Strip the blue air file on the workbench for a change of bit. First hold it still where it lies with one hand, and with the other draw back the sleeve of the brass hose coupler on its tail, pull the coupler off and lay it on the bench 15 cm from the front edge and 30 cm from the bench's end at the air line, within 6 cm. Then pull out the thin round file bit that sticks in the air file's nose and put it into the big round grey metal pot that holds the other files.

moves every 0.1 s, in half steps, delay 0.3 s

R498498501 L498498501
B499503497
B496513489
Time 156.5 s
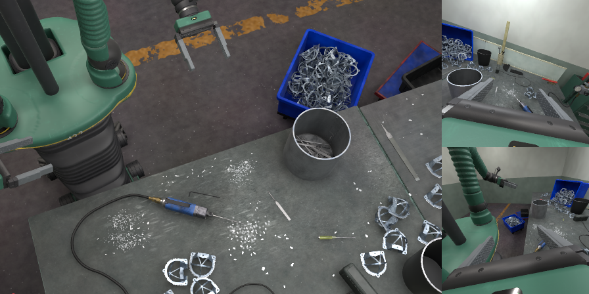C565 R390800385575537554563484424110e335733415 L506794461541534415411493454110e422732480

B492525478
B488536468
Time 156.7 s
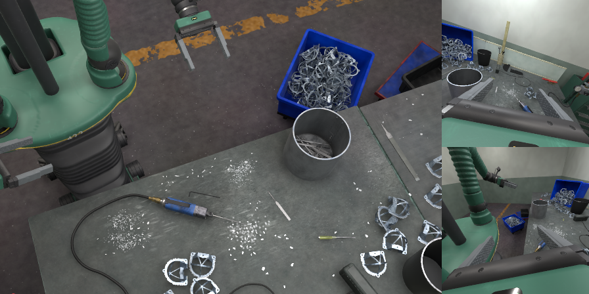C565 R390800385576537554562484423110e335733415 L506794460541534415411493454110e423732481

B486546461
B484554454
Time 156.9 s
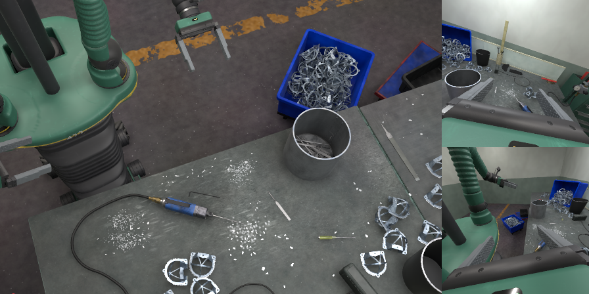C565 R389800387578536552560484421110e337733421 L508793459538534414410494457110e427732483

B483557450
B482558449
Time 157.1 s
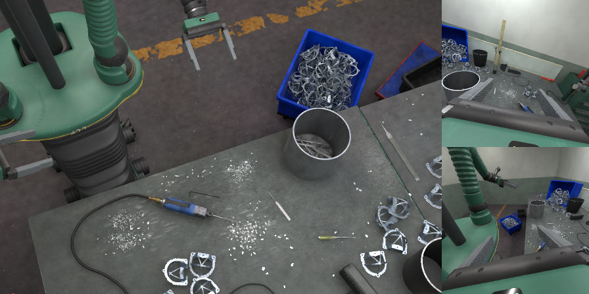C565 R392800395580537547555484418110e341733431 L515793459533534412407494463110e435732488

B483557450
B484553453
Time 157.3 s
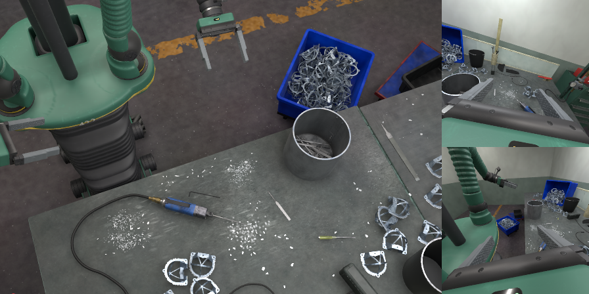C565 R397800404583537540549484414110e348733443 L524794459526534410405493470110e446732493

B486546459
B488537467
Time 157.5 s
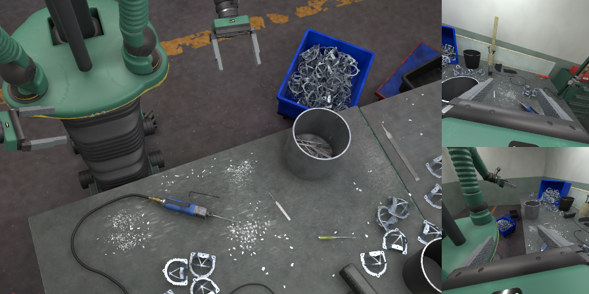C565 R401799412586538534542484411110e355733454 L532794457519534408403493477110e456732496

B491526476
B495514487
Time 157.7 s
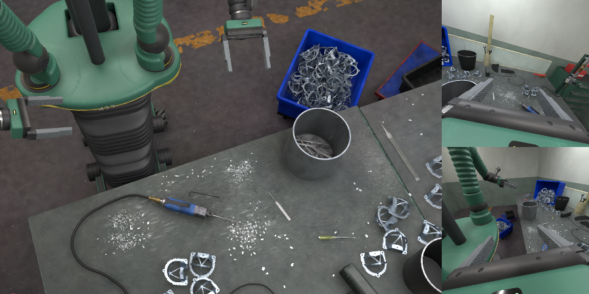C565 R405799419588538528536484408110e361733464 L539794455513534407402493484110e464732499

hold
hold
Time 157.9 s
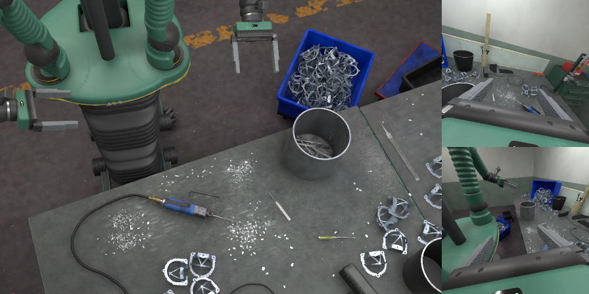C565 R408799423589538524532484407110e365733469 L544794453509534406401492488110e469732500

hold
hold
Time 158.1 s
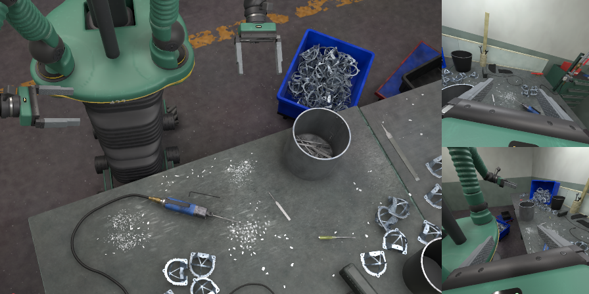C565 R408799423589538524532484406110e365733470 L544794453508534406401493489110e470732500

hold
L507500504
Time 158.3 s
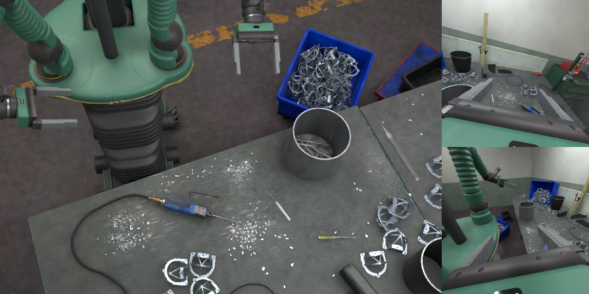C565 R406800422590537524531484406110e365733469 L542794452509534406401493488110e469732500

hold
hold
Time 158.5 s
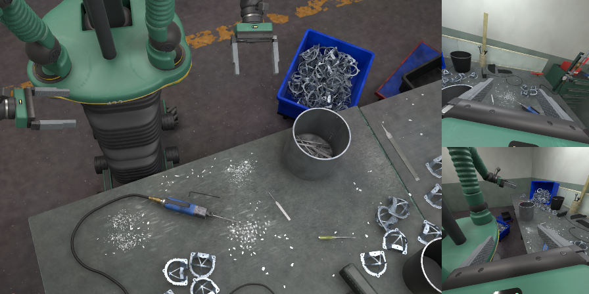C565 R406800423590537524532484406110e366733470 L542794452509534406401493488110e471732500

hold
E499502
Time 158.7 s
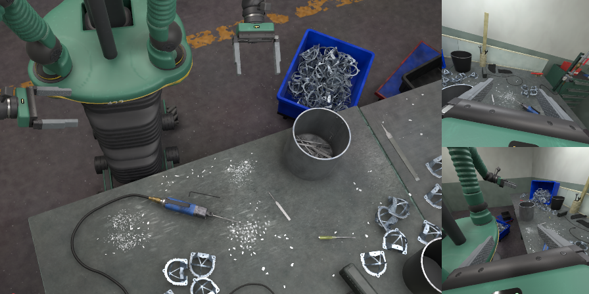C565 R407800423590538524532484406110e366733470 L543794452509534406401493488110e471732500

E494518
E485542
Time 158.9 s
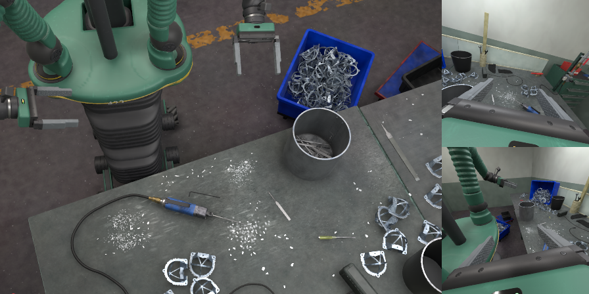C565 R407800423590537524532484406110e366733470 L543794452509534406401493488110e471732500

E478562
E477563
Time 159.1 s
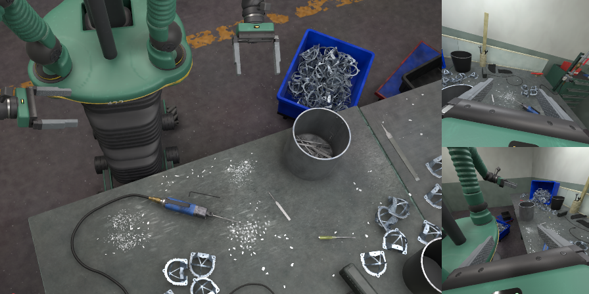C565 R407800423590537524532484406110e366733470 L543794452509534406401493488110e471732500

E484544
hold
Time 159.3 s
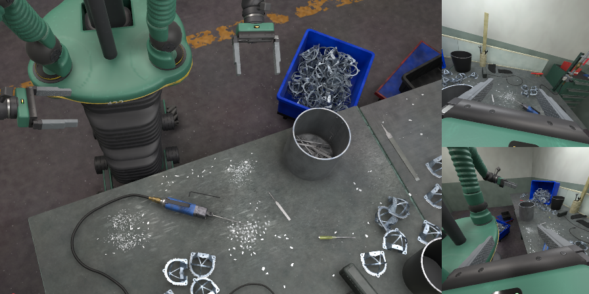C565 R407800423590537524532484406110e366733470 L543794452509534406401493488110e471732500

hold
hold
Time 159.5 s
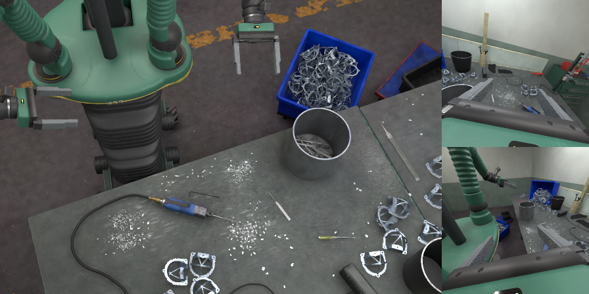C565 R407800423590537524532484406110e366733470 L543794452509534406401493488110e471732500

hold
hold
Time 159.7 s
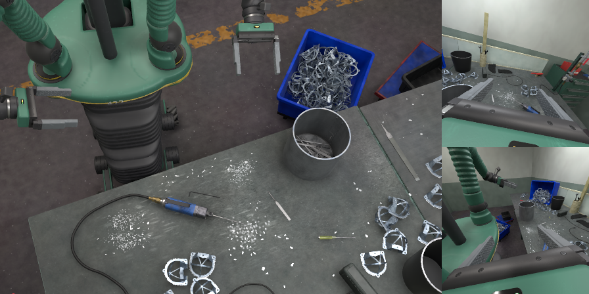C565 R407800423590537524532484406110e366733470 L543794452509534406401493488110e471732500

hold
R505506496500502500500 L513508490502496501500
R510516490500504503496 L530520477503492502497
R515524484502504504500 L546534465505490504500
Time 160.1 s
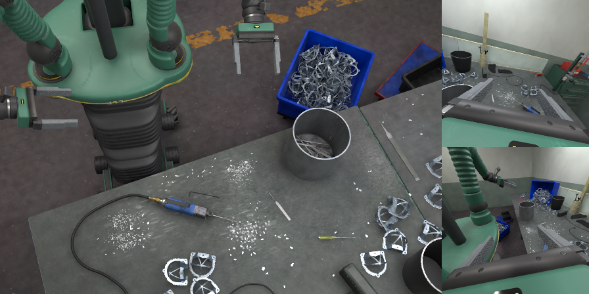C565 R407800423590537524532484406110e366733470 L543794452509534406401493488110e471732500

R518532479502506504496 L561542455506486505494
R524540475501508506500 L568550446508482506500
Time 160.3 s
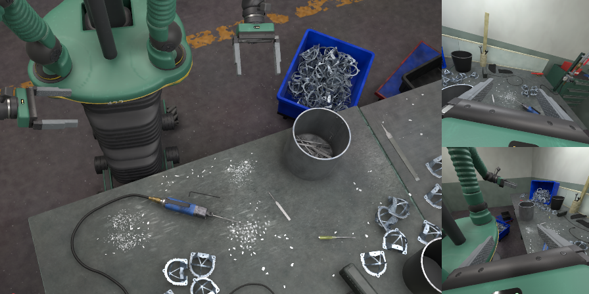C565 R407800422590537523531484406110e366733470 L544794451510534407401493487110e471732500

R526546472501510506496 L570554440509480504500
R527550470502512507500 L565556436511480506500
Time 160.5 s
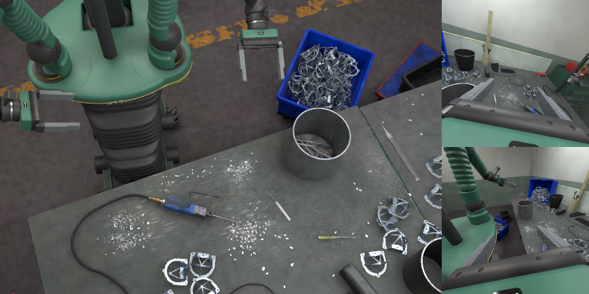C565 R409804420589539522530486406102e365734467 L550799446513537408402491483104e477732501

R528552469502512507497 L560558433511478506495
R530552470501512508500 L553558429511478506500
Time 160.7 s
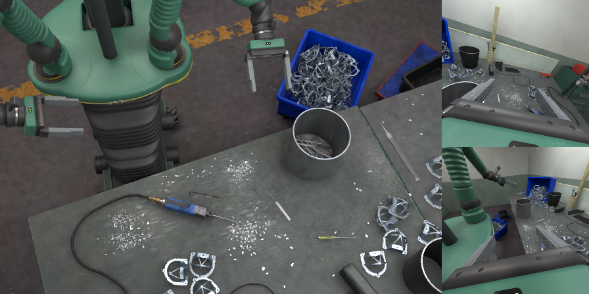C565 R411807418589540520528486405102e364734465 L556804442516539409403490478104e480733501

R530552470501512508496 L545560426511476506500
R529554472501512508500 L537560423511476506500
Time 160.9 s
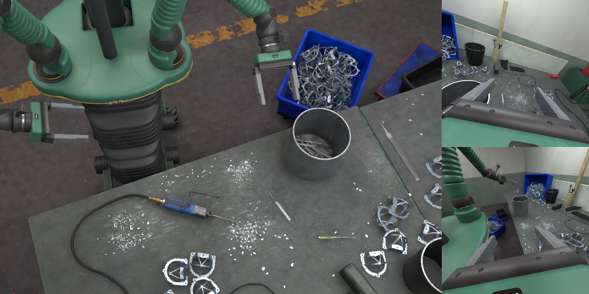C565 R415814414589542517524489403095e363736460 L564811433522544413405488470099e489735499

R528554473502512507496 L527562423511476506496
R529554474502512507500 L517564420511476506500
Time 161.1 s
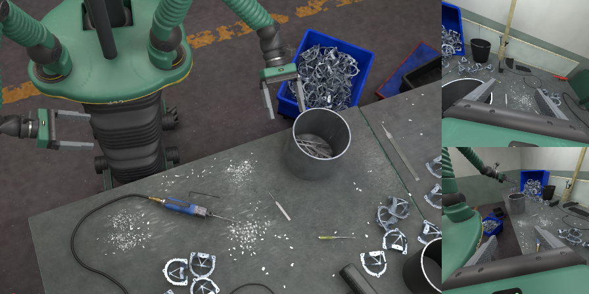C565 R419820410589544514520490403091e362737457 L570818425527547416408487463099e494736497

R531554476501512508496 L504566421511476506497
R531554476501512508500 L491566421512476507500
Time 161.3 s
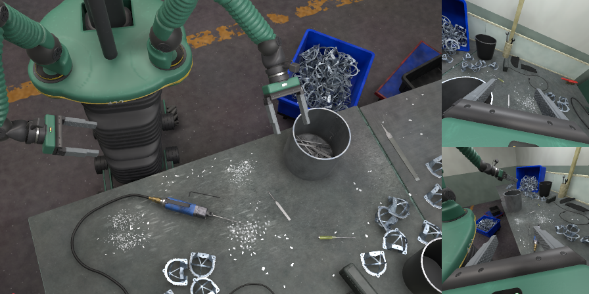C565 R422825408588546512518491402091e362738455 L573823419532550420411487457099e497737495

R530554477501512508496 L479566424512476507500
R530554477501512508500 L465566429512476507500
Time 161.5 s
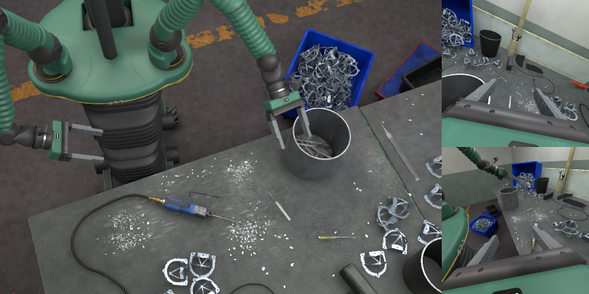C565 R425831405587548509514493401087e362740450 L576830410537554424415486449095e502740491

R528554479500512507496 L456566435512476507495
R526548482501512506500 L451558446511478506500
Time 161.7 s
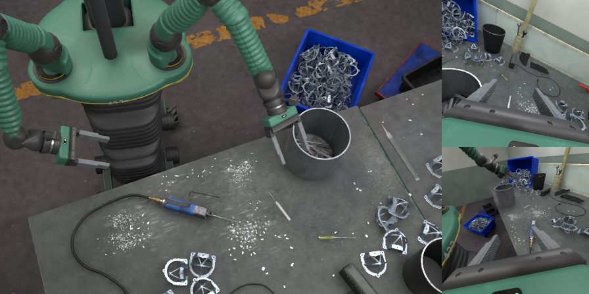C565 R429837402586550506510494401083e362742446 L576838401541558430420486442092e505742485

R521542486501510506500 L451546456509480504500
R520540487501510506496 L448540463508482503500
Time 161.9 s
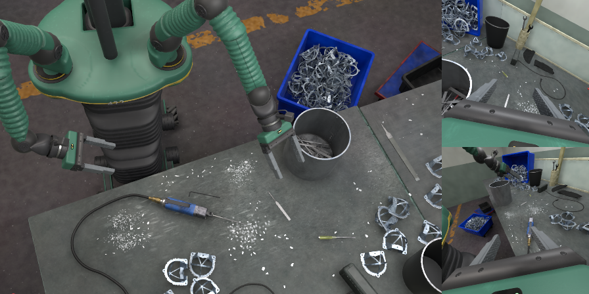C565 R433845399585553502506495400075e363745440 L571847392546563437427487433087e502746468

R525546486502510507500 L435546467509480504500
R531554486501512508496 L421552469511478506495
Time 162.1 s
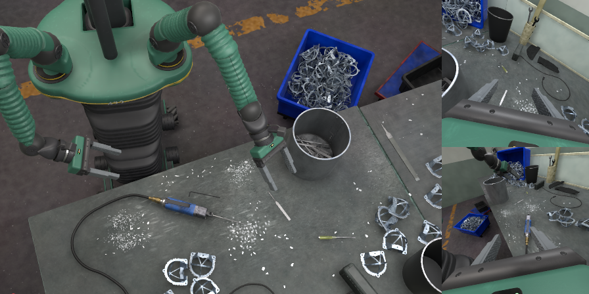C565 R436850397584555499502496400075e363748437 L566854386548567443432487428087e493750457

R531558486501512508500 L413550473509478504500
R530558487501512508496 L408550483509480504500
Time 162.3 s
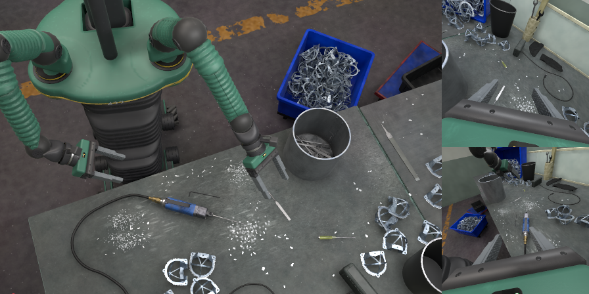C565 R439855395583556497498497400071e364750433 L561859382550569448437488423087e483754447

R528556489501514508500 L404548491509480504500
R526550492502512507500 L415542497509482504500
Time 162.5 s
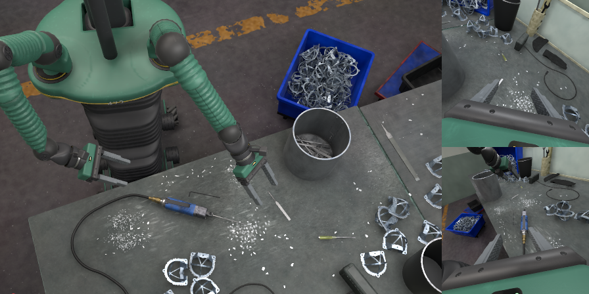C565 R441860394581558495496497400067e365752431 L554864379551572453442489419082e477757443

R515528496 L453522500
L484506501503498500497
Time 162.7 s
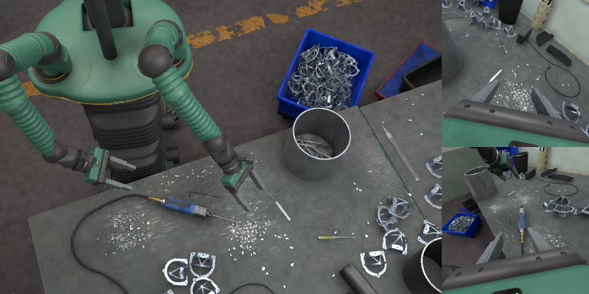C565 R446868392579561491491498400063e367758425 L542871377553575461450491414082e461764437

L500498503500500500500e508498499
Le514496501
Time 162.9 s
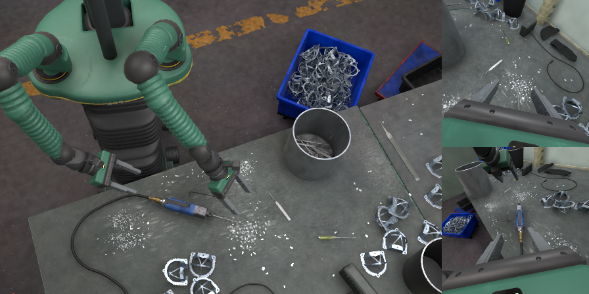C565 R448872391577563490487499401063e368760423 L535874376554577466454493411082e457766436

L500498503
Le512496501
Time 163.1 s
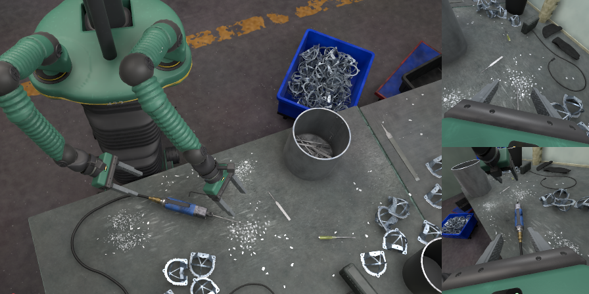C565 R448874391577563489487499401063e369761422 L533875376555577467455494411082e455767436

R506506499499502502496 L484504501502496501500
R518530496501508506500 L447520501503490502500e503500500
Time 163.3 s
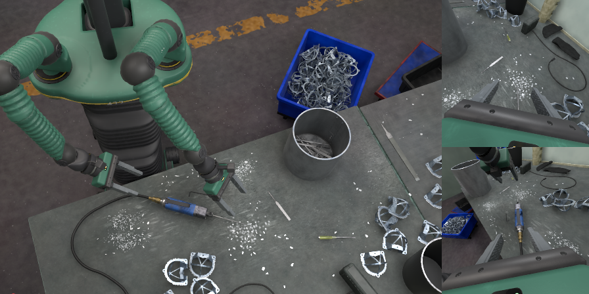C565 R448874391577563489487499401063e369761423 L533875376555577467455494411081e456766436

R526550495502510507497 L415536504506486505496e491508496
R525556494502512507500 L400542503508484506500
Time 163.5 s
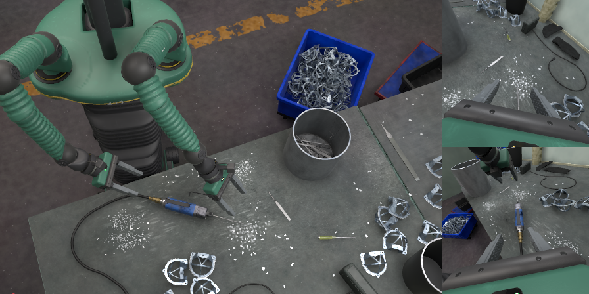C565 R448874391577563489486499401063e369761422 L533876376555577468456494411079e458766437

R522552494502512507500 L401542506508484506500
R520546497501510506500 L408538506508486506500
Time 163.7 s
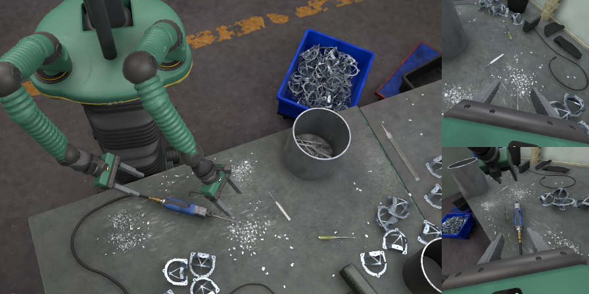C565 R450876390576564487484499401059e370763421 L529877376555578470458494409079e457766437

R517534498501508506496 L421532509506488505497
R511524498499506504500 L442522507505490504500
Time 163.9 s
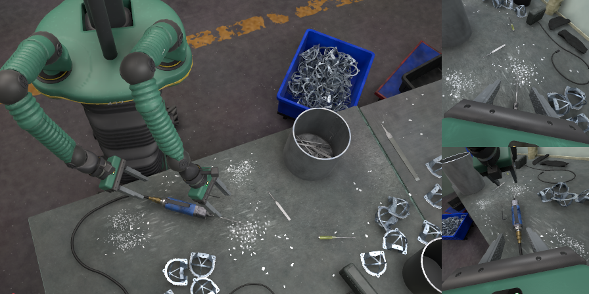C565 R453884389573567485479500402056e376769417 L515883376555580477465496406075e454768436

R508514499500504503500 L464514505503494502500
R504508501 L483506502
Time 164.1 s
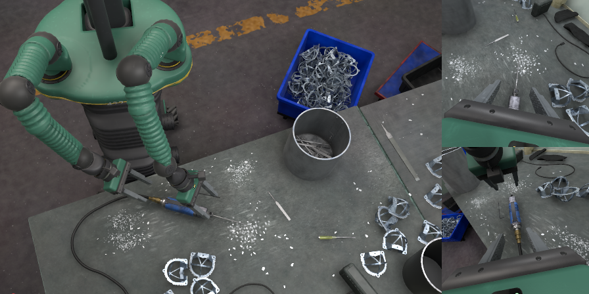C565 R455888389572568483477500403056e378770416 L508887377555581480469498405075e453769435

L492500501
hold
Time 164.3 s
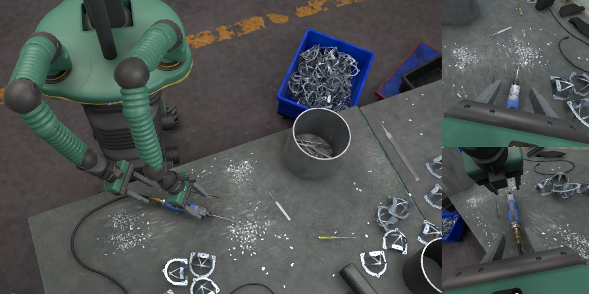C565 R457892389570569482475500403052e382773415 L501890377554582485473500404072e451771434

hold
hold
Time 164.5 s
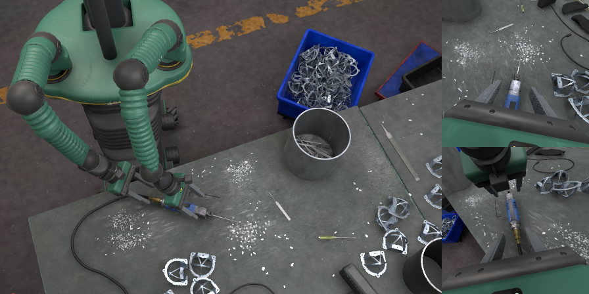C565 R457893388570569482474501403052e382773415 L499891377554583485474500404072e451772434

hold
hold
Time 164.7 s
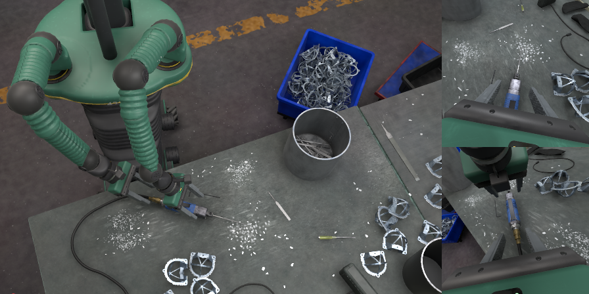C565 R457893388570569482474500403052e382773415 L499891377554583485474500404072e451772434

R502496504 L502494504
R501494506
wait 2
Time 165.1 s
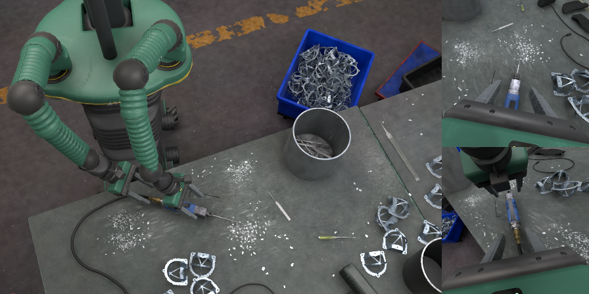C565 R457893388570569482474500403052e382773415 L499891377554583485474500404072e451771434

hold
R510516497500500500495 L508518499500500500494
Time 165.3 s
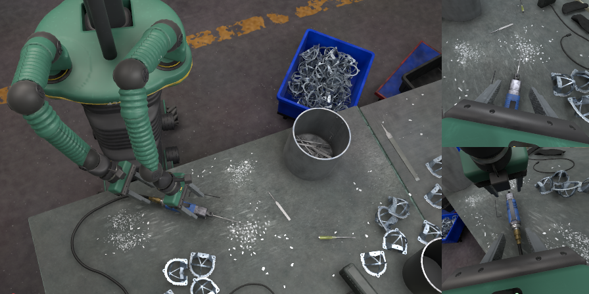C565 R457892389570569482474500403052e382773415 L499890378554583485474500404072e451771434

R519534494500500500490 L515538496500498500488
R523544492 L518548493
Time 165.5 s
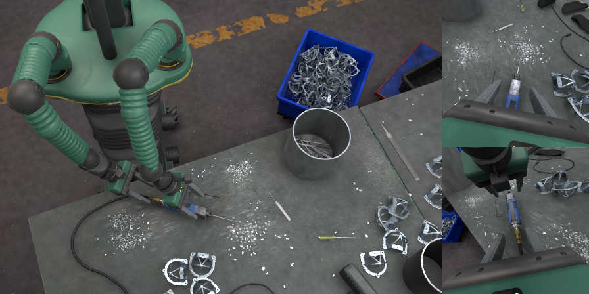C565 R457892389570569482474500403052e382773415 L499890378554583485474500404072e451771434

R523542492499500502496 L518548493500500500496
R519536494 L515540496
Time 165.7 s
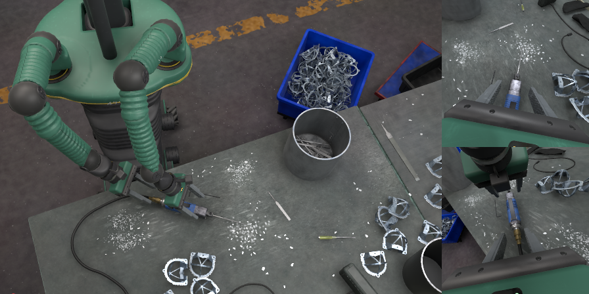C565 R459896388570569482474501403042e384776414 L501894377554583486474500403060e451775432

R515528496 L511532498
R508516499498500499500 L506518502
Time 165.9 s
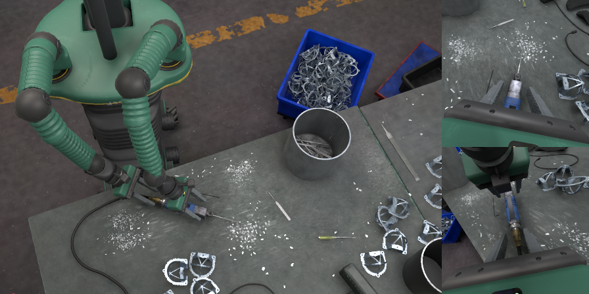C565 R461900387570569482474501403037e386779413 L502899376554583486475500403056e452777431

R503504502
L499496502
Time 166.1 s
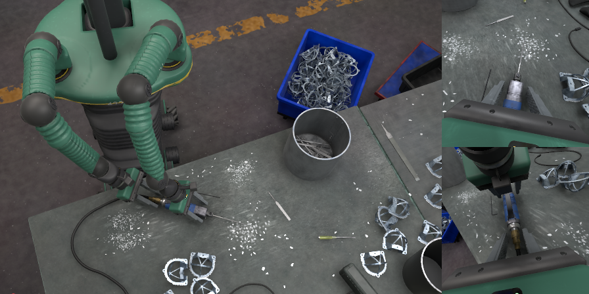C565 R463904387569570482474500403038e388783412 L504903376554583486474500403056e452781429

R499496504500500500462 L499496502500500500460
R499496502 L499496502500500500460
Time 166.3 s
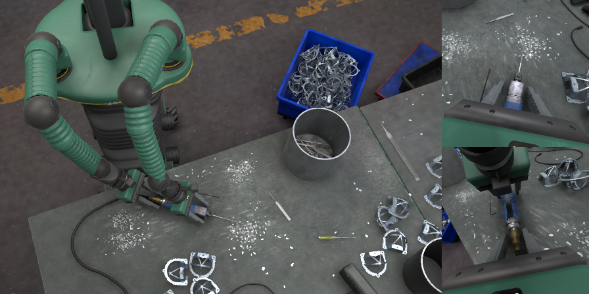C565 R464905386570569482474500403038e389785411 L504905376554583486474500403056e452784428

L500498503500500500460
L499496502500500500460
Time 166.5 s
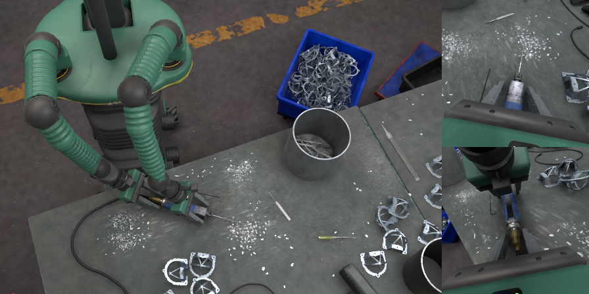C565 R464905387570569482474500403037e389785411 L504905376554583486474500403055e452784428

hold
hold
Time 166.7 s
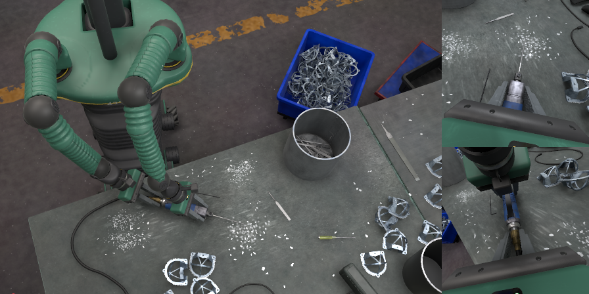C565 R464905386570569482474500403020e389785411 L504905376554583486474500403038e452784428

hold
hold
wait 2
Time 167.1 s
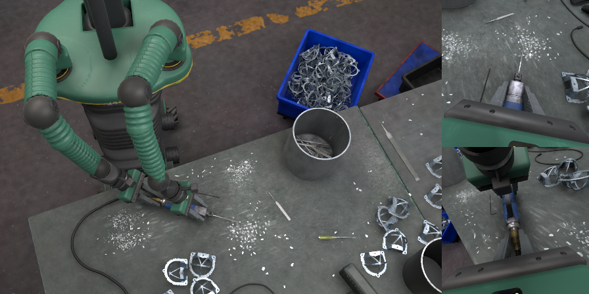C565 R464905386570569482475500403020e389785411 L504905376554583486474500403038e452784428

R492498504
R485498506
R477498508
R473498510 L502496501500500500500
R470498510
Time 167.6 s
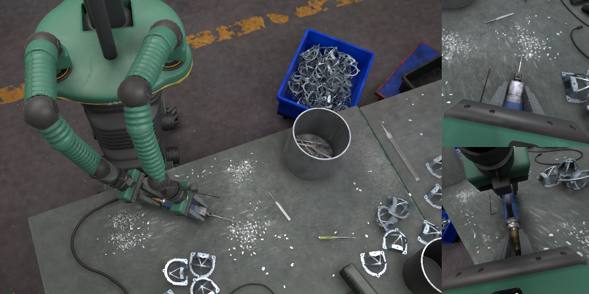C565 R463905387570569482474500403020e389785411 L504905376554583486474500403038e452784428

R470498510500504503500
R473498510500516503500
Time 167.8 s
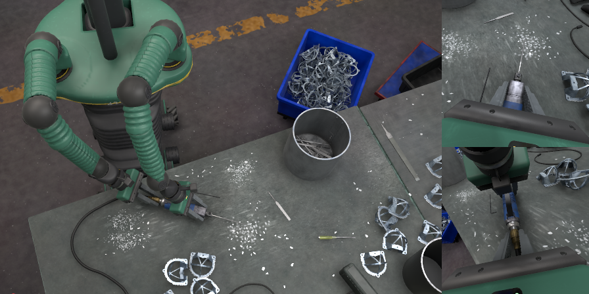C565 R462905387570569481474500403020e388785411 L503905376554583486474500403038e452784428

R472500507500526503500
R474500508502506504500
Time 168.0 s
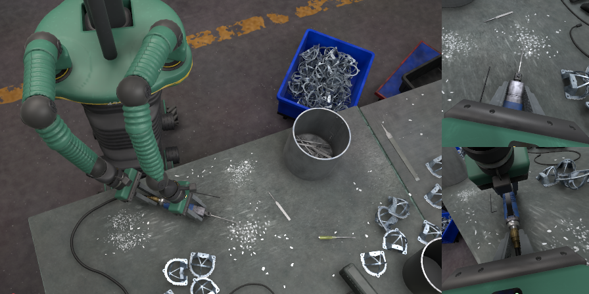C565 R461905387570568481474500403020e388785411 L502905376553583485473500404038e452783428

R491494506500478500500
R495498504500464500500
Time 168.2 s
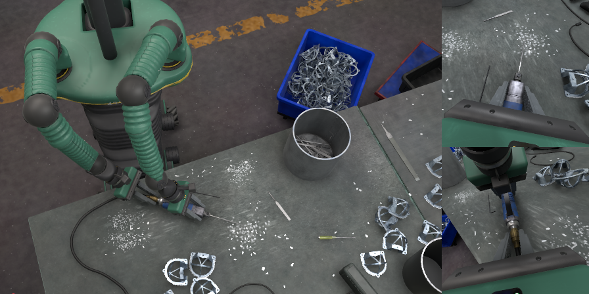C565 R458906388568569475465500406022e391783412 L504904376554583486474500403038e452784428

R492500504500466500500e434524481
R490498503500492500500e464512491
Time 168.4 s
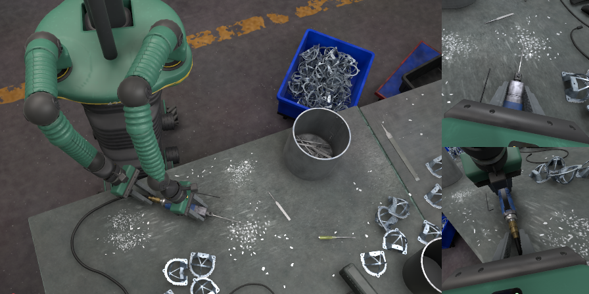C565 R457905389569569479471500404022e387783411 L504905376554583486474500403038e452784428

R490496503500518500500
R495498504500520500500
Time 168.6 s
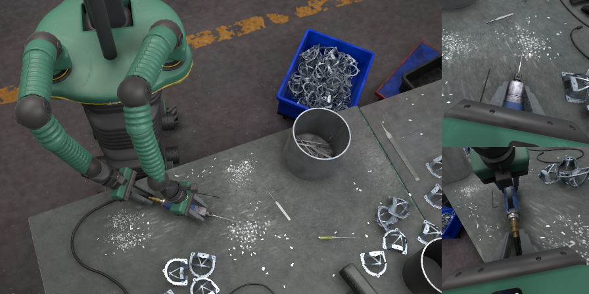C565 R457905389571569488484500401022e381785410 L504905376554583486474500403038e452784428

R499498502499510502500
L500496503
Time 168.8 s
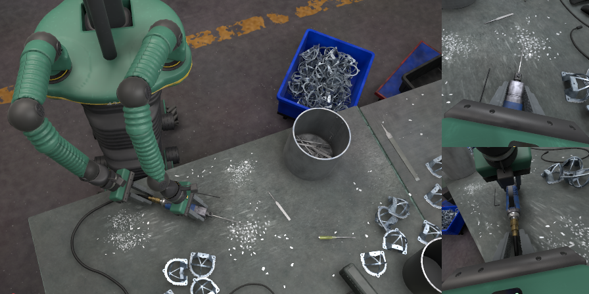C565 R455905389571569485478500402022e381785410 L504905376554583486474500403038e452784428

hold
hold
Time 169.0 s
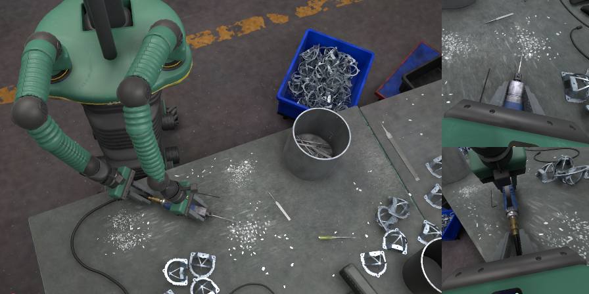C565 R455905389570569481474500403018e383784410 L504905376554583486474500403038e452784428

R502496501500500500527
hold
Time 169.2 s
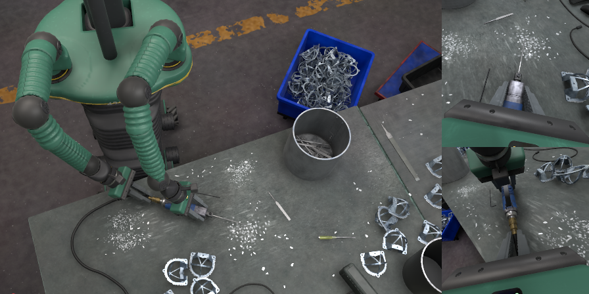C565 R455905389569570481474500403011e383784410 L504905376554583485474500403038e452784428

hold
hold
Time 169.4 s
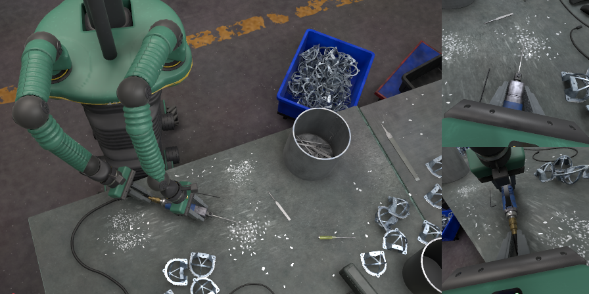C565 R455905389569570481474500403019e383784410 L504905376554583485474500403038e452784428

hold
hold
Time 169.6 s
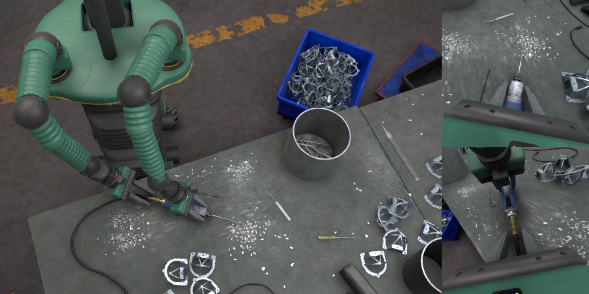C565 R455905389569570481474500403038e383784410 L504905376554583486474500403038e452784428

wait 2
R503496502
R510496500
R521496496
R526496495
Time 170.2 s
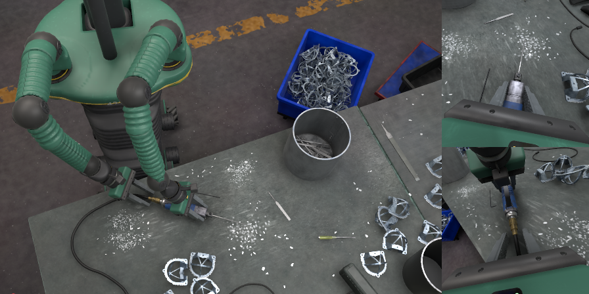C565 R455905389569570481474500403038e383784410 L504905376555583485474500403038e452784428

R528496496
R526496495
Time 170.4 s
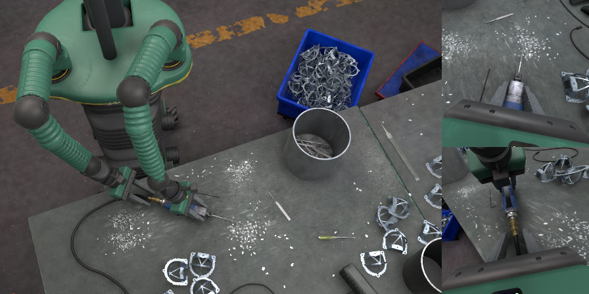C565 R456905388569570481474500403038e383784410 L504905376555583485474500403038e452784428

R524496495
R514496498
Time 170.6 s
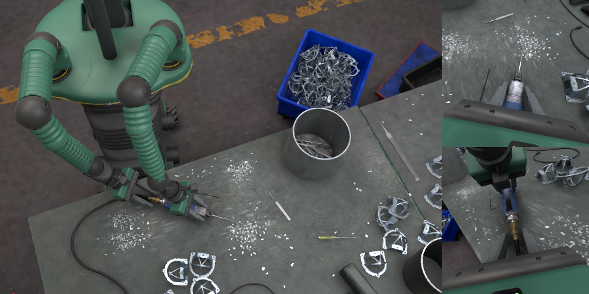C565 R459905388569570481474500403038e385785410 L504905376555583485474500403038e452784428

hold
hold
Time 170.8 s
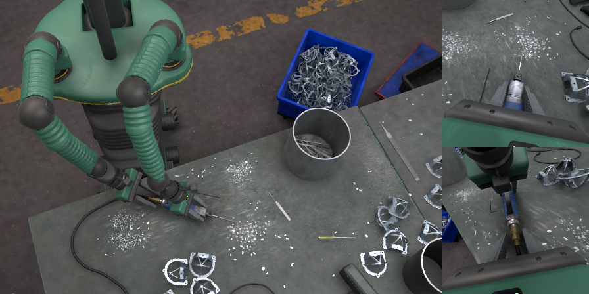C565 R462905387569570481474500403038e386785411 L504905376555583485474500403038e452784428

R500496503498500499462
hold
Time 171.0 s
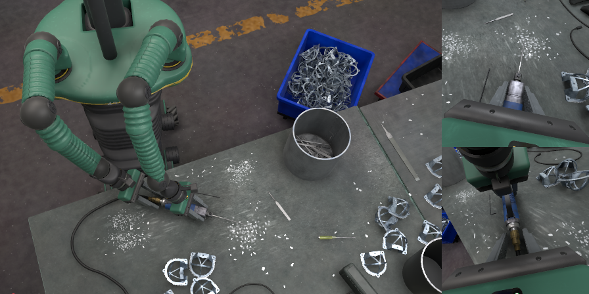C565 R464905386569570481474500403038e387785411 L504905376555583486474500403038e452784428

hold
R499498502
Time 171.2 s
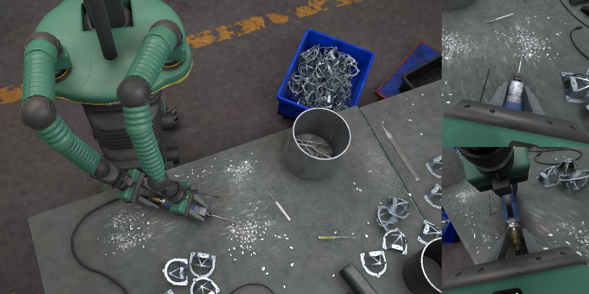C565 R464905386569569481474500403034e388785411 L504905376555582485474500403038e452784428

hold
hold
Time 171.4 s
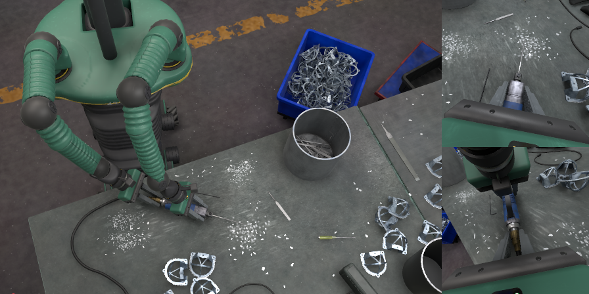C565 R464905386570569481474500403020e388785411 L504905376555582485474500403038e452784428

R489498504
R480498507
R473498510
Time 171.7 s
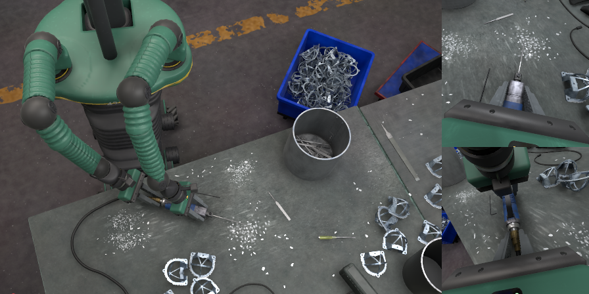C565 R464905386570569481474500403020e388785411 L504905376555583485474500403038e452784428

R471498508
R475498506
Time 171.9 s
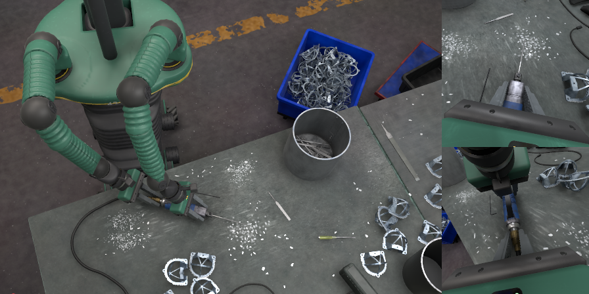C565 R463905387570569481474500403020e387785411 L504905376554583485474500403038e452784428

hold
hold
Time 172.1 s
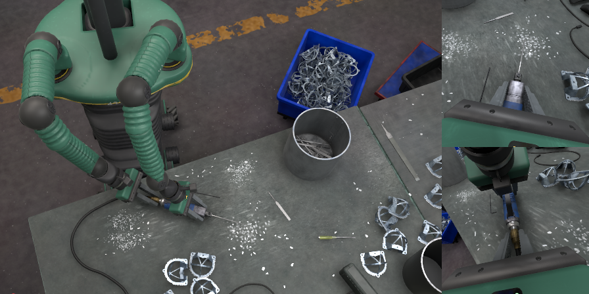C565 R461905387570568481474499403020e386785410 L503905376554583485474500404038e451783428

R484500505503516502500
R482500504503526502500
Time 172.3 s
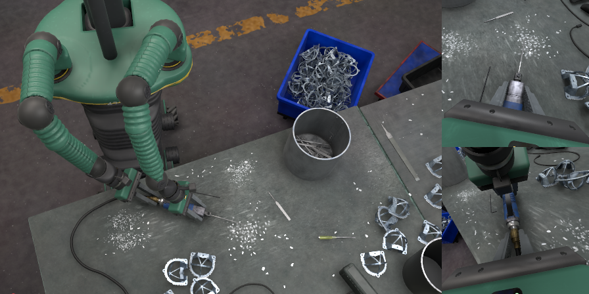C565 R461905387570568481474499403020e386785410 L503905376554583485474500404038e451783428

R482500504500506503500
R482498507500480503500
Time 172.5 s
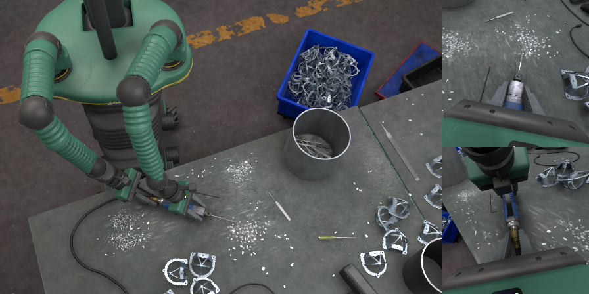C565 R461905387570568478470500404020e387785411 L503905376554583485474500404038e451783428

R481500508500466503500
R481500508500466503500e422526481
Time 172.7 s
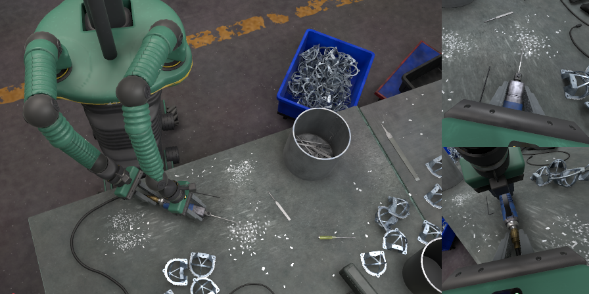C565 R461905387569568476467500406020e389784411 L503905376554583485474500404038e451783428

R482498507500492503500e456512492
R482498507500522503500
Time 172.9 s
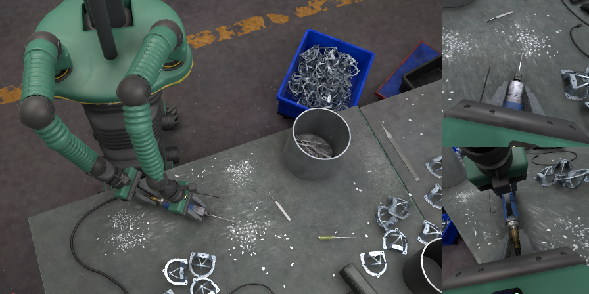C565 R461905387571568484478500402020e383786410 L503905376554583485474500404038e452783428

R484498505500536503500
R483498502502534504500
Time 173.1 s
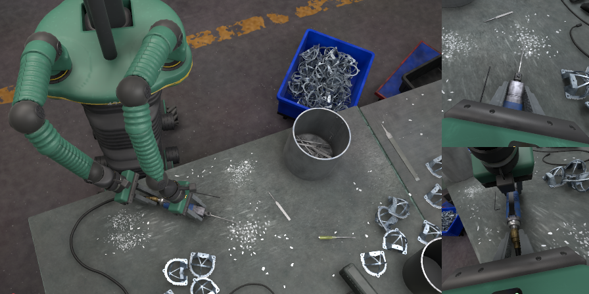C565 R460905387572568488483500401020e378788408 L502905376553583486473500404038e452783429

R483498502502508504500
R484498505500480503500
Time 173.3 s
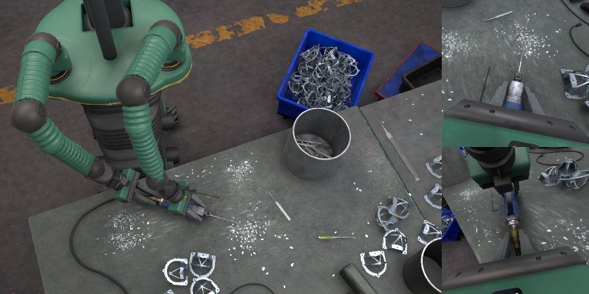C565 R460905388570568479471500404020e384786410 L502905376553583485473500404038e452783429

R482500507500464503500
R483498510500466503500
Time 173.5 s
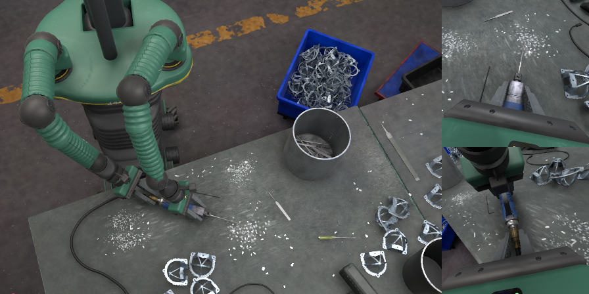C565 R460905388568569475465500406020e387785411 L502905376553583485473500404038e452783429

R482498507499490502500
R484498505499518502500
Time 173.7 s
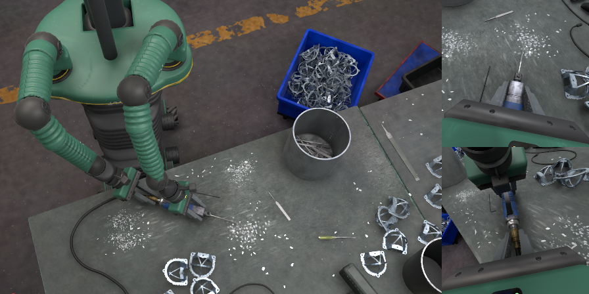C565 R460905388571569485478500402020e379787409 L502905376553583485473500404038e452783429

R489496502499522502500
R498496499
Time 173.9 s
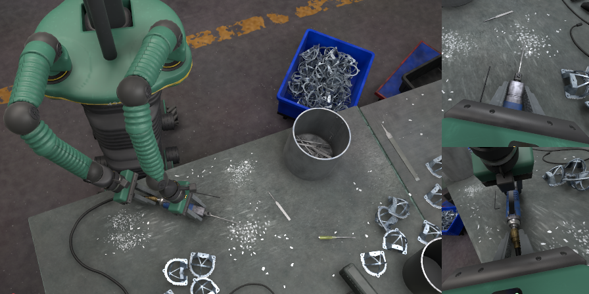C565 R459905388572569489485500401020e376789408 L502905376553584485473500404038e452783429

hold
hold
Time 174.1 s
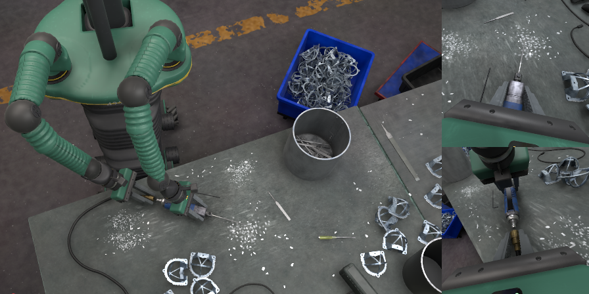C565 R457905388570569483477500403020e377787409 L504905376554583486474500403038e453783428

R486490499500504500500
R472480494502508501500
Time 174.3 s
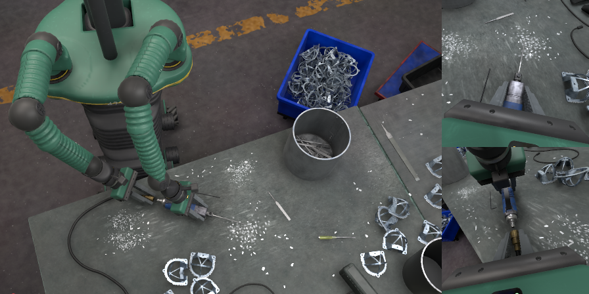C565 R457905388570569481474500403020e380786409 L504905376554583486474500403038e452784428

R464470475500518503500
R462466454502526504500
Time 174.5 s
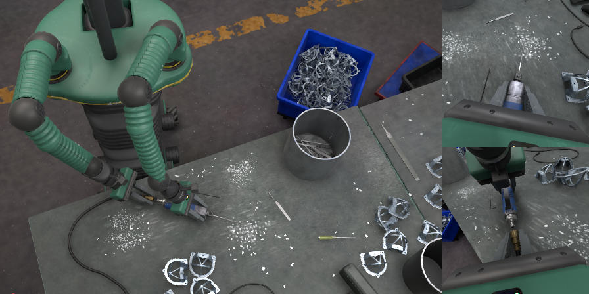C565 R457905388570569481474500403020e380786409 L504905376554583486474500403038e453784428

R458476439502532504500
R451490431504534505500
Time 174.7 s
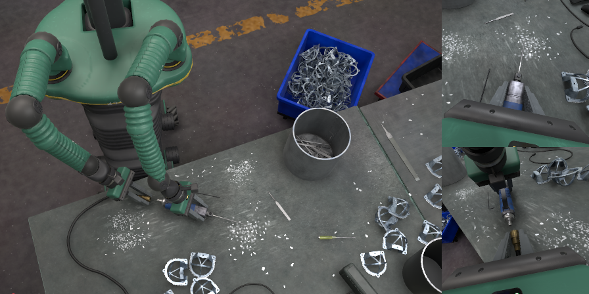C565 R452902385567570477468500405020e378781411 L504905376554583486474500403038e452784428

R452498434501534506500
R457500441501530506500
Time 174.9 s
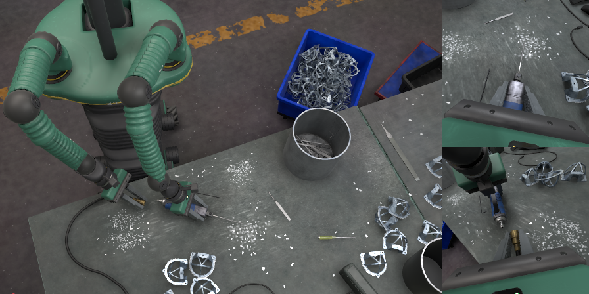C565 R448899379563571470457501410020e378778412 L504905376554583486474500403038e452784428

R467508458501520506500
R476518472500512503500
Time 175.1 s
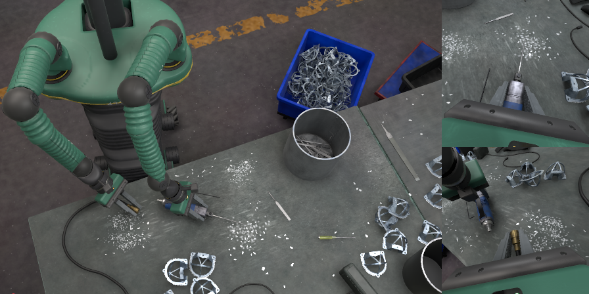C565 R444899373560573465449501414020e378778412 L504905376554583486474500403038e452784428

R485524484
R491524488500502500524
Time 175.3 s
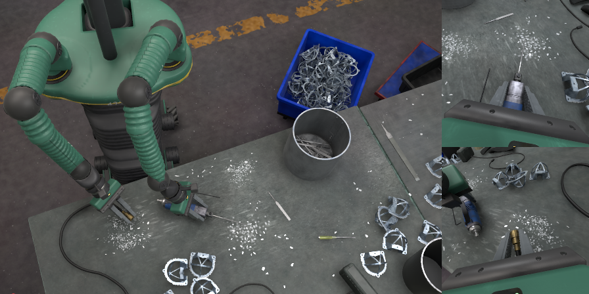C565 R440900367555574460441500420020e379777413 L504905376554583486474500403038e452784428

R495516496
hold
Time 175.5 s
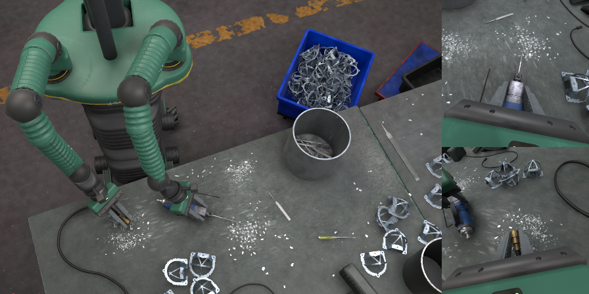C565 R438903364553574459438500422020e379778412 L504905376554583486474500403038e452784428

hold
hold
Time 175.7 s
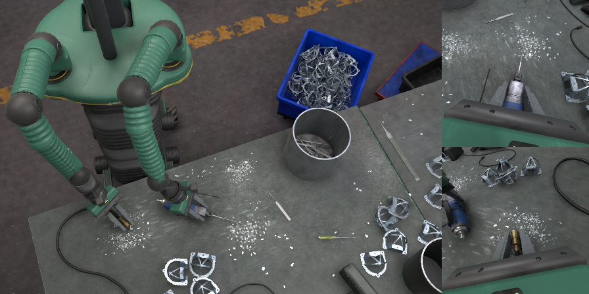C565 R437906363553574459438501422038e379782411 L504905376554583486474500403038e452784428

hold
R498484503 L500496503500500500520
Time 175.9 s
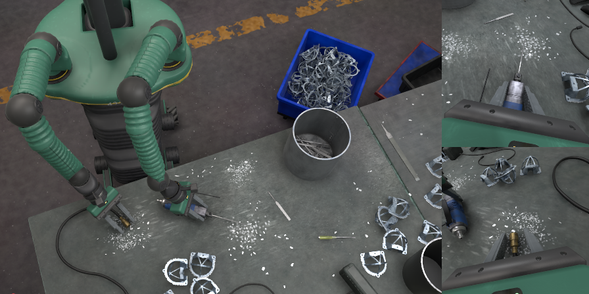C565 R437906363552574459438500422044e379782411 L504905376554583485474500403038e452784428

R495470506 L503496502
R494456508 L520496497
R494444508 L542496491500500500500
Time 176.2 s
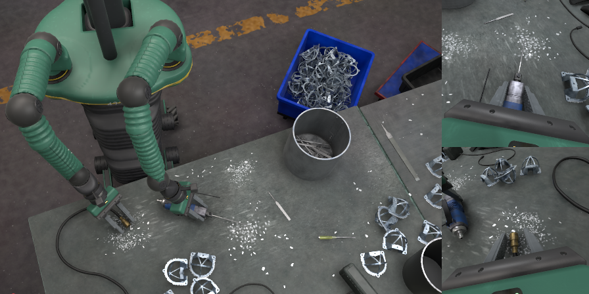C565 R437906363552574459438500422044e379781411 L504905376555583485474500403040e452784428

R492434507 L566498485500500497500
R493428510 L586496479498500493500
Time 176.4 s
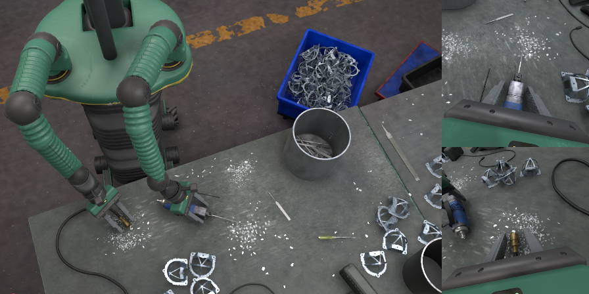C565 R436902364552574459438500422044e378777413 L505904375555582485474500403058e453784428

R494432508 L592494477498500493500
R495442506 L587494477496500495472
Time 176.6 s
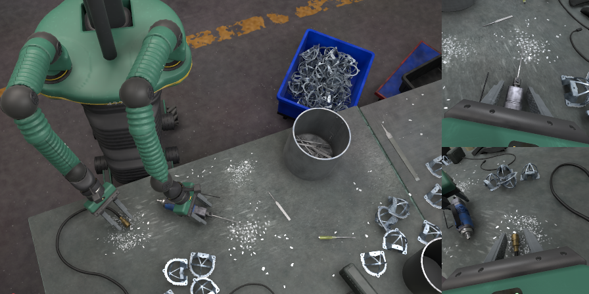C565 R435897364552574458437500422044e377774414 L508904374555582486474500403058e455784427

R496456505 L570496483498500496500
R499468504 L548496489498502496500
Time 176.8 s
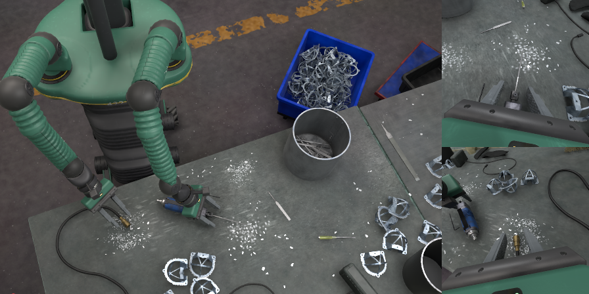C565 R434888365552574458437500422044e374766419 L520904371557581485474501403058e463788425

R499482502 L525496494
Le497508498
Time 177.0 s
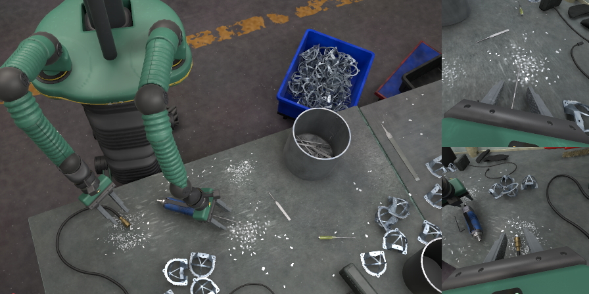C565 R434883366552574458437500422044e372762422 L529904369558580485475500403047e468790424

R499496502
L499496502500500500470
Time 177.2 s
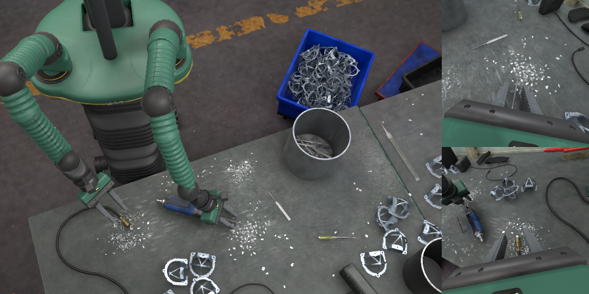C565 R434881366552574458437500422044e372761422 L532904368559579485474501403030e469790424

hold
hold
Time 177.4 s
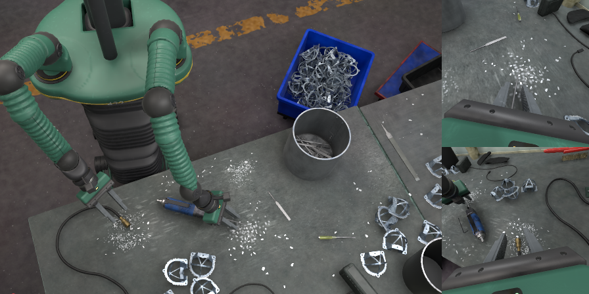C565 R434880366552574459438500422044e371761423 L534904368559579484474500403030e468791424

hold
hold
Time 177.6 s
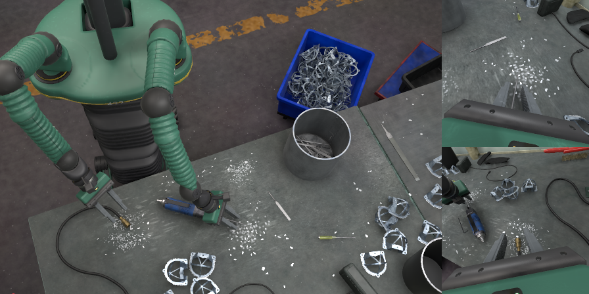C565 R433880366552574459438500422044e371761423 L533904368559579484474500404026e468791424

hold
hold
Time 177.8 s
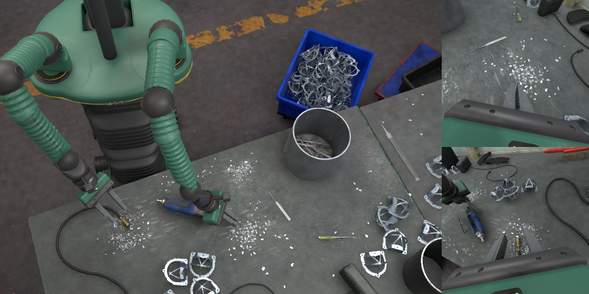C565 R434880366552574459438500422044e371761423 L534904368559579484474500403003e468791424

hold
L499496502500500500509
hold
L499496502500500500509
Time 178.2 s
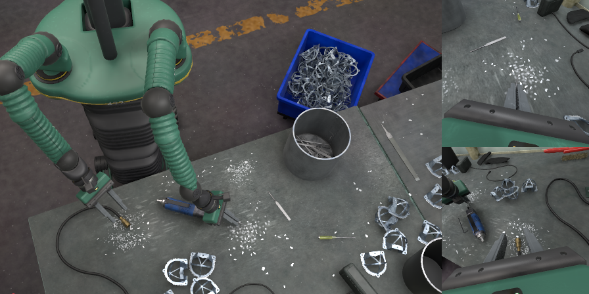C565 R433880366552574459438500422044e371761423 L534904368559579484474500403003e468791424

L499496502500500500509
hold
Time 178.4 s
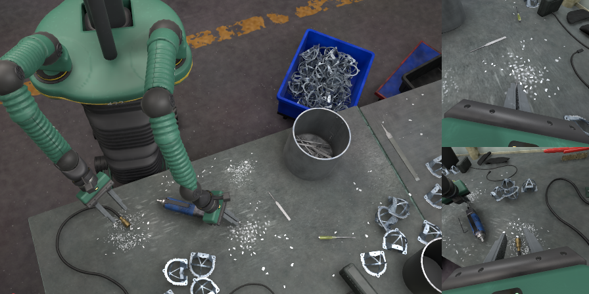C565 R433880366552574459438500422044e371761423 L533904368559579484474501404004e468791424

L500496503498500499509
L510496500
L520496497
L525496496
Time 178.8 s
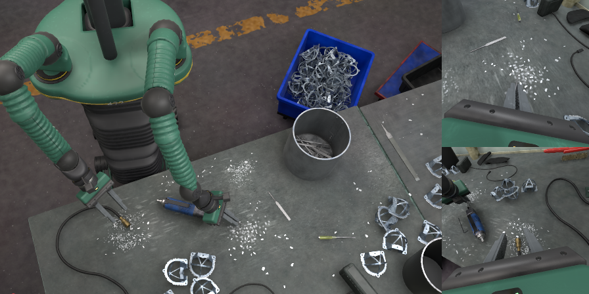C565 R433880366552574459438500422044e371761423 L533904367559579484474500404004e468791424

L525496494
L524496495
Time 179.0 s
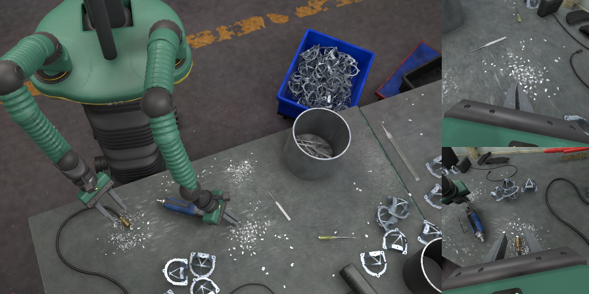C565 R433880366552574459438500422044e371761423 L534904367560578484474500404004e468791424

L521496496
L513498500
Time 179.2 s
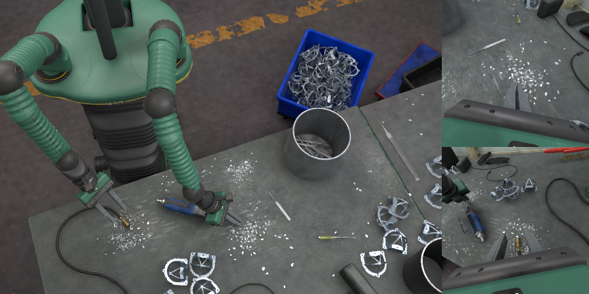C565 R433880366552574459438500422044e371761423 L538904367560579484474500403004e472792424

L504496501
hold
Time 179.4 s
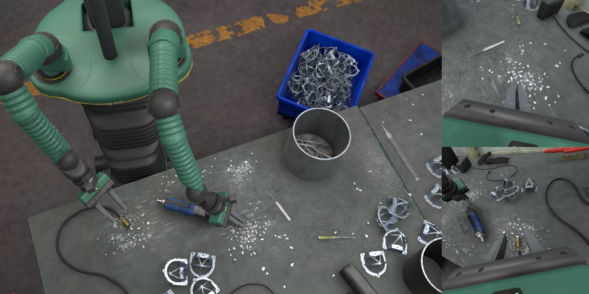C565 R433880366552574459438500422044e371761423 L539904366560579484474500403004e473792424

hold
L506478505500500500490
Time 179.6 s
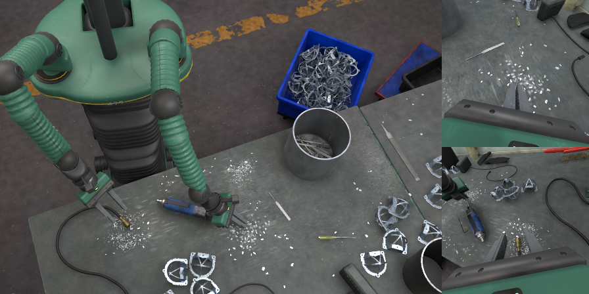C565 R434880366552574459438500422044e371761423 L541904366560579484474500404004e474793424

L516458512
L532440527500502503500
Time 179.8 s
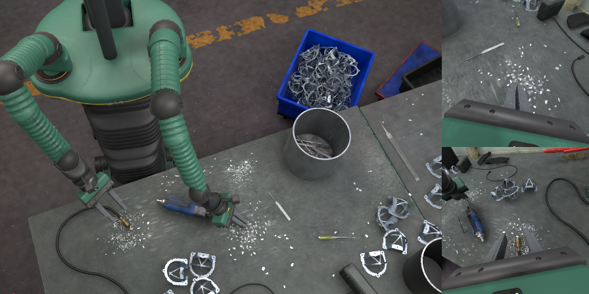C565 R433880366552574459438500422044e371761423 L541904366560579484474500404004e474793424

L545430541
L553424549500502503500
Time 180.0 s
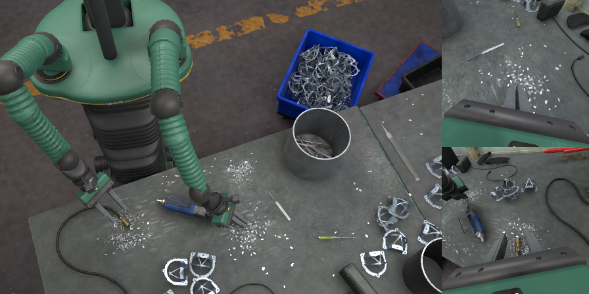C565 R433880366552574459438500422044e371761423 L542901366560578484473500404003e475789425

L557424555502502501500
L557422557502502501500
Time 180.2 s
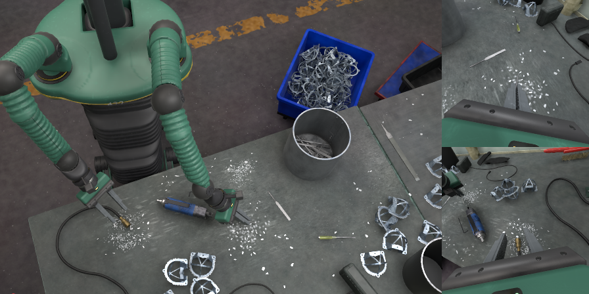C565 R433880366552574459438500422044e371761423 L545897368559579483473500404003e476786426

L557422557502502501500
L557422557502502501500
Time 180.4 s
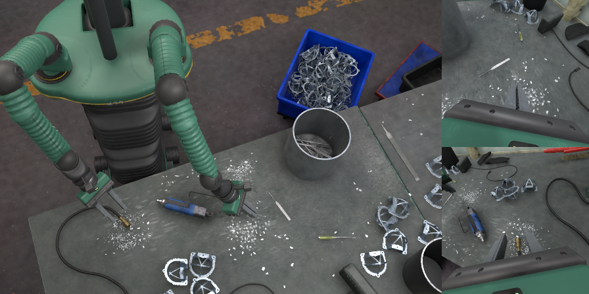C565 R434880366552574459438500422044e371761423 L552887374558579483472500404003e481774432

L557424557502502501500
L559426559500502503500
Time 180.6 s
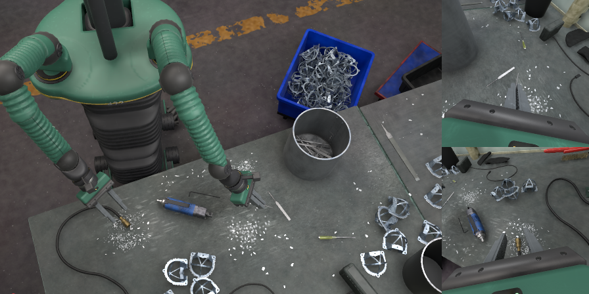C565 R434880366552574459438500422044e371761423 L556881379558580482471500404003e483770434

L560430560500502503500
L565436563500504503500
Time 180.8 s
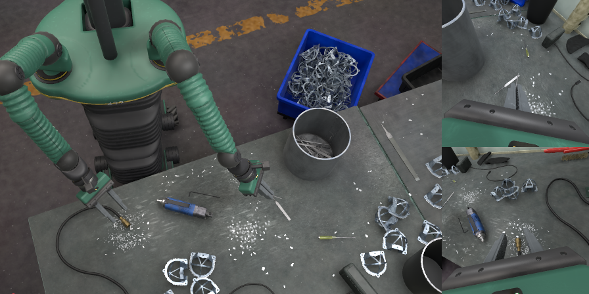C565 R434880366552574459438500422044e371761423 L564871386557580482470500405003e489760443

L568442566500504503500
L569452569503502510500
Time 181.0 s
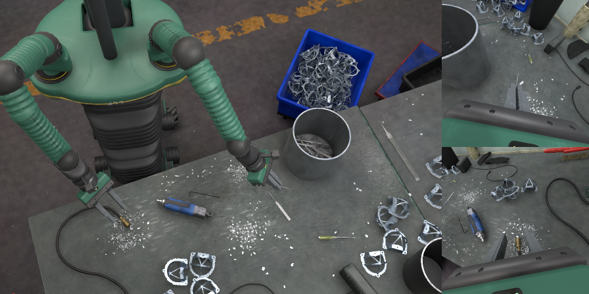C565 R434880366552574459438500422044e371761423 L569865391557580482469500405003e492757447

L569460571507502518500
L571468573508504523500e587512585
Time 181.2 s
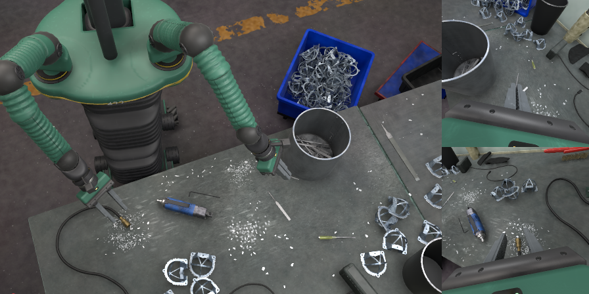C565 R434880366552574459438500422044e371761423 L578857399555581481468500405003e499751458

L571476575508504523500e591528583
L574482578508502523500e589542579
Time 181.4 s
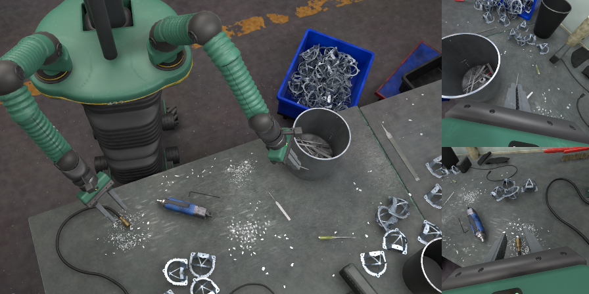C565 R434880366552574459438500422044e371761423 L585853406552584483467501406003e507750467

L574484578506502522500e581552563
L569486571506502519500e570560547
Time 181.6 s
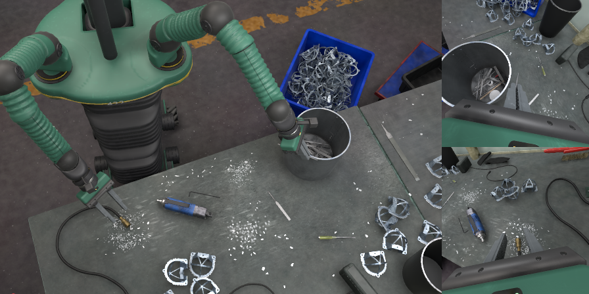C565 R434880366552574459438500422044e371761423 L593850414544588485466501406003e516753476

L559488564507502518500e557562527
L546490552505500514500e542552511
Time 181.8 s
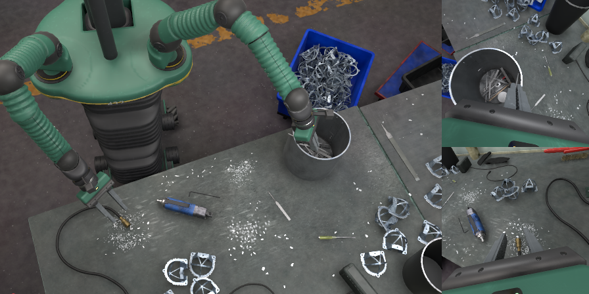C565 R434880366552574459438500422044e371761422 L599848420539591487465501406003e521755480

Re498502499 L531492536504500508500e528540503
L514494518
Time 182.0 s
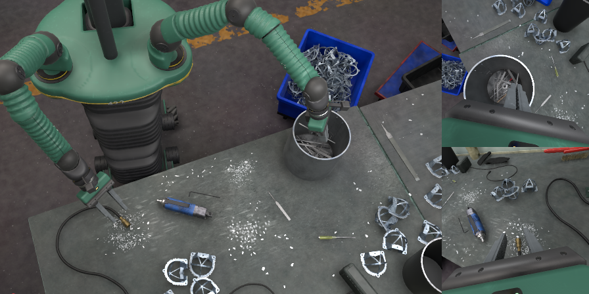C565 R434880366552574459438500422044e371761422 L608847429530595489464500407003e531764487

L501494506502500501500
L496494502500500500500
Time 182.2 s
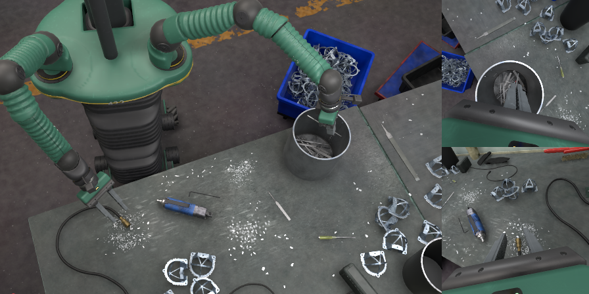C565 R434880366552574459438500422044e371761422 L613846434525596490464499407003e534768488

hold
hold
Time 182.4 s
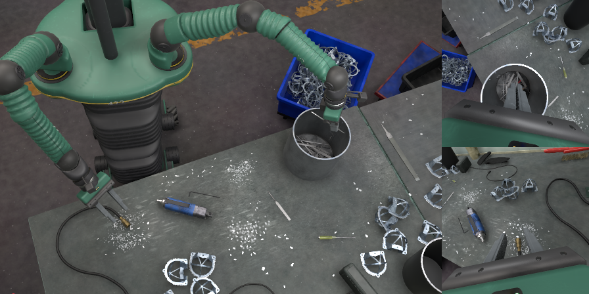C565 R434880366552575459438500422044e371761422 L614846436524597491464500407003e534769488

L493512500
L487532498
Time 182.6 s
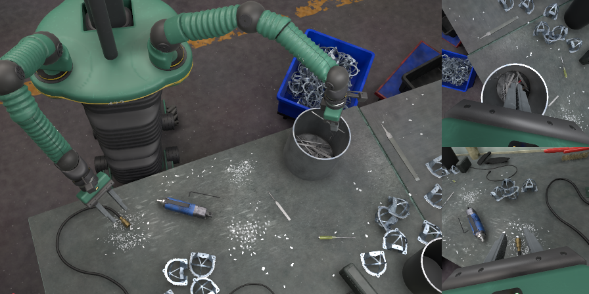C565 R434880366552574459438500422044e371761422 L614846436524597491464500407003e534769488

L484554498
L487568498
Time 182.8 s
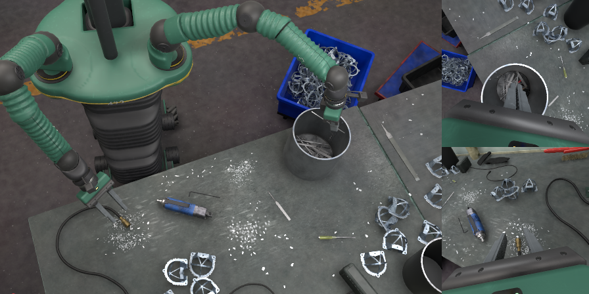C565 R434880366552574459438500422044e371761422 L614846436524597491464500407003e535769488

L491582498
L494588501
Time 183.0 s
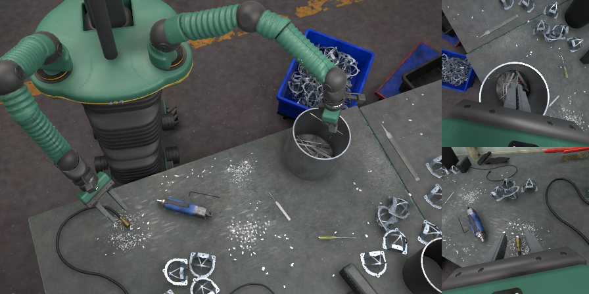C565 R434880366552574459438500422044e371761422 L613851435524597491464500407003e535770488

L497592500
L497592500
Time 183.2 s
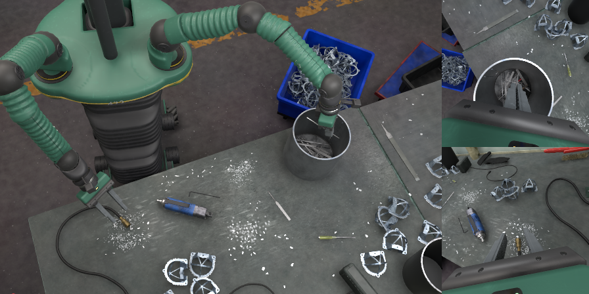C565 R434880366552574459438500422044e371761422 L612859435524597491464500407003e536773488

L496584502
L498572503
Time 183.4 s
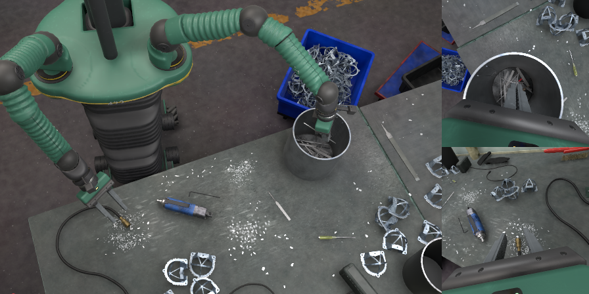C565 R434880366552574459438500422044e371761422 L611870435524597491464500407003e539777487

L498558503
L496544502
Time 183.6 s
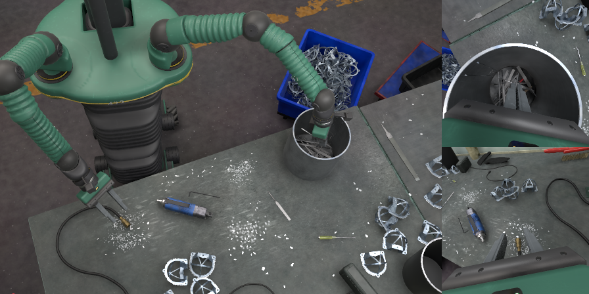C565 R434880366552574459438500422044e371761422 L611880434523597491464500407003e540782486

L497534500
L497528500500500500519
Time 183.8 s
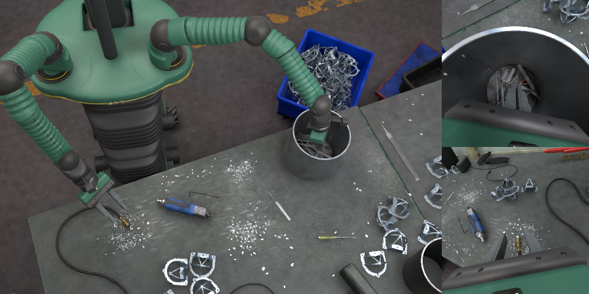C565 R434880366552574459438500422044e371761422 L611886435524597491464500407003e541784486

L499516502
hold
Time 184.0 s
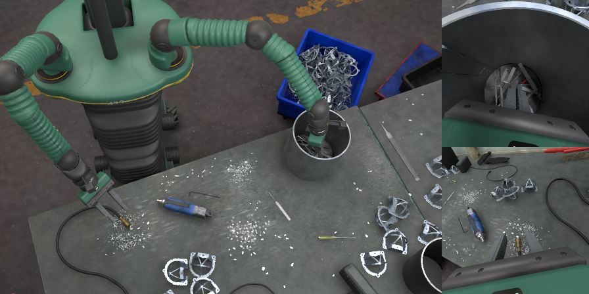C565 R434880366552574459438500422044e371761422 L611893435524597491464500407003e542788485

hold
hold
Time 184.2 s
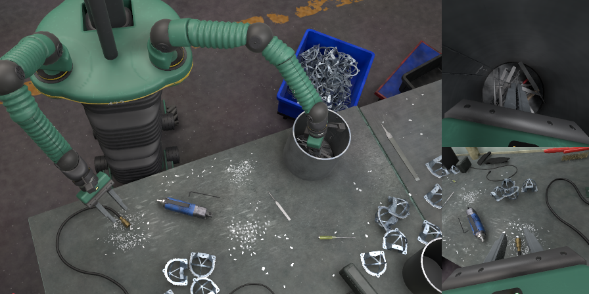C565 R434880366552574459438500422044e371761422 L611895435523597491464500407004e543790484

hold
hold
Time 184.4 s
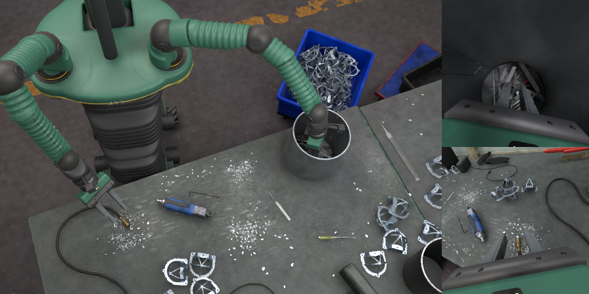C565 R434880366552574459438500422044e371761422 L611896435524597491464500407022e543790484

hold
L497478500
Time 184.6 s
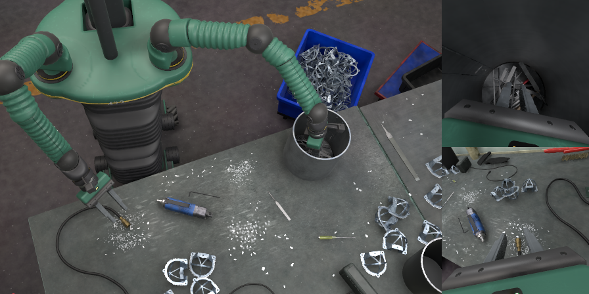C565 R434880366552574459438500422044e371761422 L611896435524597491464500407022e543790484

L497454500
L498430503
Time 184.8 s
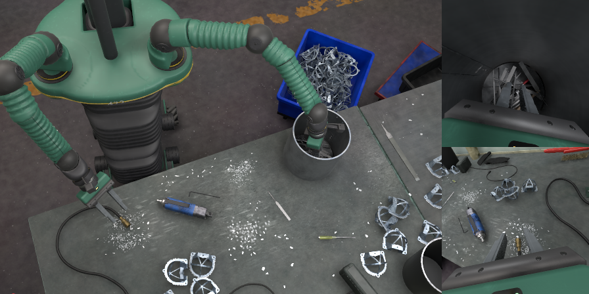C565 R434880366552574459438500422044e371761422 L611896435524597491464500407022e543790484

L498412503
L497400500
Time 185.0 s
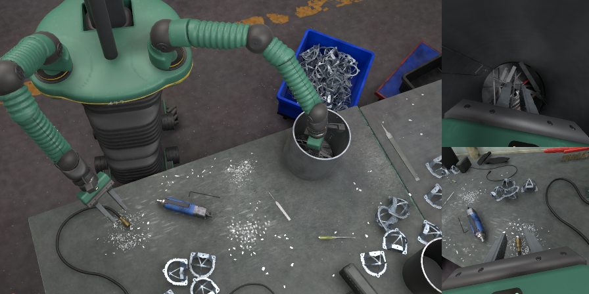C565 R434880366552574459438500422044e371761422 L611894434524597491464500407022e542787485

L497394500500500500500
L499390502498500496500
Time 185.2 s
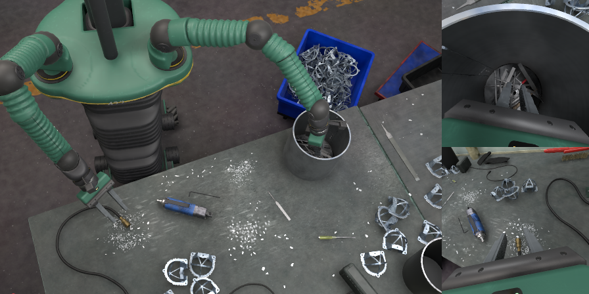C565 R434880366552574459438500422044e371761422 L612886435524597491464500407022e541782486

L499390502497500490500
L491392506495500484500e457426518
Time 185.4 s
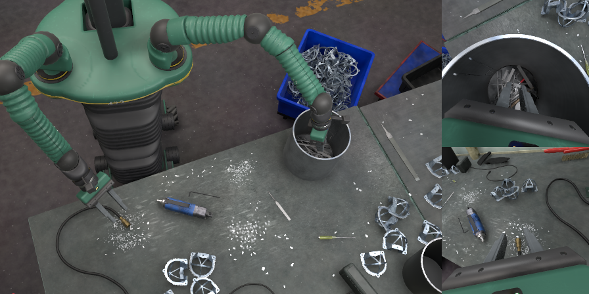C565 R434880366552574459438500422044e371761422 L611875435524597491464500407022e539777488

L481398508491500478500e443416523
L461418519490500477500
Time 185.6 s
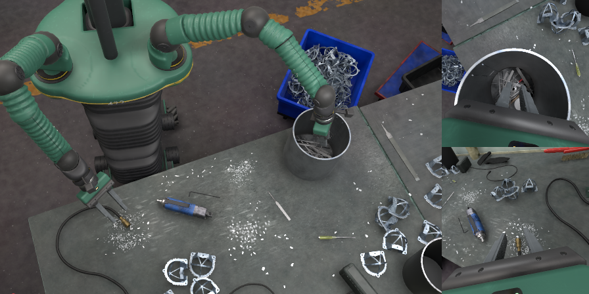C565 R434880366552574459438500422044e371761422 L612864435526596490464500407022e535770490

L445442527492500481500
L447464528494500485500
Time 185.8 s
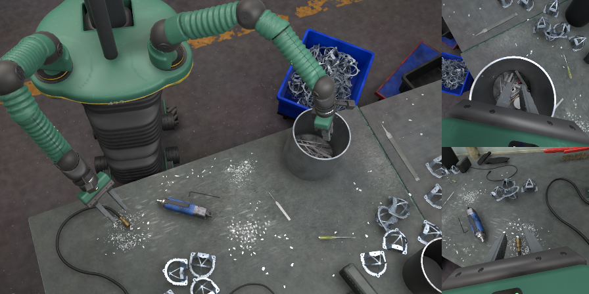C565 R434880366552574459438500422044e371761422 L611856435531594488464501407022e533766491

L460478520496500489500
L479490512
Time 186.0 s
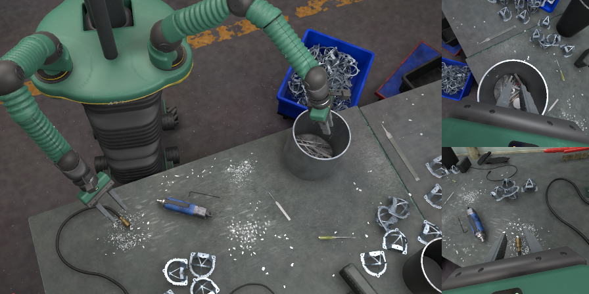C565 R434880366552574459438500422044e371761422 L606845437541590484464500407022e520752495

hold
hold
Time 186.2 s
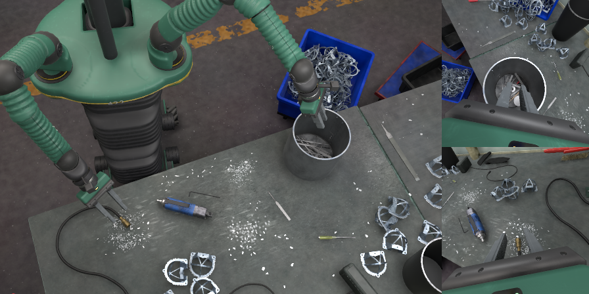C565 R433880366552574459438500422044e371761422 L601842440546587482464500407022e514747497

hold
hold
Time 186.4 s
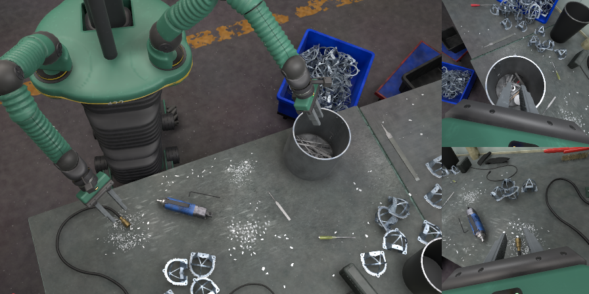C565 R433880366552574459438500422044e371761422 L599842440547586482464500407022e514746497

hold
hold
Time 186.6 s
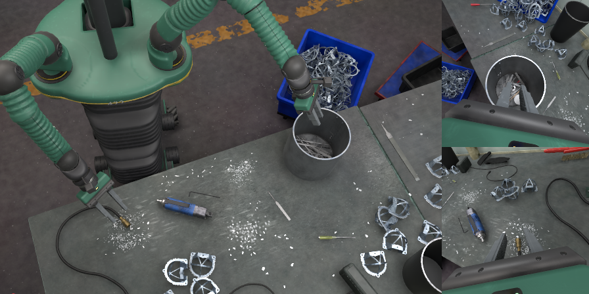C565 R434880366552574459438500422044e371761422 L600842440547587482464500407022e514746497

hold
hold
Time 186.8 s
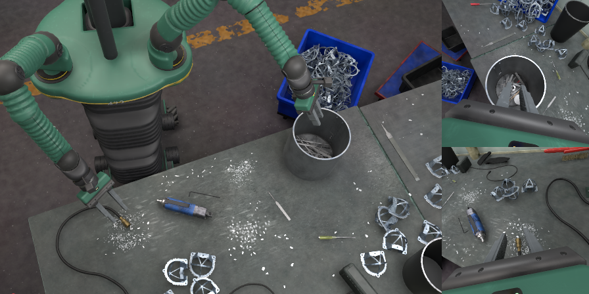C565 R434880366552574459438500422044e371761422 L600842440547587482464500407022e514746497

hold
hold
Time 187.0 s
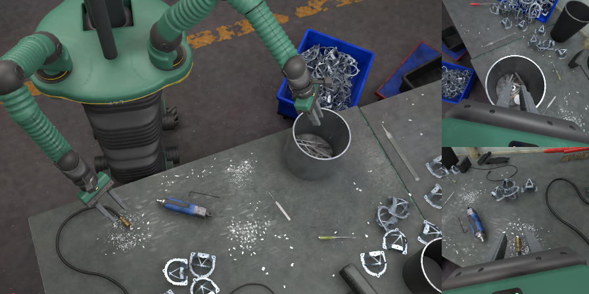C565 R434880366552574459438500422044e371761422 L599842440547587482464500407022e514746497

hold
hold
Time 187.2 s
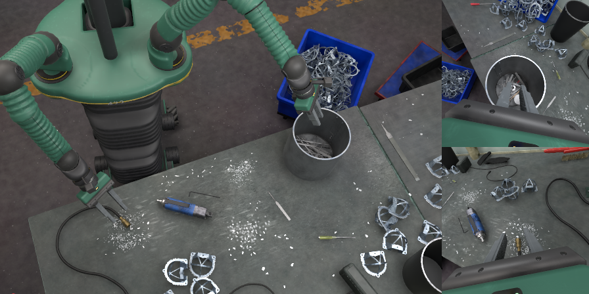C565 R434880366552574459438500422044e371761422 L600842440546587482464500407022e514746497

hold
hold
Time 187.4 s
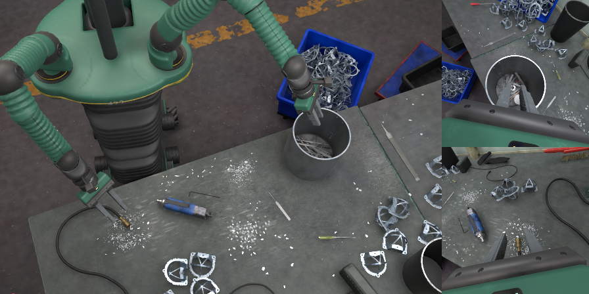C565 R434880366552574459438500422044e371761422 L599842440546587482464500407022e514746497

done
